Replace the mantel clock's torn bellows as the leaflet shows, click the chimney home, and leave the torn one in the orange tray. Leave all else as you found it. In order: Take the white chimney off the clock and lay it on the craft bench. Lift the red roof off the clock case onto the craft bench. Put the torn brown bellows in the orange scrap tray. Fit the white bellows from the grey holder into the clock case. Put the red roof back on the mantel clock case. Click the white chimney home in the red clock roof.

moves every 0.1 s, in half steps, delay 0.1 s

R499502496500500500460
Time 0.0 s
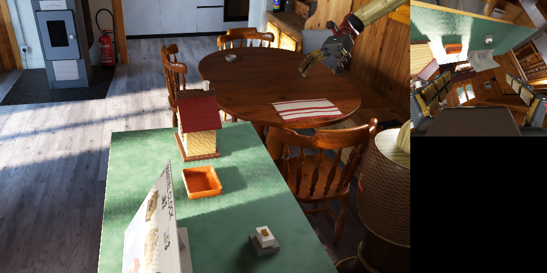C530 R598618561439546435557469424132e693526535

R480504503505496502460
R455506516511492507460
R444508522519486512500
R450508520525484516460
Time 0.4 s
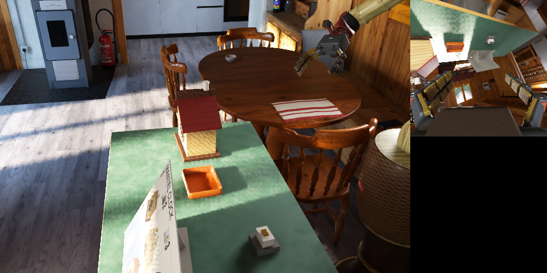C530 R593618564440547435561475425126e690527538

R460506514528482518460
R467502510526482518460
R468504512526480518460
R467506514528480518460
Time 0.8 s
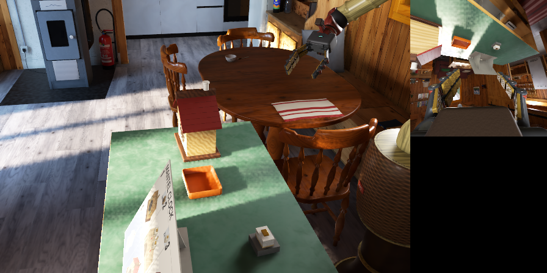C530 R585619567443552437574498432091e685527542

R465506515526480518465
R466504512526480518500
R466504512526480518500
R466504512526480518500
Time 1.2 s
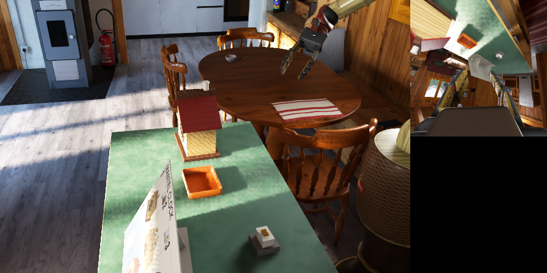C530 R578619571445557438582521447055e681528546

R466504512526480518500
R466504512526478518500
R466504512526478518500
R467504514526478518500
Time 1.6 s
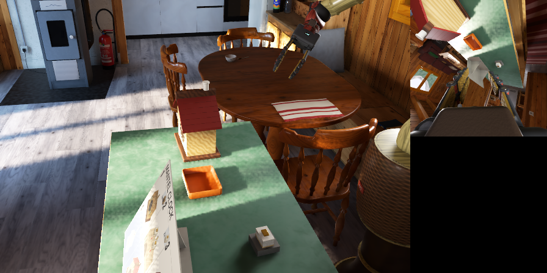C530 R572620574447561441585542467052e677529549

R469502513524478519500
R469502513524478519500
R467502514526480518500
R466502512526480518500
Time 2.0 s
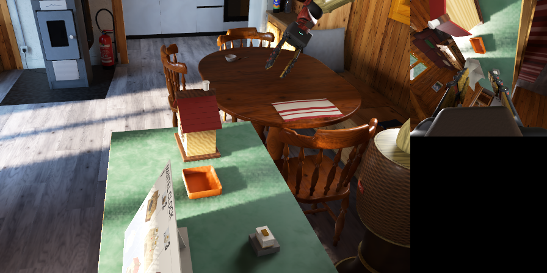C530 R565620578448564443581558490052e673530551

R466504512524478519500
R467504514524478519500
R467502516526478518500
R469502513526478518500
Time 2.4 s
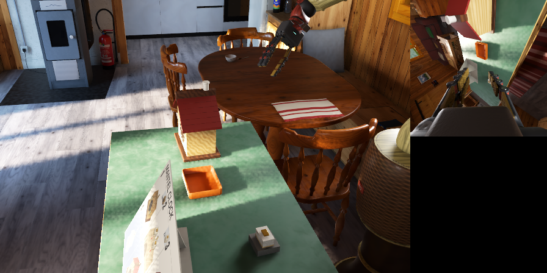C530 R559620581448566447572568515052e669531553

R469502513526478518500
R467502514526478518500
R467500514526480518500
R467502514526480518500
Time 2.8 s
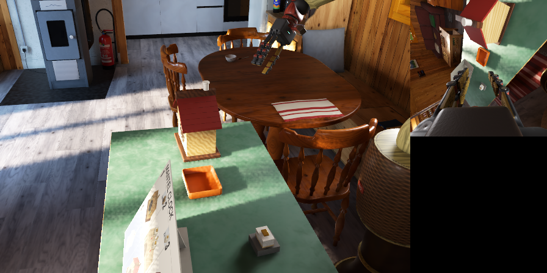C530 R552619585447569451557572540052e665533555

R467502514526478518500
R467502514525478516500
R467500516525480516500
R469500515526480518500
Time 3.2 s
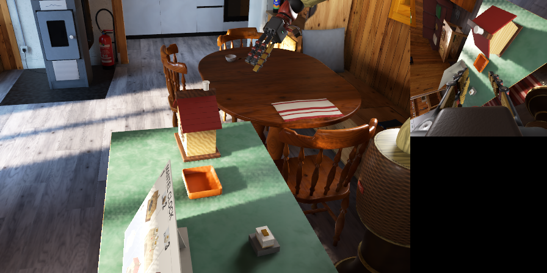C530 R546619589445571455539569561052e662534556

R469502513528478518500
R469500513528478518500
R467500516527480516500
R467500516527480516500
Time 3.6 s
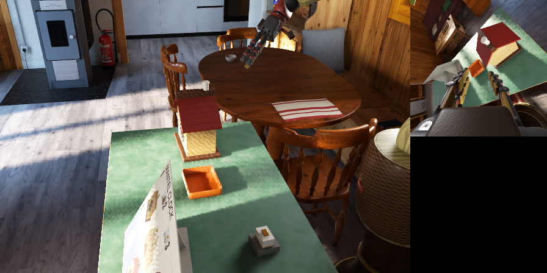C530 R540618593443572460519559579052e659535558

R467500516527480516500
R469500515527480516500
R469500515527480516500
R469500513529478515500
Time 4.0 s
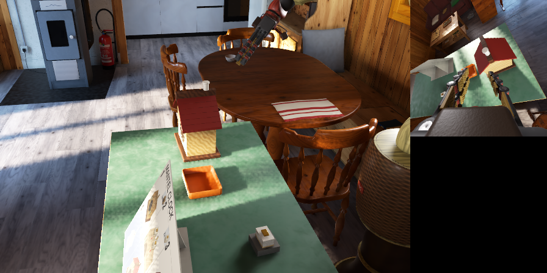C530 R534618597440572465499543590052e656537559

R467502514529480515500
R464504513529480515500
R464508511529480515500
R463512509529480515500
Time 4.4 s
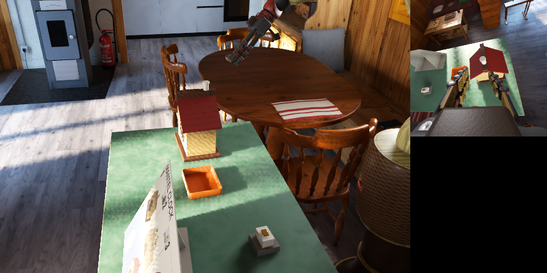C530 R527618600437572471480521596052e653538560

R461522503526482514500
R456532495523486511500
R461534491515492505500
R471526491507496502500
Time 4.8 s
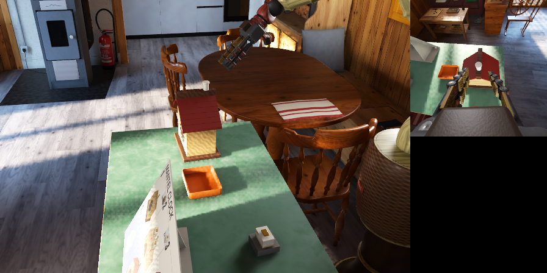C530 R519622601434571476467501594052e649541561

R483516493
hold
hold
R499504496
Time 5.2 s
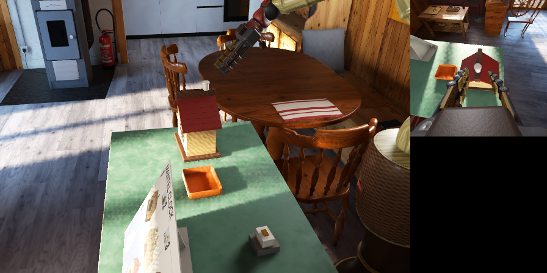C530 R516625600434571476466500594052e646543561

hold
hold
hold
hold
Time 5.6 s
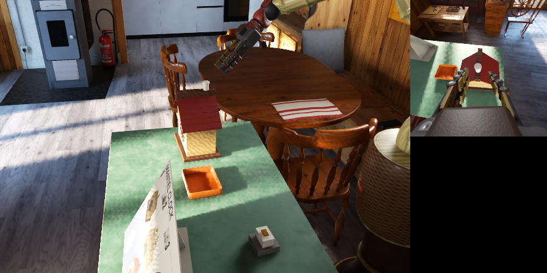C530 R516625600434571476466500594052e646543561

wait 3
R494506496
hold
R494506496
hold
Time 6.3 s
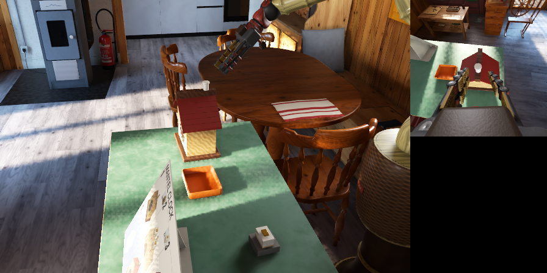C530 R516625600434571476466500594052e646543561

hold
R480524490
R462546482
R450560480500502500500
R451554482500502500460
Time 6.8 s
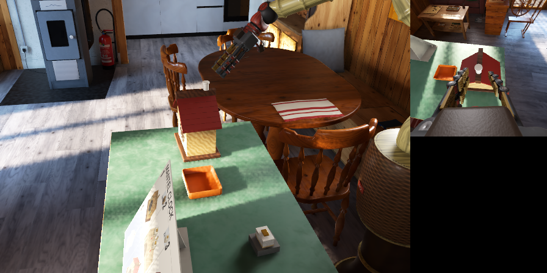C530 R512630598434571476466500594052e642545562

R460546483500500500460
R470534487501500502460
R484520491
R494508494500500500460
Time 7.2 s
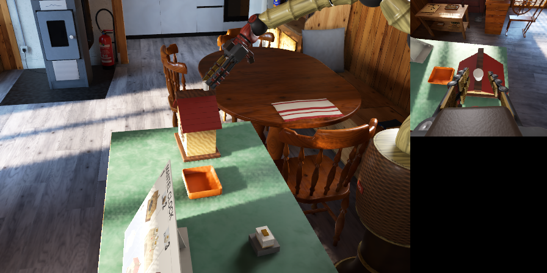C530 R504639595434571476466500594046e635551563

R497502497500500500461
hold
hold
hold
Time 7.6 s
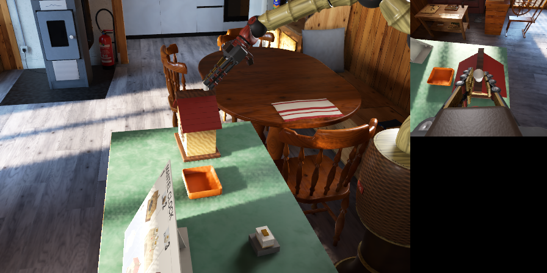C530 R503640595433571476466500594026e634551563

hold
R495482498
R495462498
R499444496
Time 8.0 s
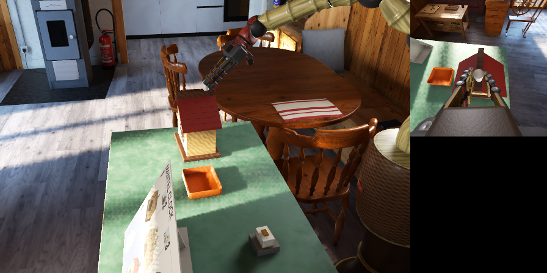C530 R503639595433571476466500594026e635551563

R499444496
R497438497
R497440499501498497500
R504438501508494493500
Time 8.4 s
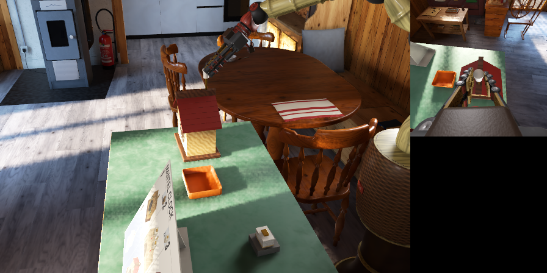C530 R503625595433570476466500594026e638547561

R513442500515488488500
R522468501517486488500
R526500501517486488500
R529530504521484486500
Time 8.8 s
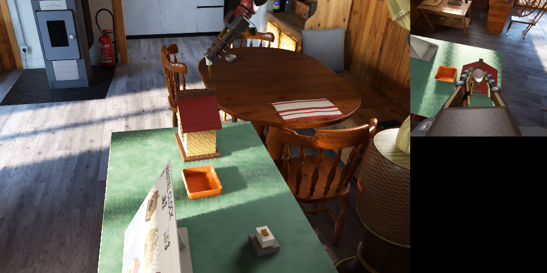C530 R507613595439577478459494591026e640544560

R529542504524482483500
R527552503526480482500
R524556502527478482500
R524558502527480482500
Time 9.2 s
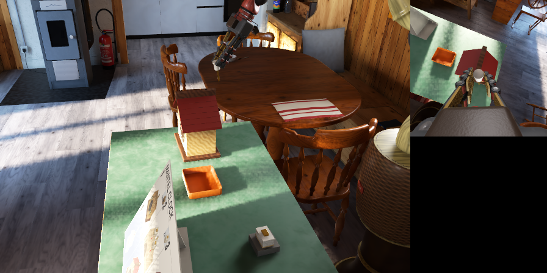C530 R513621597451586484446484583026e639544559

R524556502526480482500
R522556503526480482500
R522558503527480482500
R520562501527480482500
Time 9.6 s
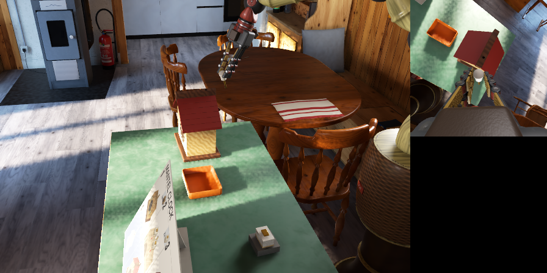C530 R519632598464593495432477569026e637545557

R520562501527480482500
R520564501527480482500
R520564503527480482500
R520566501526480482500
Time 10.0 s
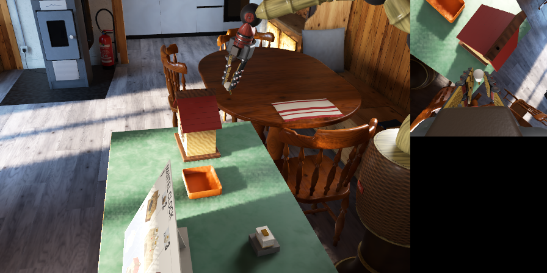C530 R524645599476597510419475553026e634548554

R520568501526480482500
R520572501527482482500
R520574503527482482500
R520576501527480482500
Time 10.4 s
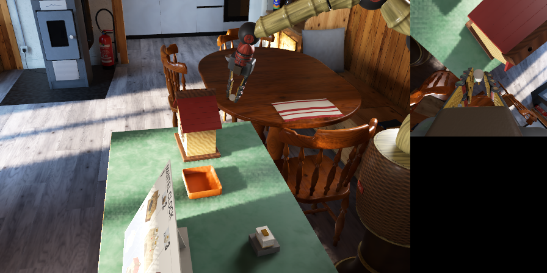C530 R529659600486596526409477535026e629551551

R520578501527480482500
R520582501527480482500
R520584501527482482500
R518586502526482482500
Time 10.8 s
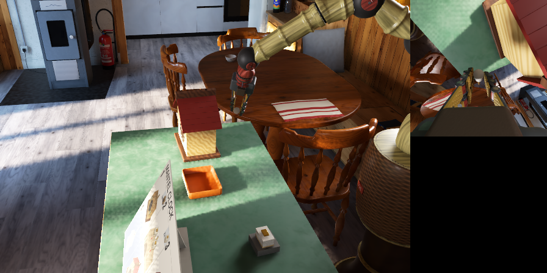C530 R534675602494590543403485517026e623557548

R518590502526482482500
R515594501524484483500
R511592500519486487500
R506574498512490493500
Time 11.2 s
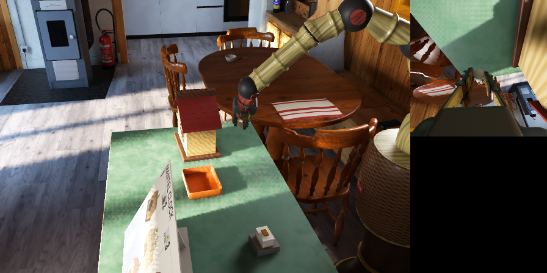C530 R538694603499581559400497502026e615568546

R501554497506496498500
R499538498
R500530500
R499518498
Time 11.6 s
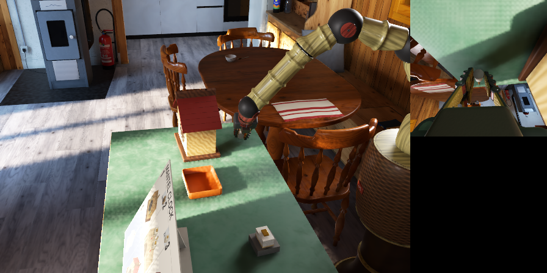C530 R539706603499577563400500498026e610576545

hold
hold
R499514498497500499526
hold
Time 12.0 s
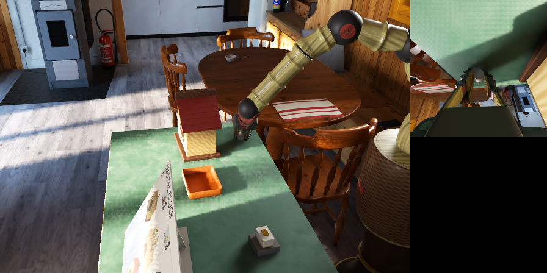C530 R539706603499577563400500498026e609577545

R499514498
hold
hold
hold
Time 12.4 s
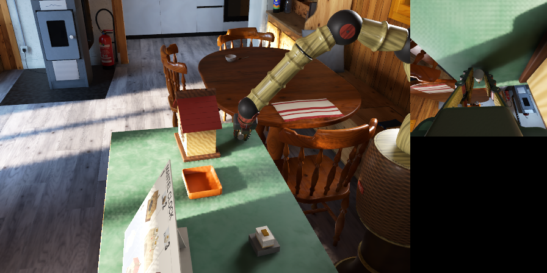C530 R539706603499578563400501498028e609577545

hold
hold
hold
hold
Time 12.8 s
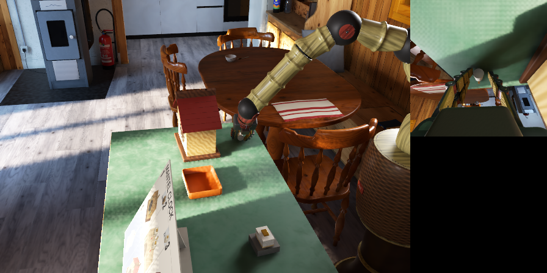C530 R539707603499578563400501498050e609577545

hold
hold
R499490479
R499466462499502503496
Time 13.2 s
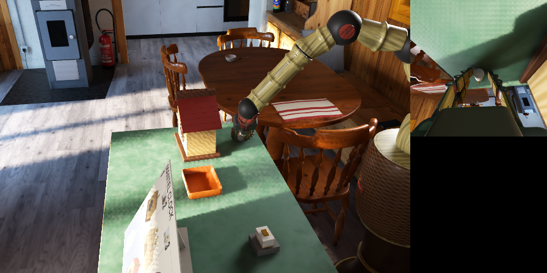C530 R540707603499578563400501498050e609577545

R496440455498504505500
R497428456492510507500
R490426467485516512500
R488432479480520516500
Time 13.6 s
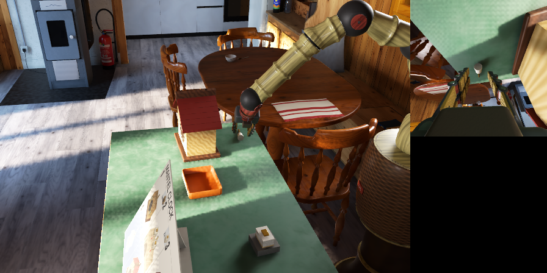C530 R539693594498580560400495502048e614569541

R484434486479524518500
R483436489477524519500
R481436490477524519500
R480436492477524519500
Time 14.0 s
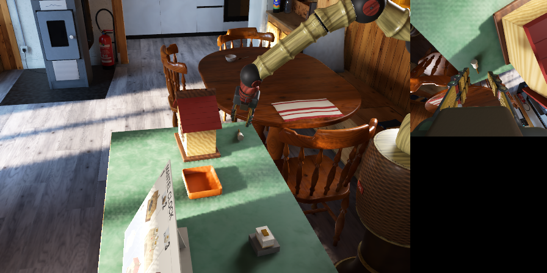C530 R537678591495588547404483521048e622559542

R480438497476522517500
R478440499476522517500
R478442499477522519500
R477442500477522519500
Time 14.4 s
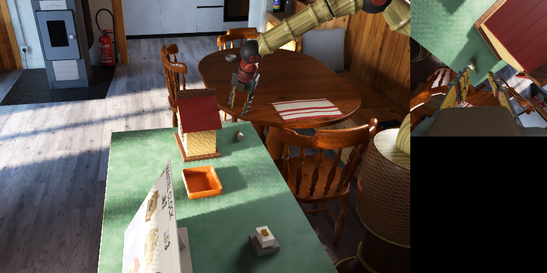C530 R533665591489594533412476540048e629552545

R477446500476522517500
R477448500476522517500
R475450501476522517500
R474448503476522517500
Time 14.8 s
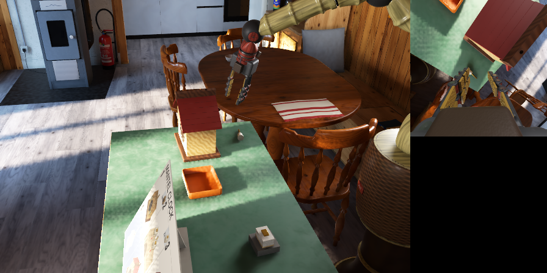C530 R528652591481596519424473559048e634548548

R474450503476522517500
R473454501476522515500
R469456503476524515500
R467458503476524517500
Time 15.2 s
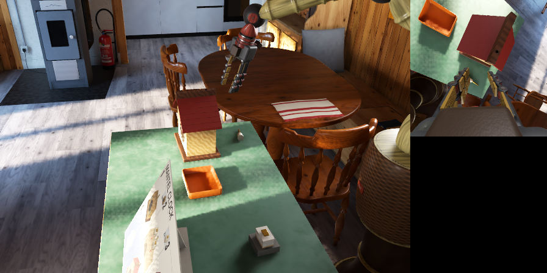C530 R523640592471595506439476575048e637545551

R465462504476522517500
R463460505476522517500
R458468502476522515500
R452476502478522514500
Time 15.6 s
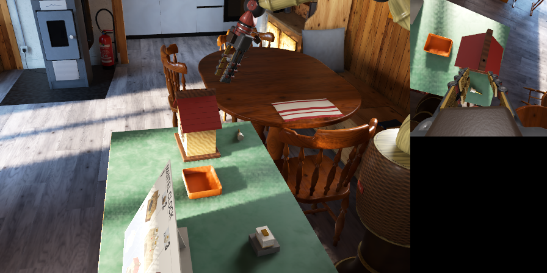C530 R516631594459591495456485588048e638545554

R447494500478524514500
R444508497478524516500
R445528494482518515500
R449542495487512511500
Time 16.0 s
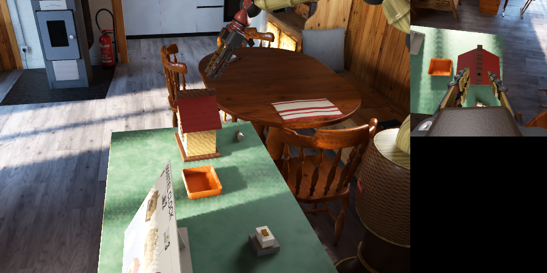C530 R505630594448585489473496596049e634548557

R464540494491508505500
R478530493
R489516493
hold
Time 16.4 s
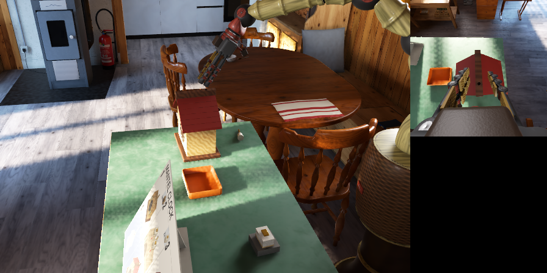C530 R498636593445582487477501597048e629552559

hold
hold
hold
hold
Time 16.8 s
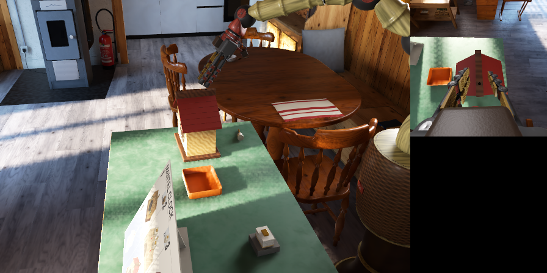C530 R498636593444582487477500597048e629552559

hold
R497504497
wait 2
R488520496
R479536495
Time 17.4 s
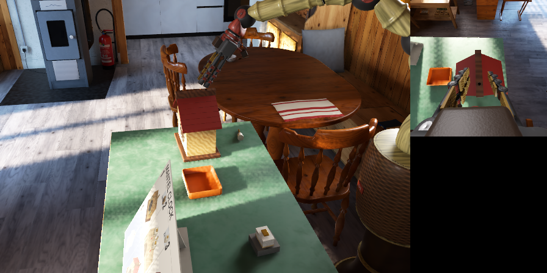C530 R498637593444582487477500597048e629552559

R473544495
R472540493500500500460
R478534491500500500460
R483526493501500502460
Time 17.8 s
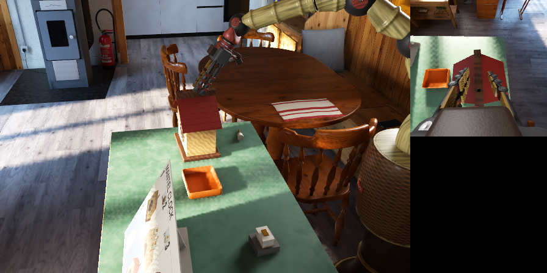C530 R493645592445582486477501597048e624557560

R490516495
hold
R497504497502500499460
R497504499501500497460
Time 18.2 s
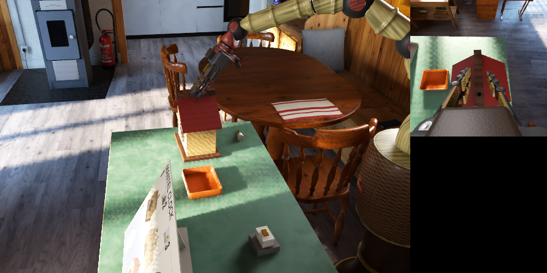C530 R492647592444582487477500597037e622559560

hold
hold
hold
R497484497500500500500
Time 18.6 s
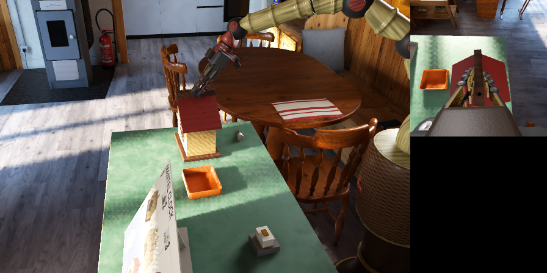C530 R492647592445582487477500597022e622559560

R497462497
R495440498
R499434496
R499434496
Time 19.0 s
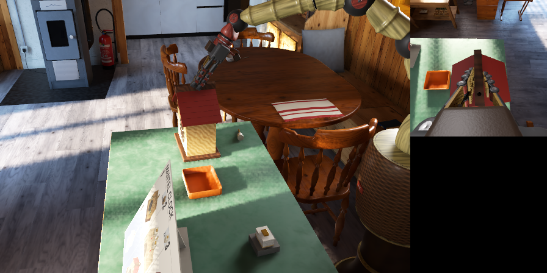C530 R491638592445582487477500597021e623557560

R494438496
R487446492
R476456481501500502500
R455470459504498505500
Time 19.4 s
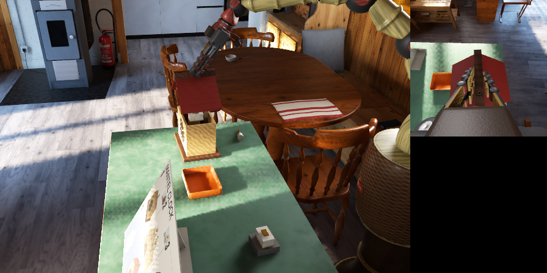C530 R490625591445582487477500597021e624554559

R435486438505496507500
R424508425505496509500
R421526422506496511500
R427540422506498511500
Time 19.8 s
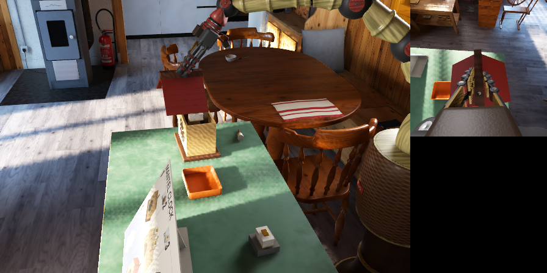C530 R477623578441580488475495597021e618558554

R434548424505498509500
R441558424502500506500
R444566427501502504500
R447574430499504503500
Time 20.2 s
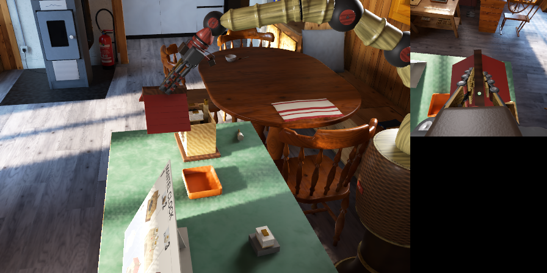C530 R463634561437577491474491596021e609567547

R451578430498504501500
R457584435497506497500
R461588438496508495500
R466594440494508494500
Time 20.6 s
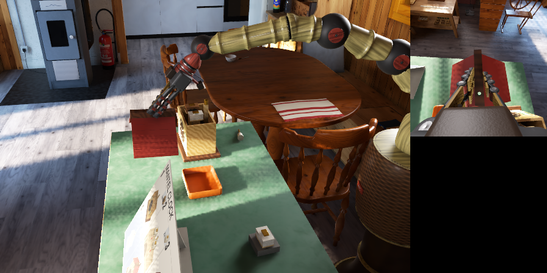C530 R454651547438578492478493597021e599579541

R471596444494510494500
R477596453494510494500
R482590462496508495500
R489576474497504497500
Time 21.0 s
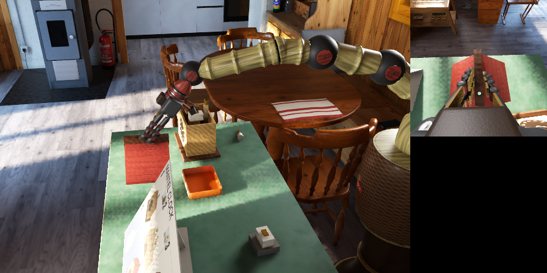C530 R448671536442581493485498599021e591594535

R495556487
R499536496
R499526498
R497516497
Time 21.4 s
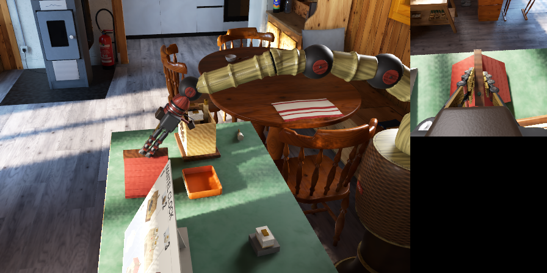C530 R448682534442581493486499599021e589601534

R497510497
R497508497502500499500
hold
hold
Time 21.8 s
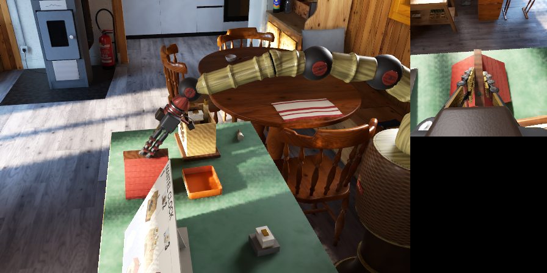C530 R448682534443582492486500599021e588602534

R497510497503500501526
hold
hold
R497508497500500500500
hold
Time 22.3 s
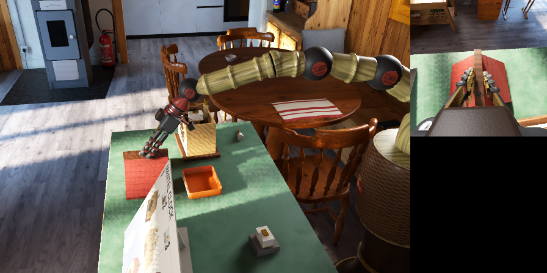C530 R448683534442582493486499599026e588603534

hold
hold
hold
hold
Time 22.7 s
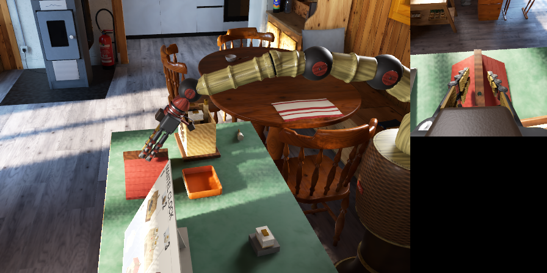C530 R448683534442581493487499599048e588603534

hold
R513482500
R531460504500500500508
R544438516
R551442530501498497500
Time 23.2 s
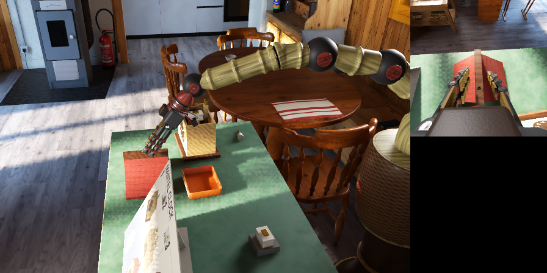C530 R452676535442581493487499599048e591595534

R552444549501498491500
R553452564502498487500
R551456575503496486500
R553460581503494484500
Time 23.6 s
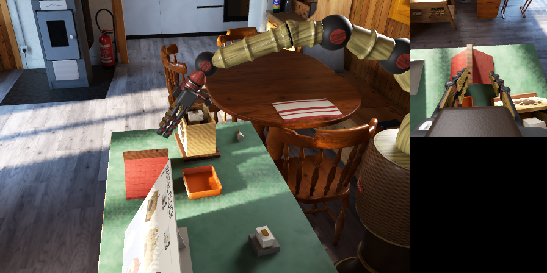C530 R464664547446584493485499599056e600579539

R552462585501496485500
R551464588502496487500
R549470589503496486500
R545472590503496486500
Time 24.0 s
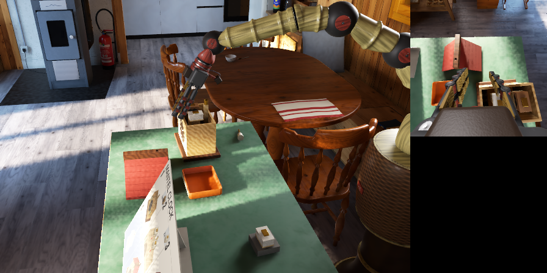C530 R476654566454588492481499598056e606571548

R544478593502496487500
R543484595502496489500
R539492596502498489500
R533504590503498490500
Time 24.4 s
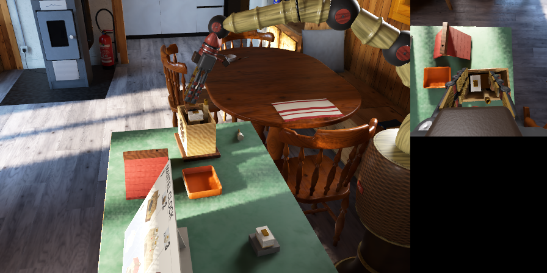C530 R486649586461592492478500598056e610568557

R519522570502498493500
R505534543
R493536517
R490528502
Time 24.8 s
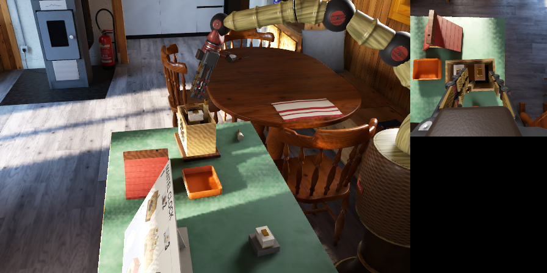C530 R490653600465593491477500597056e610571564

R492518496
hold
hold
hold
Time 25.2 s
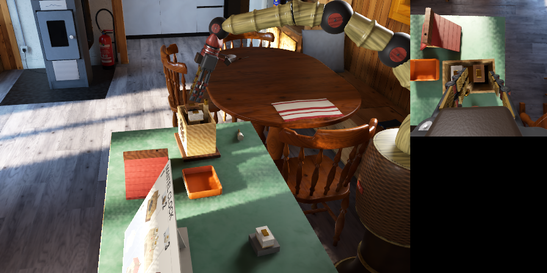C530 R489656600465593492477500597056e609573565

hold
R492522496
R488540496
R484550497
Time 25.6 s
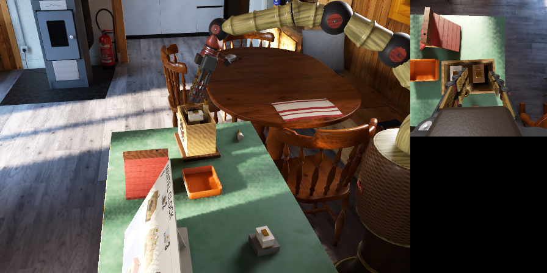C530 R489658600465593492477500597056e608573565

R483544495500500500460
R485538495500500500460
R487534494500500500460
R492522495
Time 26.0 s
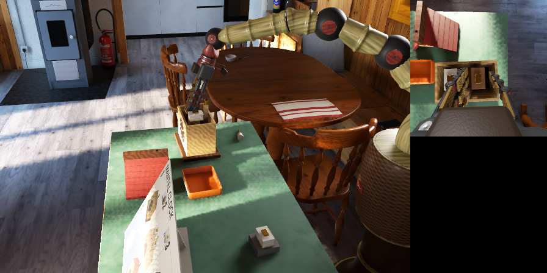C530 R486667600465593492477500597056e605579565

hold
R499504496500500500460
R499504498500500500460
R497504499502500499464
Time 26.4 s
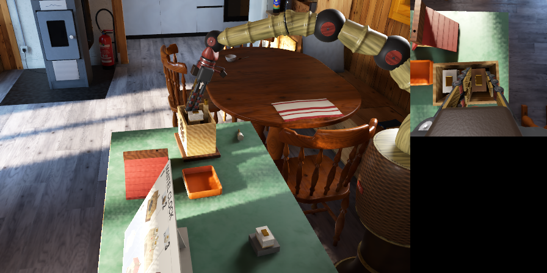C530 R485668599465593492477500597035e604580565

hold
hold
hold
R497484499
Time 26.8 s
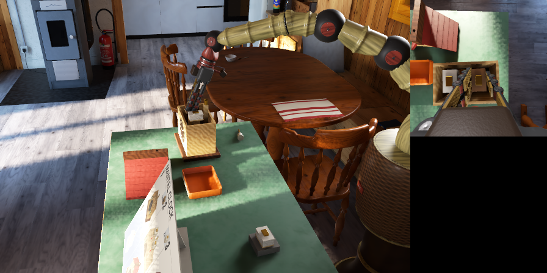C530 R485668599465593492477500597034e604580565

R495460498500500500500
R489430493501494502500
R482418485502488506500
R469422468503480508500
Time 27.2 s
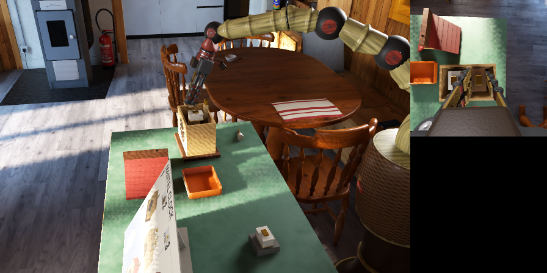C530 R484657599464593491474499597034e605578565

R462440448503476508500
R464464424501476508500
R473484408501478508500
R489502398502482506500
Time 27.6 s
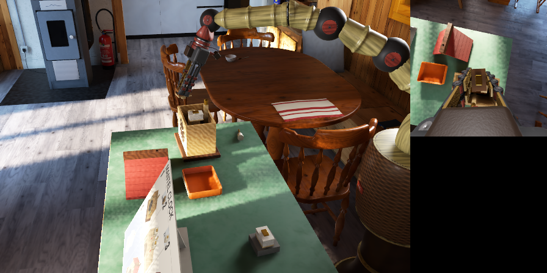C530 R477645586460591486458496591034e603577561

R502516395501486502500
R511528394499490498500
R516538396498492494500
R522546401499496492500
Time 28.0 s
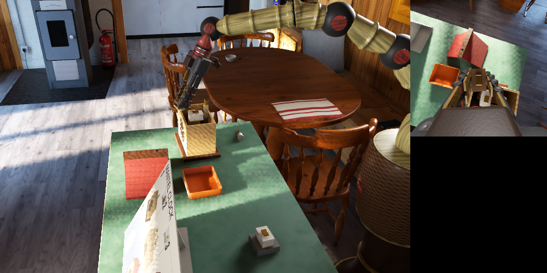C530 R479649564461590483450495586034e605572552

R525550404498500490500
R528552407497502492500
R531556410498502494500
R533562416
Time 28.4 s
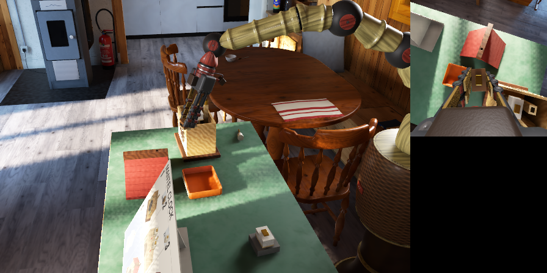C530 R485659543466592482450498586034e607569543

R533568420
R529576428
R526584435
R521586452
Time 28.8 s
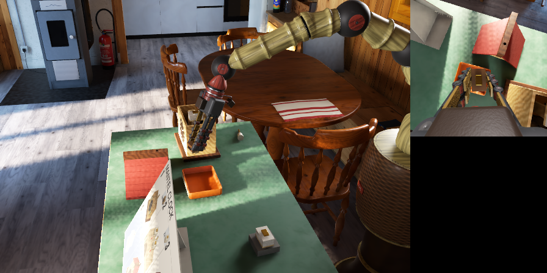C530 R492673527466592482450499587034e609568535

R514580469
R505560483
R500540494
R499520498
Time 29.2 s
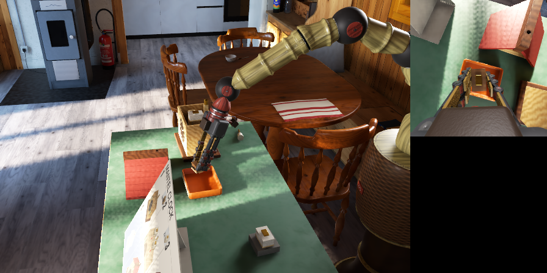C530 R495688521466592482450499587034e607572532

hold
R497502497
hold
R497508499
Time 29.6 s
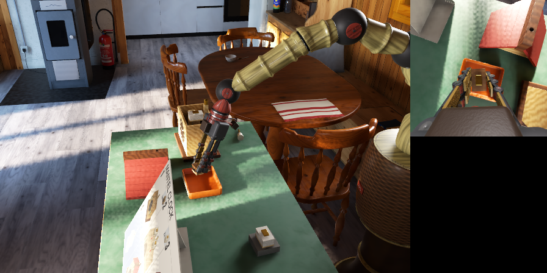C530 R495689521466592482450499587034e607573532

R499526504
R503546509
R502554506
R498548501
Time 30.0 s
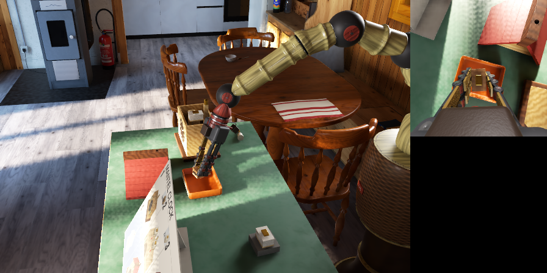C530 R496695523467592481450499587034e606575532

R497536497
R499526496
hold
R497508499
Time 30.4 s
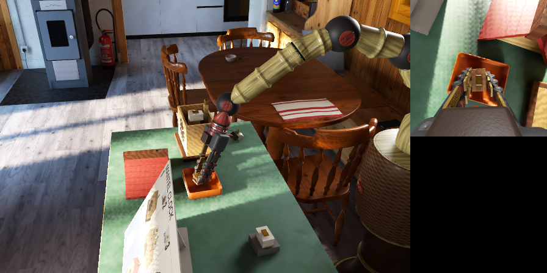C530 R496702523466592482450499587034e604579532

hold
hold
R497506497499500498515
hold
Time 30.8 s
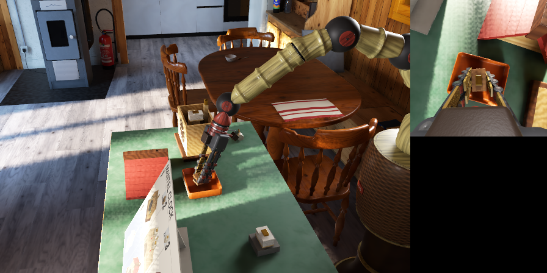C530 R496702523467592481450499587034e603579532

hold
hold
hold
hold
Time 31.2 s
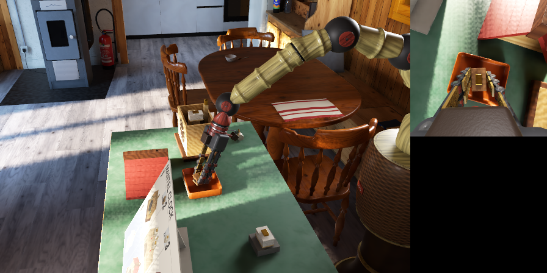C530 R496702523467593481450500587043e603579532

hold
hold
hold
hold
R505480502
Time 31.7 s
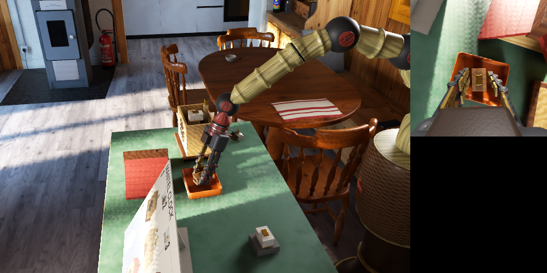C530 R496702523467592481450500587050e603579532

R515454507500500500506
R525432506502496499500
R533428499502488499500
R536432481502478499500
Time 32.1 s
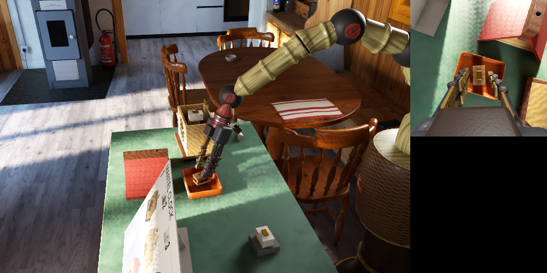C530 R499693524467592481449499586050e608572533

R538444465503468497500
R537458450503464497500
R538466440501464497500
R538476433501462497500
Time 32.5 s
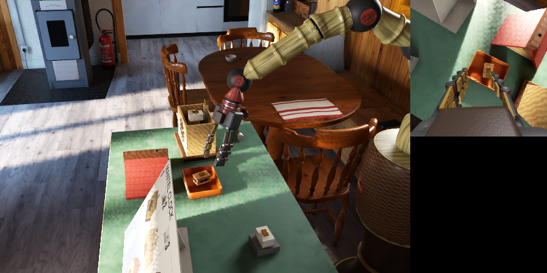C530 R508679518471593476432498574056e616563532

R536482430501462497500
R535490426501464496500
R532494425501464497500
R532498423501462497500
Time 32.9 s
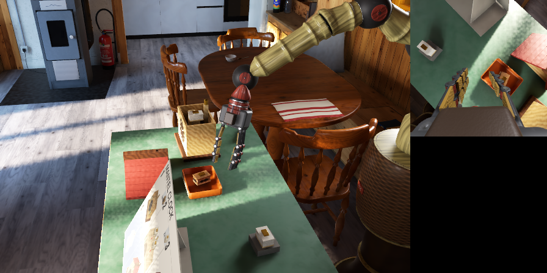C530 R517674504479593470415498553056e620559527

R534502422501462497500
R531506421501464497500
R530510419499464498500
R530514419499464496500
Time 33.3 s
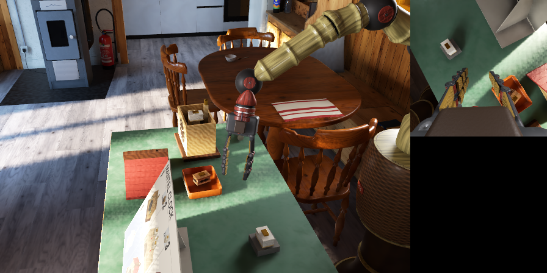C530 R524673487489594467404498527056e621560521

R528516420499464498500
R528522420499464498500
R528526418497464499500
R526532418497464499500
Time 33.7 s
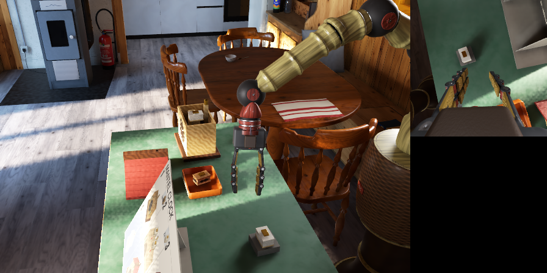C530 R532676470499594466400499500056e619563513

R525540423499466498500
R519546434499474498500
R513546447497484499500
R507538468
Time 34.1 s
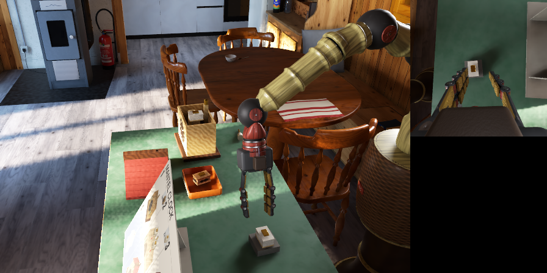C530 R537683453508594466403500476056e616570505

R503528484
R498516494
hold
hold
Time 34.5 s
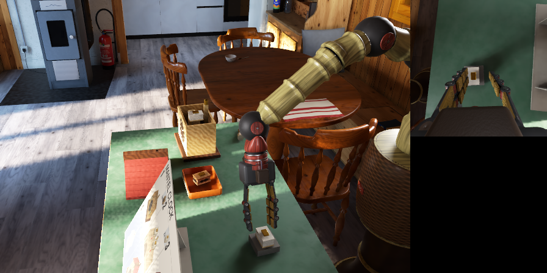C530 R539689449510593466404500473056e614573502

hold
R512516504
R525530510
R520540503
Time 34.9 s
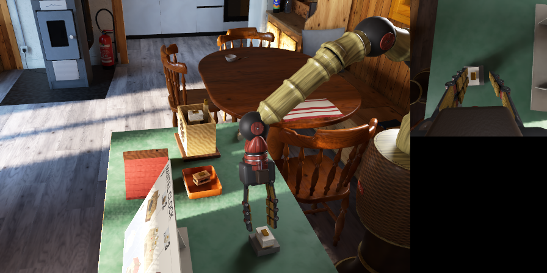C530 R540690449509593465404500473056e615572502

R508544493500500500460
R501546485502500499460
R499540485502500499460
R500522489500500500500
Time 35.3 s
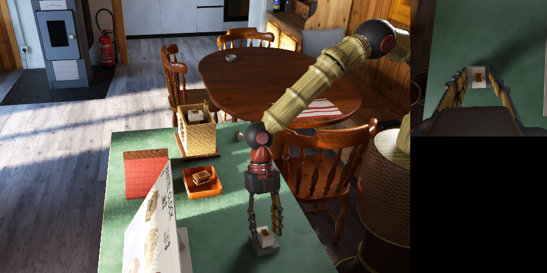C530 R543698449509593466404500474056e614575501

hold
R497502499500500500460
R497504499500500500460
hold
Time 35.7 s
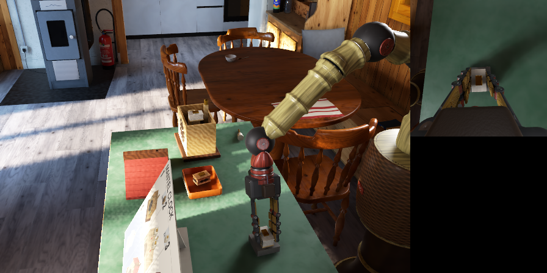C530 R544701448509593466404500473035e614576500

hold
hold
R497488497
R494468500
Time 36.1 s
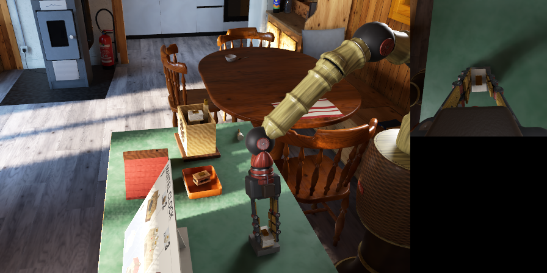C530 R544701448509593466404500474035e614576500

R483456512
R472456527
R451456547501502497500
R436454565501504497500
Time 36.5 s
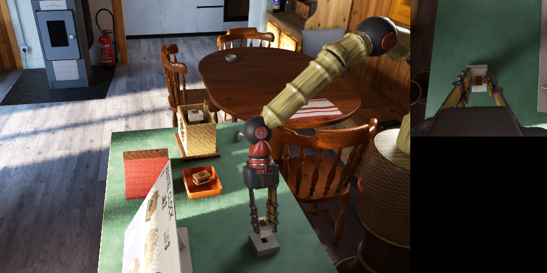C530 R541692451509593465404499474034e615572503

R432458576500510500500
R432460578501520502500
R435460579501528504500
R434460581503532503500
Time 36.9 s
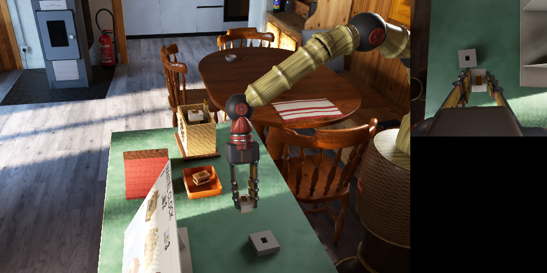C530 R527682467506593465402500482034e612571512

R436462583503536503500
R437466584501536502500
R438466586501536504500
R439468590503536501500
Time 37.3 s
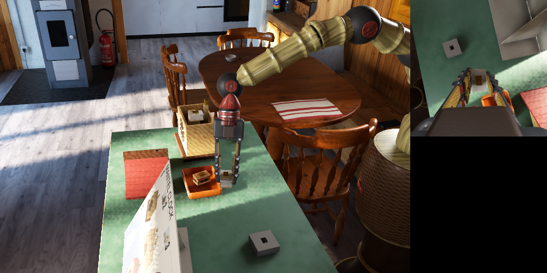C530 R514673486495594465400498507034e611569520

R443466589503536501500
R445468590503536501500
R446468592503536501500
R449468593503534501500
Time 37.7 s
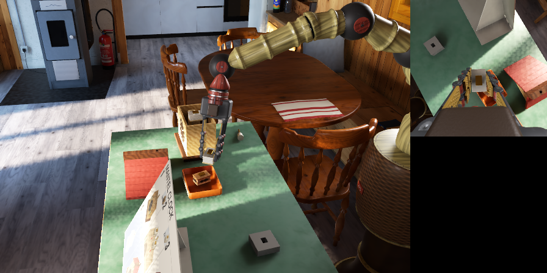C530 R502665506486594469406497534034e609568529

R452470596503534501500
R454470597503534501500
R457472598504534501500
R459472600504534501500
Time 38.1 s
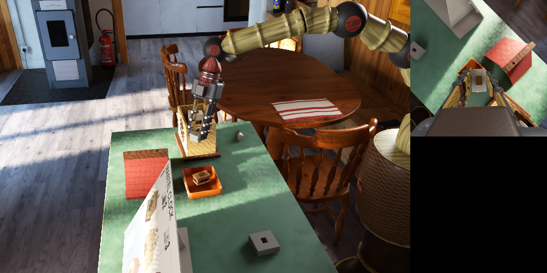C530 R492657527478594474418496557034e607569536

R464474600504534499500
R469476603504534499500
R472478604504534501500
R477480606504534501500
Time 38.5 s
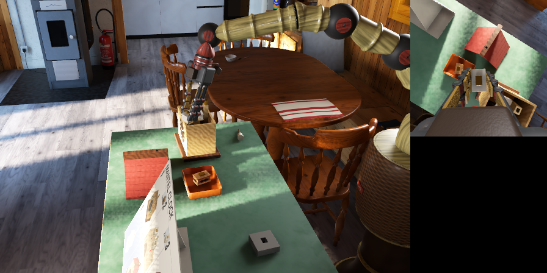C530 R485651550473595483435495576034e605572544

R482484609504534499500
R488490608504532499500
R494502608506532500500
R505512607506532500500
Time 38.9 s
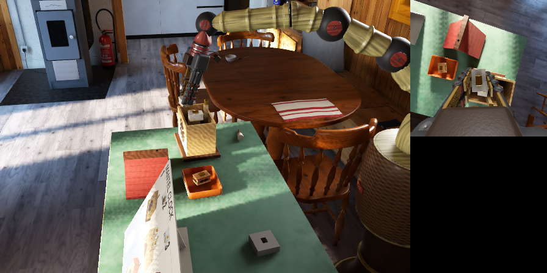C530 R481647574471595492455494589034e602576553

R511532594506526498500
R515550576504520499500
R511564549504514499500
R506564523
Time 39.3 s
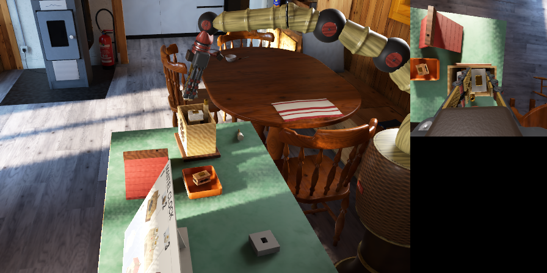C530 R484652595471596500474491596034e602579560

R502550506502502499500
R499536498
hold
R499508496500500500500
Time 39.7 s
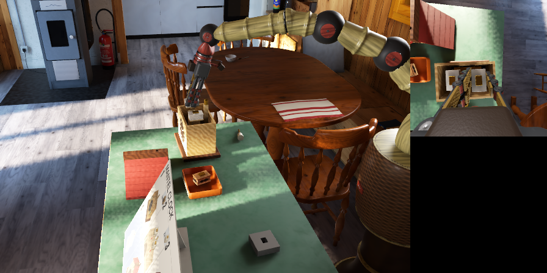C530 R485662598471596502477491597034e602580561

hold
hold
hold
hold
hold
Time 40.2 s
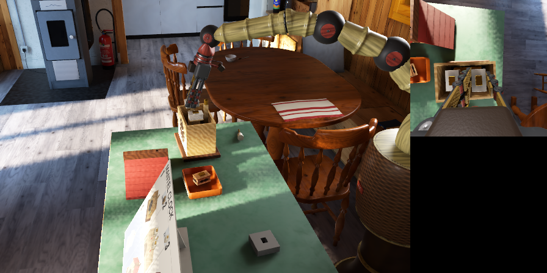C530 R485663598471596502477491597034e602580561

hold
hold
hold
R499502498
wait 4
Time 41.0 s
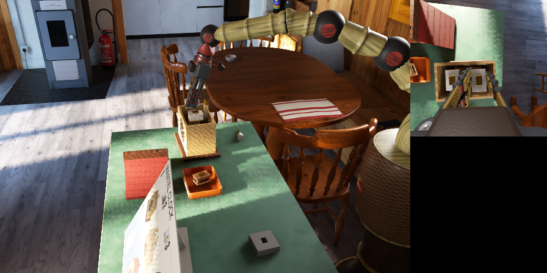C530 R485663598471596502477491597034e602580561

R499512496501500502500
R499520496
R496518495
R494512494
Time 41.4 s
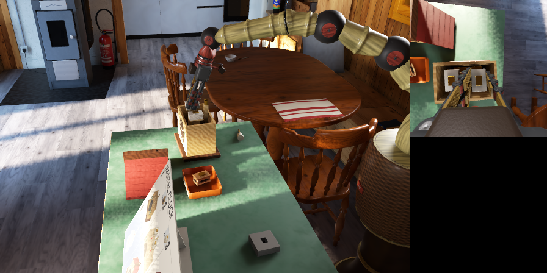C530 R485665598470595502477490597034e603580561

R495508493497502503500
R496510495492502507500
R500508500488500507500
R501512502489500506500
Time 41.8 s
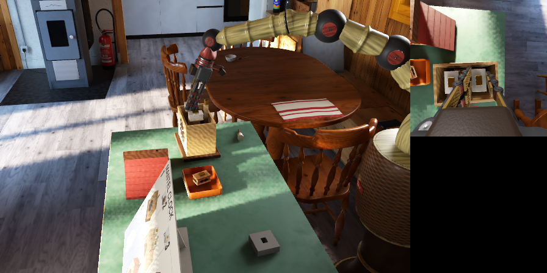C530 R485666598467594499478493597034e604579562

R501518502491500505500
R501518502493500505500
R500510500496500501500
hold
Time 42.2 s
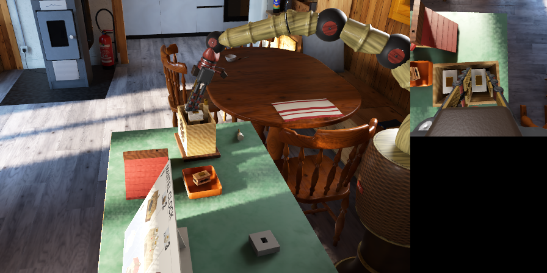C530 R485668599463593493478499598034e605579564

hold
R497506499500500500521
hold
hold
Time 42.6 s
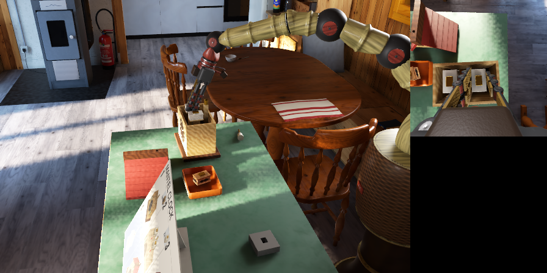C530 R485668599463593493478499598034e605579565

hold
hold
R499502496
hold
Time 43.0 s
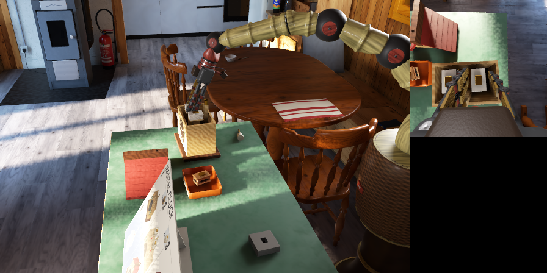C530 R485669599463593493478499598056e605579565

hold
hold
hold
R508478499
R516452498502500499492
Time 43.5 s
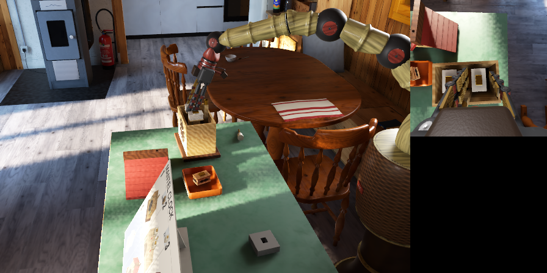C530 R486668599463593493478499598056e605579565

R521432494
R517434483
R497444463498502501500
R480464439497502503500
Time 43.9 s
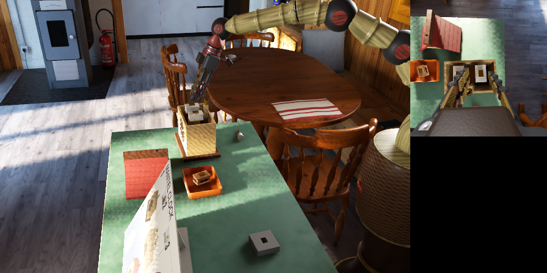C530 R490653597462592494478498598048e611570563

R461484416498502507500
R453496404499504509500
R449510399497504510500
R449518399497504510500
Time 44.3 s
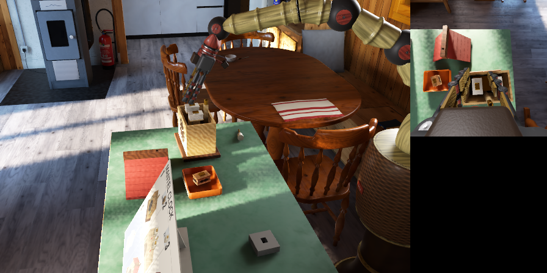C530 R482650579457590493481498598048e610568555

R449526401497504510500
R450530403498502511500
R449536406498502511500
R449540406496504512500
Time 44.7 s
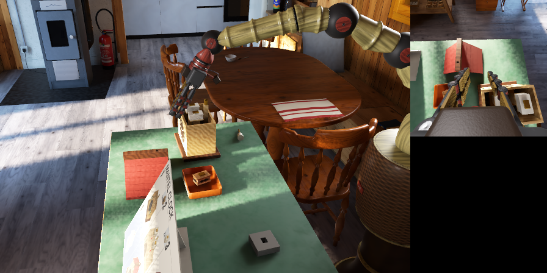C530 R471654558450587493483499599048e606572546

R448548408495504510500
R446550415497502510500
R450554433498502507500
R455552452
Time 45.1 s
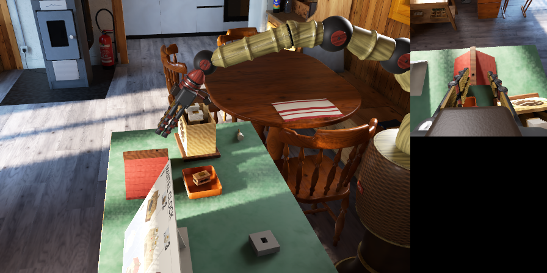C530 R461664539445583492486500599048e600580537

R468542475499500503500
R480530490
R489514498
hold
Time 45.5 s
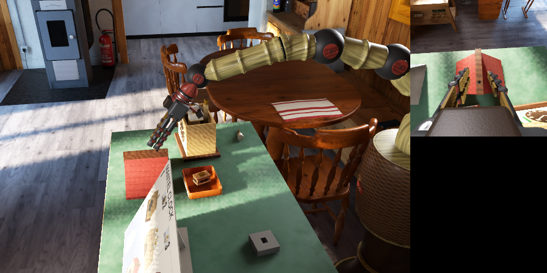C530 R455671535444582492486500599048e595589534

hold
hold
hold
hold
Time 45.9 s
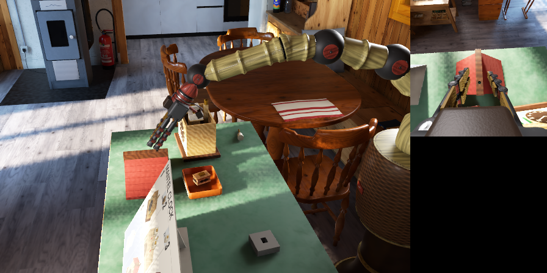C530 R455671535443582492486500599048e594589534

R496506499
hold
hold
hold
R484520497
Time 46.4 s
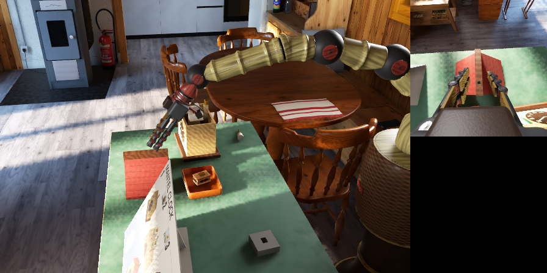C530 R455672535443582492486500599048e594590535

R473536497
R469546496
R468540494500500500460
R475534494501500502460
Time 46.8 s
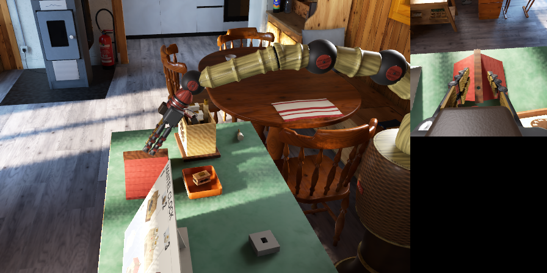C530 R450678535444582492486500599048e590597535

R481530494501500502460
R488516496
R495508498500500500460
R496504499500500500466
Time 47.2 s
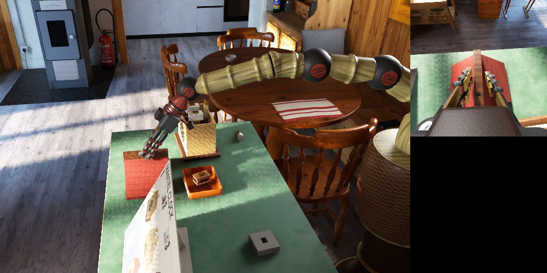C530 R447682534443582492486500599030e588604534

hold
hold
hold
R497506497
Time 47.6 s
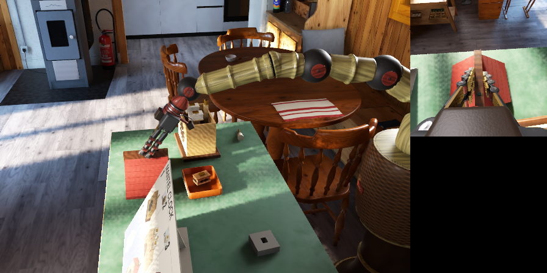C530 R447682534443582492486500599022e587605534

hold
hold
hold
R497484499
R497458499
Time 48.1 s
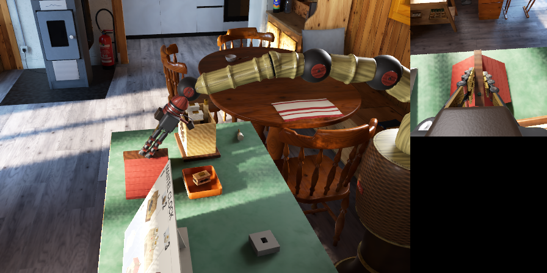C530 R447682534443582492486500599021e588605534

R499422504503498503500
R509402512506494504500
R518396521506492504500
R524402530506492504500
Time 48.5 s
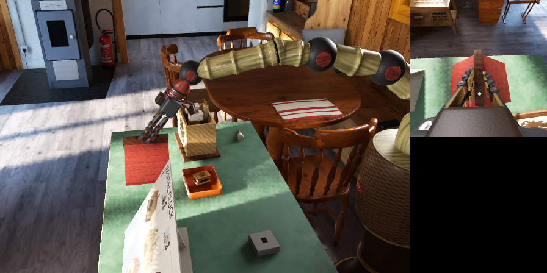C530 R449665536441581492483497599021e591595535

R529412539506492504500
R533418545504492505500
R540424552503494503500
R546430556503494501500
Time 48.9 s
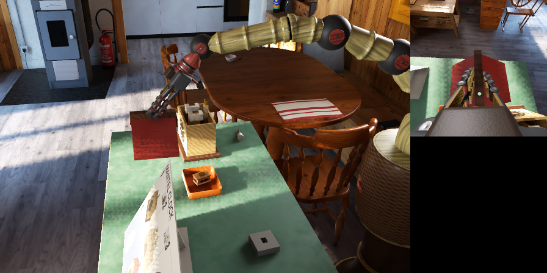C530 R456645546438578491478493597021e599579539

R548436563
R552442566501498497500
R555450570501498496500
R556454571498500494500
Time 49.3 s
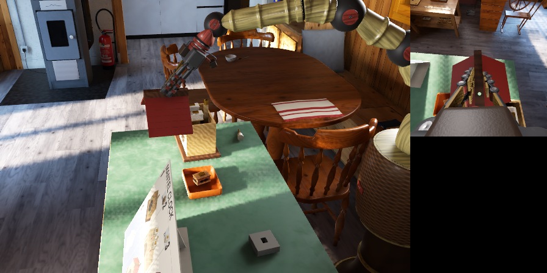C530 R468631560439578490475492597021e610566545

R558462573496502495500
R559468574495502493500
R562480578495502491500
R562490578495504493500
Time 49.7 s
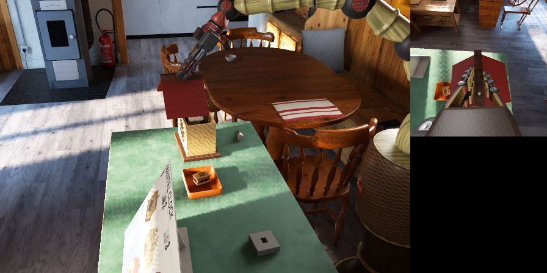C530 R481622577442580488475496597021e619557552

R554508568495504493500
R540524552
R519542529
R504554511
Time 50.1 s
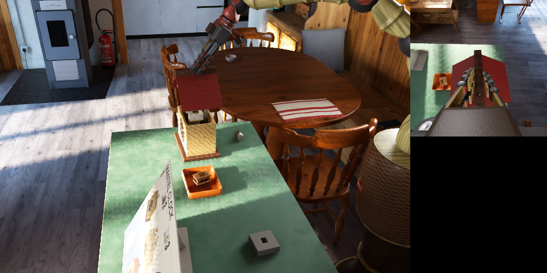C530 R492624591444582487477500597021e626554558

R496562499
R493562498
R495558498499500498500
R495550498
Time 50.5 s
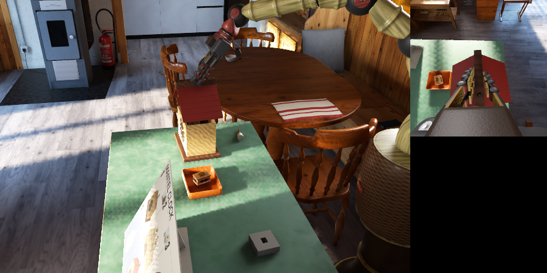C530 R492637591445582487477500597021e625556559

R495528498
hold
R499502496
hold
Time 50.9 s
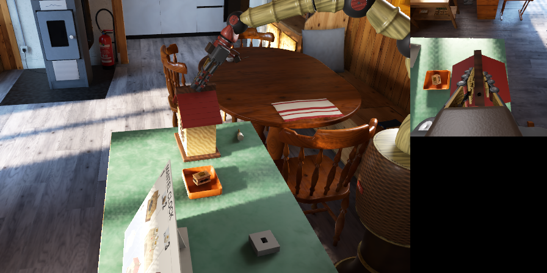C530 R491642591445582487477500597021e623558560

hold
hold
R496506499
R496510499
R497514499
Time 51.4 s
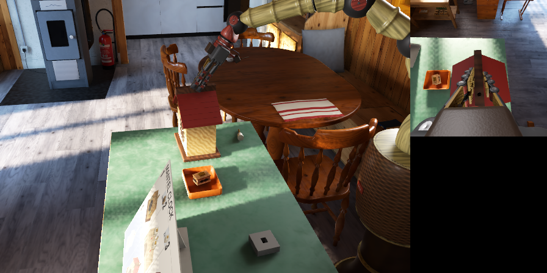C530 R491642591445582486477500597021e623558560

R499516496
R499516496
R497514497
R497516499
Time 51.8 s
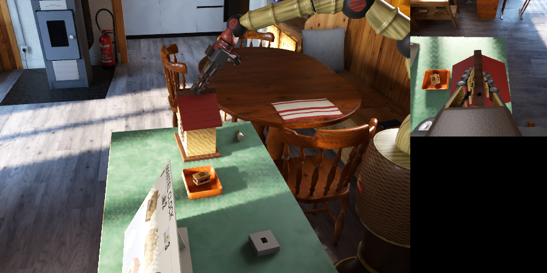C530 R491645591445582486477500597021e622559560

R497514499
R497510499
hold
hold
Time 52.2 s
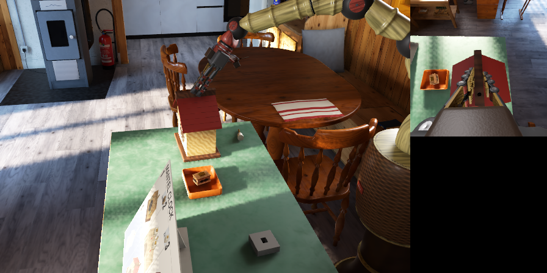C530 R491647592444582486477501597021e622560560

R497506497501500497527
hold
hold
hold
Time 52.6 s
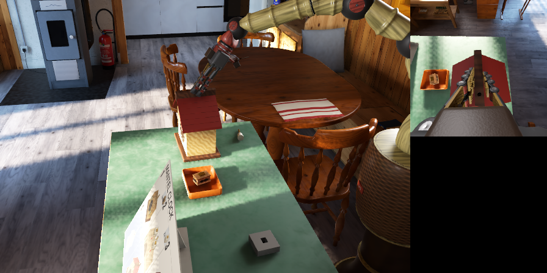C530 R491647592444582486477500597021e622560560

hold
hold
hold
hold
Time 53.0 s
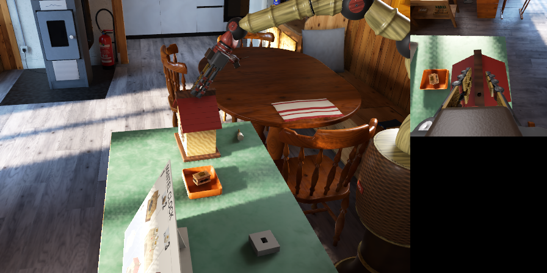C530 R491648592445582487477500597041e622560560

hold
hold
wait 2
R513480500
R529456504502500499503
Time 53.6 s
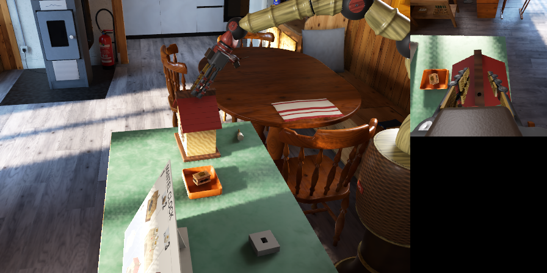C530 R491648592445582487477500597049e622560560

R547438506505494496500
R557438505511488490500
R558452502517482483500
R556474497522478479500
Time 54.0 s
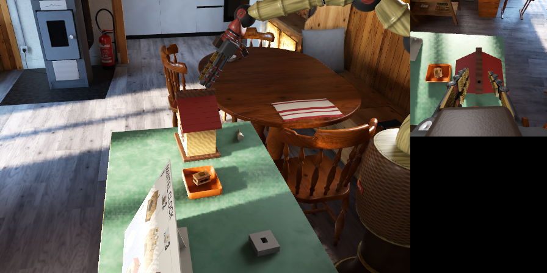C530 R501635593447584488473497596052e630552559

R554502491523476477500
R555518487523476477500
R551536484523476477500
R547544483524474479500
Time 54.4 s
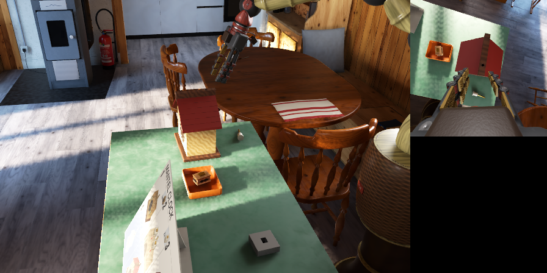C530 R514633592462592495456487589052e635548555

R541554483522474479500
R533556486522476479500
R529560485524476479500
R527560486524474479500
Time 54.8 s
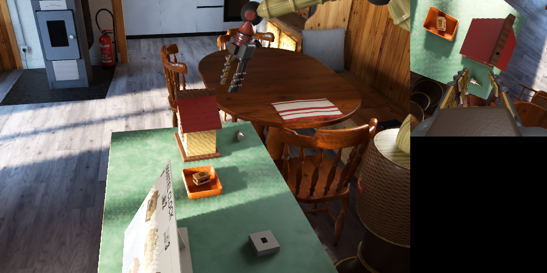C530 R524642590475597505438480576052e635547551

R523560487524474479500
R522560490523476481500
R520560491523476481500
R518560491523474481500
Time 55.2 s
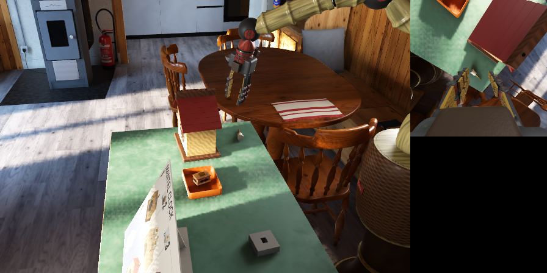C530 R530654588487597519422479558052e632550548

R516560492523474481500
R515562495525476480500
R513560495525476480500
R512560498524474483500
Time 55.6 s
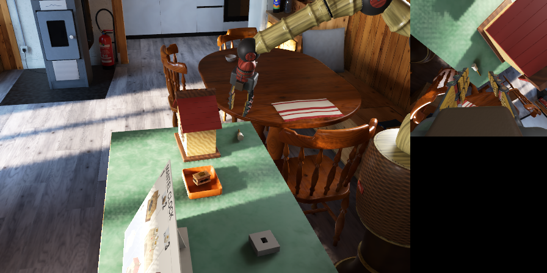C530 R534667587496594534409482538052e627554544

R511560500524474483500
R511562502524476483500
R508560505524476483500
R508562510524476483500
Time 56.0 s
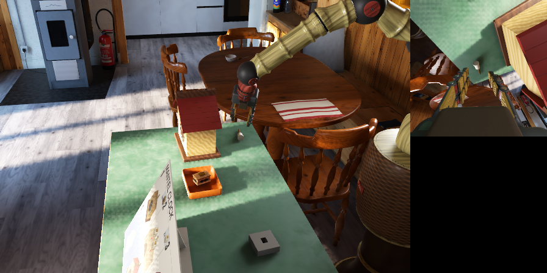C530 R537679587500587550402490518052e621560540

R504564516521478486500
R504564522515484488500
R500548523509490495500
R500532517504496499500
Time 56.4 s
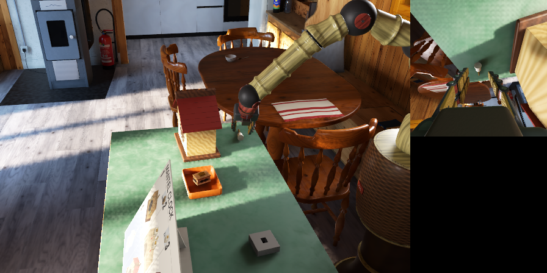C530 R539692591500579562400499501052e615569539

R498514507
R498506501
hold
hold
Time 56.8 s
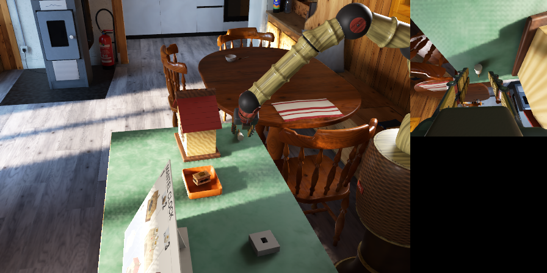C530 R539696594500578563400500499052e613571540

R498518511
R499532526
R501540532
R498538529500500500460
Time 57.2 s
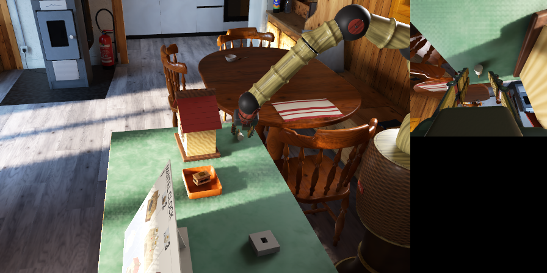C530 R539699596500578563400500500052e612573541

R497534522500500500460
R500528517500500500460
R499516509
Re495494521
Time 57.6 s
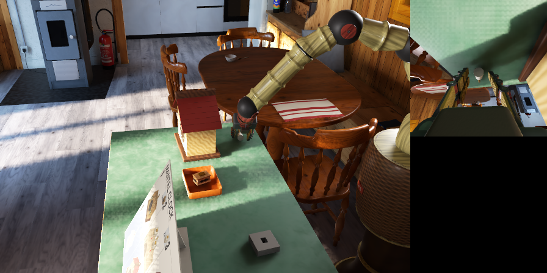C530 R539706602500578563400500500052e610577545

R497502499500500500460
R497504499500500500460
R497504499500500500464
hold
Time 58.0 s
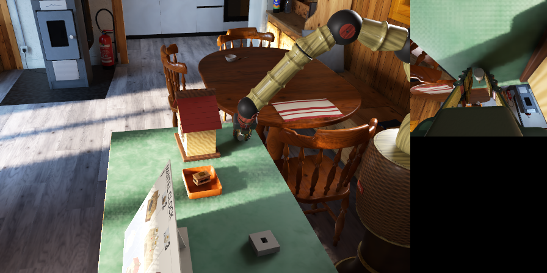C530 R540706603500578563400500500028e609577545

hold
hold
hold
hold
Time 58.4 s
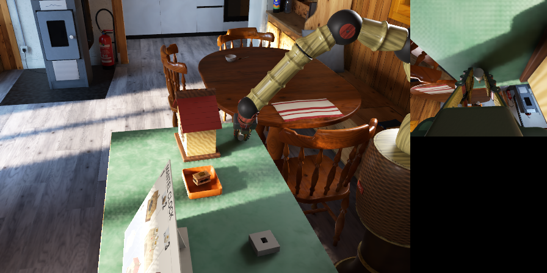C530 R540706603500578563400500500026e609577545

hold
R497502497
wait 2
R499502498
hold
R497498499
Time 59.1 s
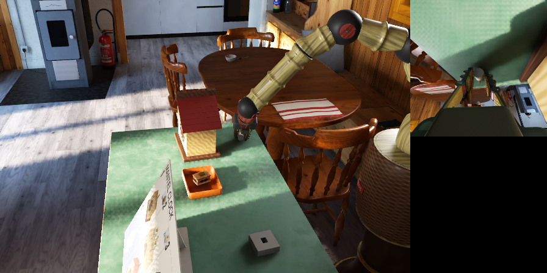C530 R540706603500578563400500500026e609577545

R497480499
R497454497498502501500
R494426496491508505500
R490408497484514510500
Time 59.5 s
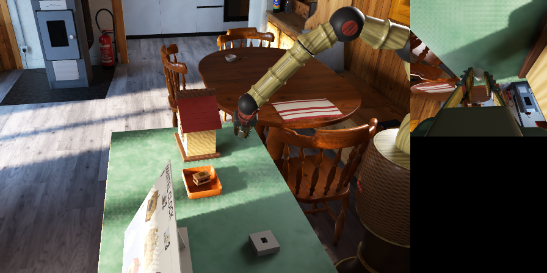C530 R540701603499578562400499500026e612573545

R486404497479518514500
R482410496474520518500
R479414495473520518500
R476416494473520518500
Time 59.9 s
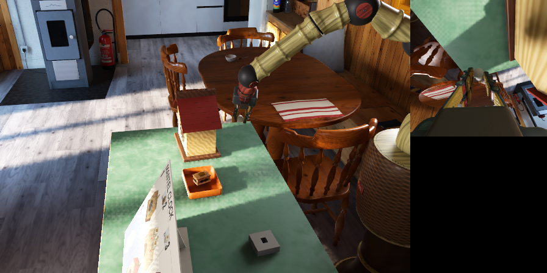C530 R537680602497586551401489513026e621560547

R476418494473520518500
R476422492473520518500
R474426492473522518500
R474430492473522518500
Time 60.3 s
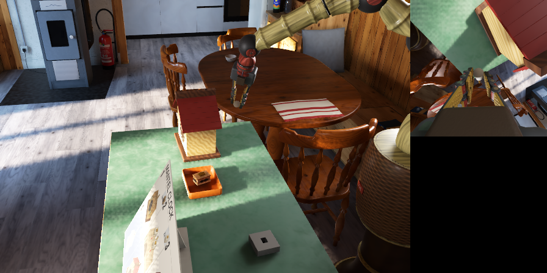C530 R533662601491594533407480531026e629552550

R472434493473520518500
R472436493473520518500
R472436493473520518500
R474440492473520518500
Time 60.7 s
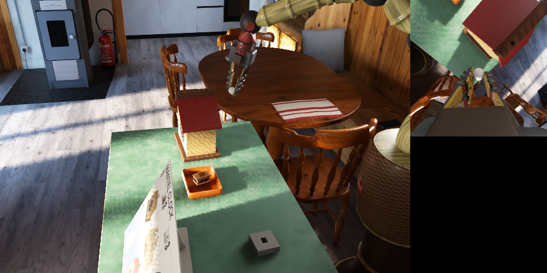C530 R528647600481597516416476549026e634547553

R472440493473520518500
R471444491471522519500
R469446492471522519500
R469446492472520517500
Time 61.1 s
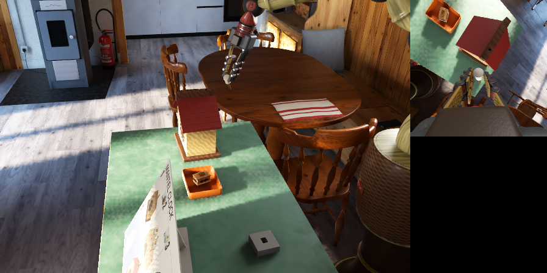C530 R523633599469595500429477566026e637545556

R469450492472520517500
R469452490473520518500
R467452491473522518500
R465452491473522518500
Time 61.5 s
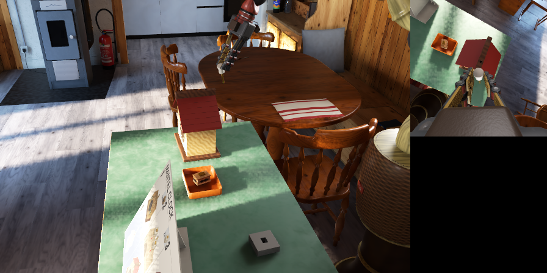C530 R517621598456589486443484580026e639544558

R462460490474520518500
R461472491476518517500
R461494491478516514500
R465520491481514513500
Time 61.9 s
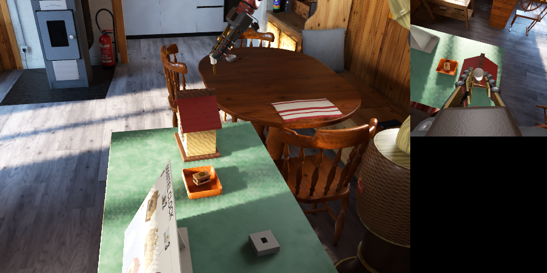C530 R509612596443579478457494590026e640544560

R474546492486512509500
R485560495490508508500
R492552496495504504500
R497534497
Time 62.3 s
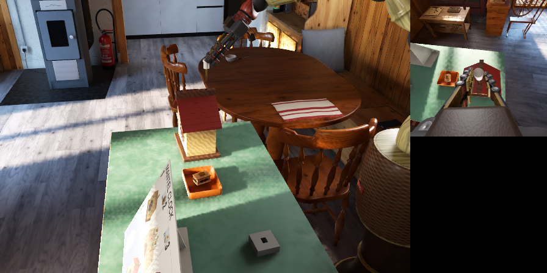C530 R504619595435571475466502594026e639546561

R499518496
hold
hold
hold
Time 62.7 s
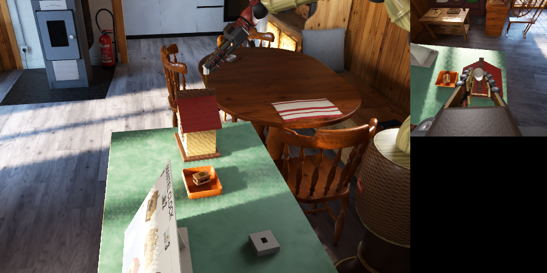C530 R504623595434571475466502594026e638547561

hold
hold
hold
R497504497
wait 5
R494510496499500503500
R494514496
R496518495499500503500
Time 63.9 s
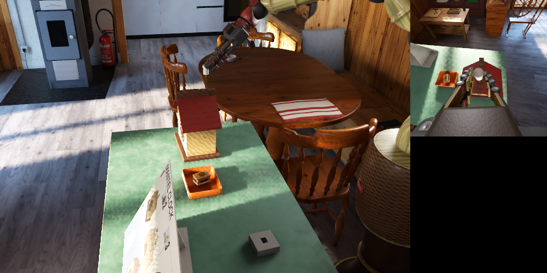C530 R504623595434570474466502594026e638547562

R497516497
R497518497
R497524497
R495526498
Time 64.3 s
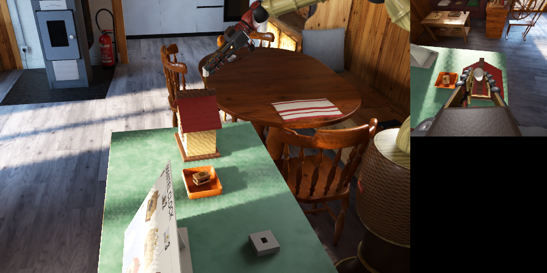C530 R504625595432569474466502594026e638547562

hold
hold
hold
hold
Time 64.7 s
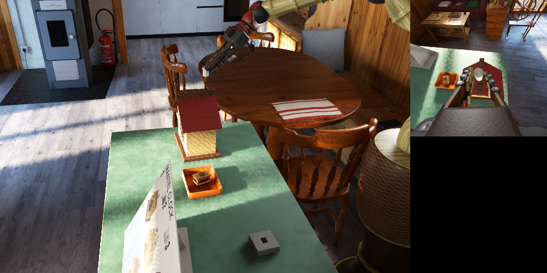C530 R504625595432568473466502594026e637548562

hold
R497516497
R499508498
R499500498
R501492497
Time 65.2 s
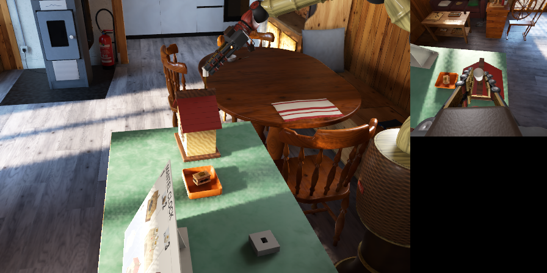C530 R504625595432569473466503594026e638548562

R501490497
hold
hold
hold
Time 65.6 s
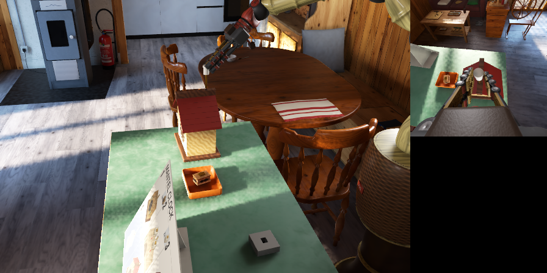C530 R504623595433569474466502594026e639547562

hold
hold
hold
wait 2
R495508498
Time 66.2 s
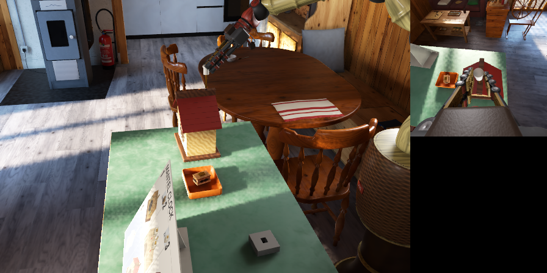C530 R504623595433569474466502594026e639547562

R495512498501500502500
R497516497
R499518496
R497518497
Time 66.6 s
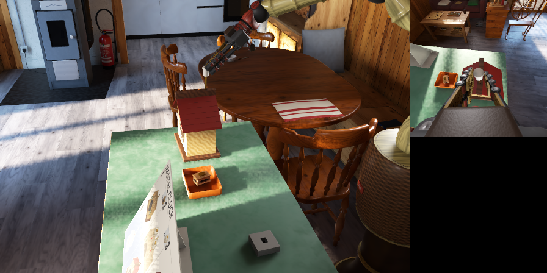C530 R504625595432569474466502594026e638547562

R497520497
hold
hold
hold
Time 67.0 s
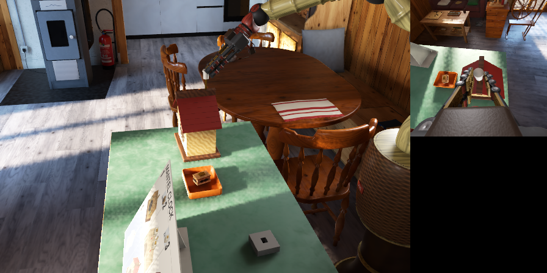C530 R504628595432569474466502594026e638548562

hold
R497524499
R496544499
R495554498
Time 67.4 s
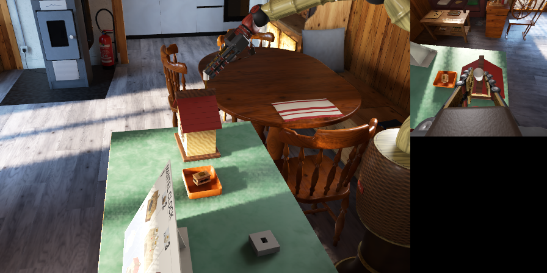C530 R504630595432569474466502594026e638548562

R495548498
R499540496
R499532496
R497528497
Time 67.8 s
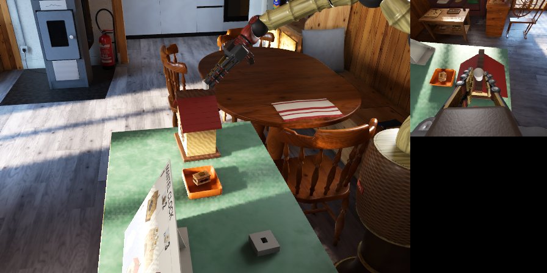C530 R504639595432569474466502594026e635551563

R497528499
R497530499
hold
hold
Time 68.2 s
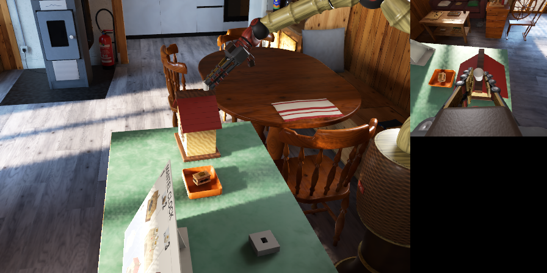C530 R504640595431567473466502594026e635552564

R497520497
R497512497
R497504497
R497500497
R497498497
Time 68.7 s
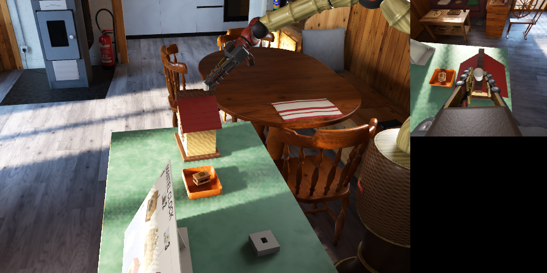C530 R504640595432568474466502594026e635552564

R497496497
R497496497500502500500
hold
hold
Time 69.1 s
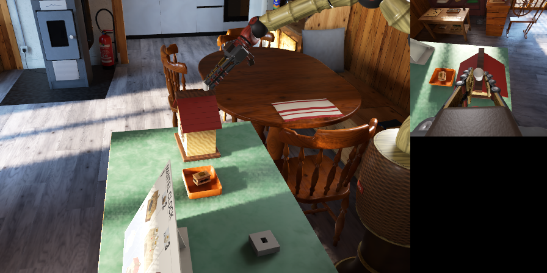C530 R504640595433569474466502594026e635551563

R497500497
R497504497500500500526
R497506497
hold
hold
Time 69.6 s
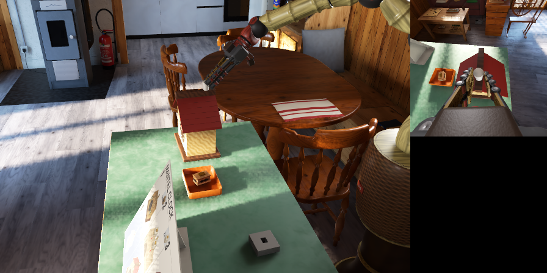C530 R504640595432569474466502594026e635551563

hold
hold
hold
hold
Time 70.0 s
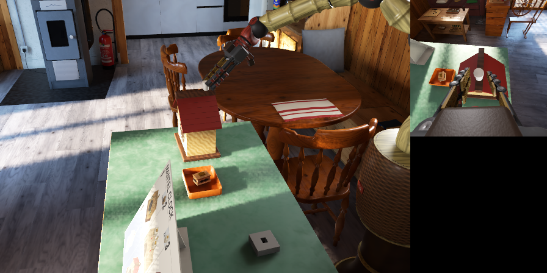C530 R504640595432569474466502594048e635551563

R500500500
R515484505
R534466511
R550446516
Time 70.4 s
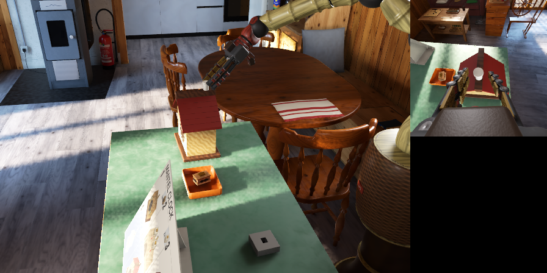C530 R505639596432569474466502594052e637550563

R555434516
R548426517
R541428513
R529440511
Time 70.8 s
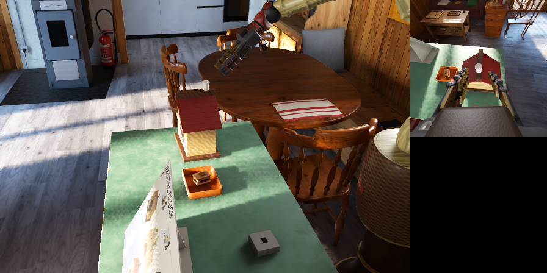C530 R517624600432568474467502594052e647543561

R519458506
R507482502
R499496498
hold
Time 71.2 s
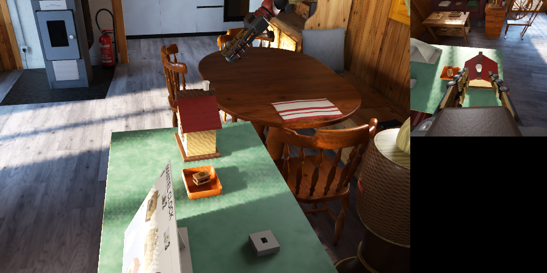C530 R523614602432569474466502594052e653539560

hold
hold
hold
hold
R497504497500500500500
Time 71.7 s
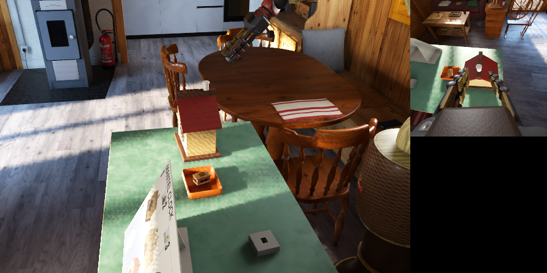C530 R523614602432569474466502594052e653539560

hold
hold
hold
hold
hold
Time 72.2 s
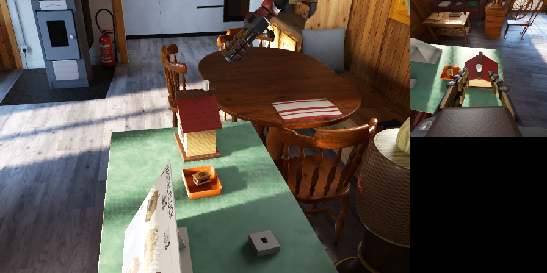C530 R523614602432569474466502594052e653539560

hold
hold
hold
hold
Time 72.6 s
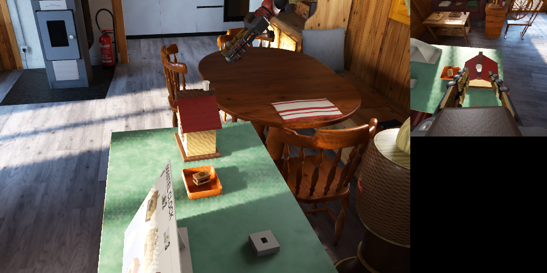C530 R523614602432569474466502594052e653539560

done
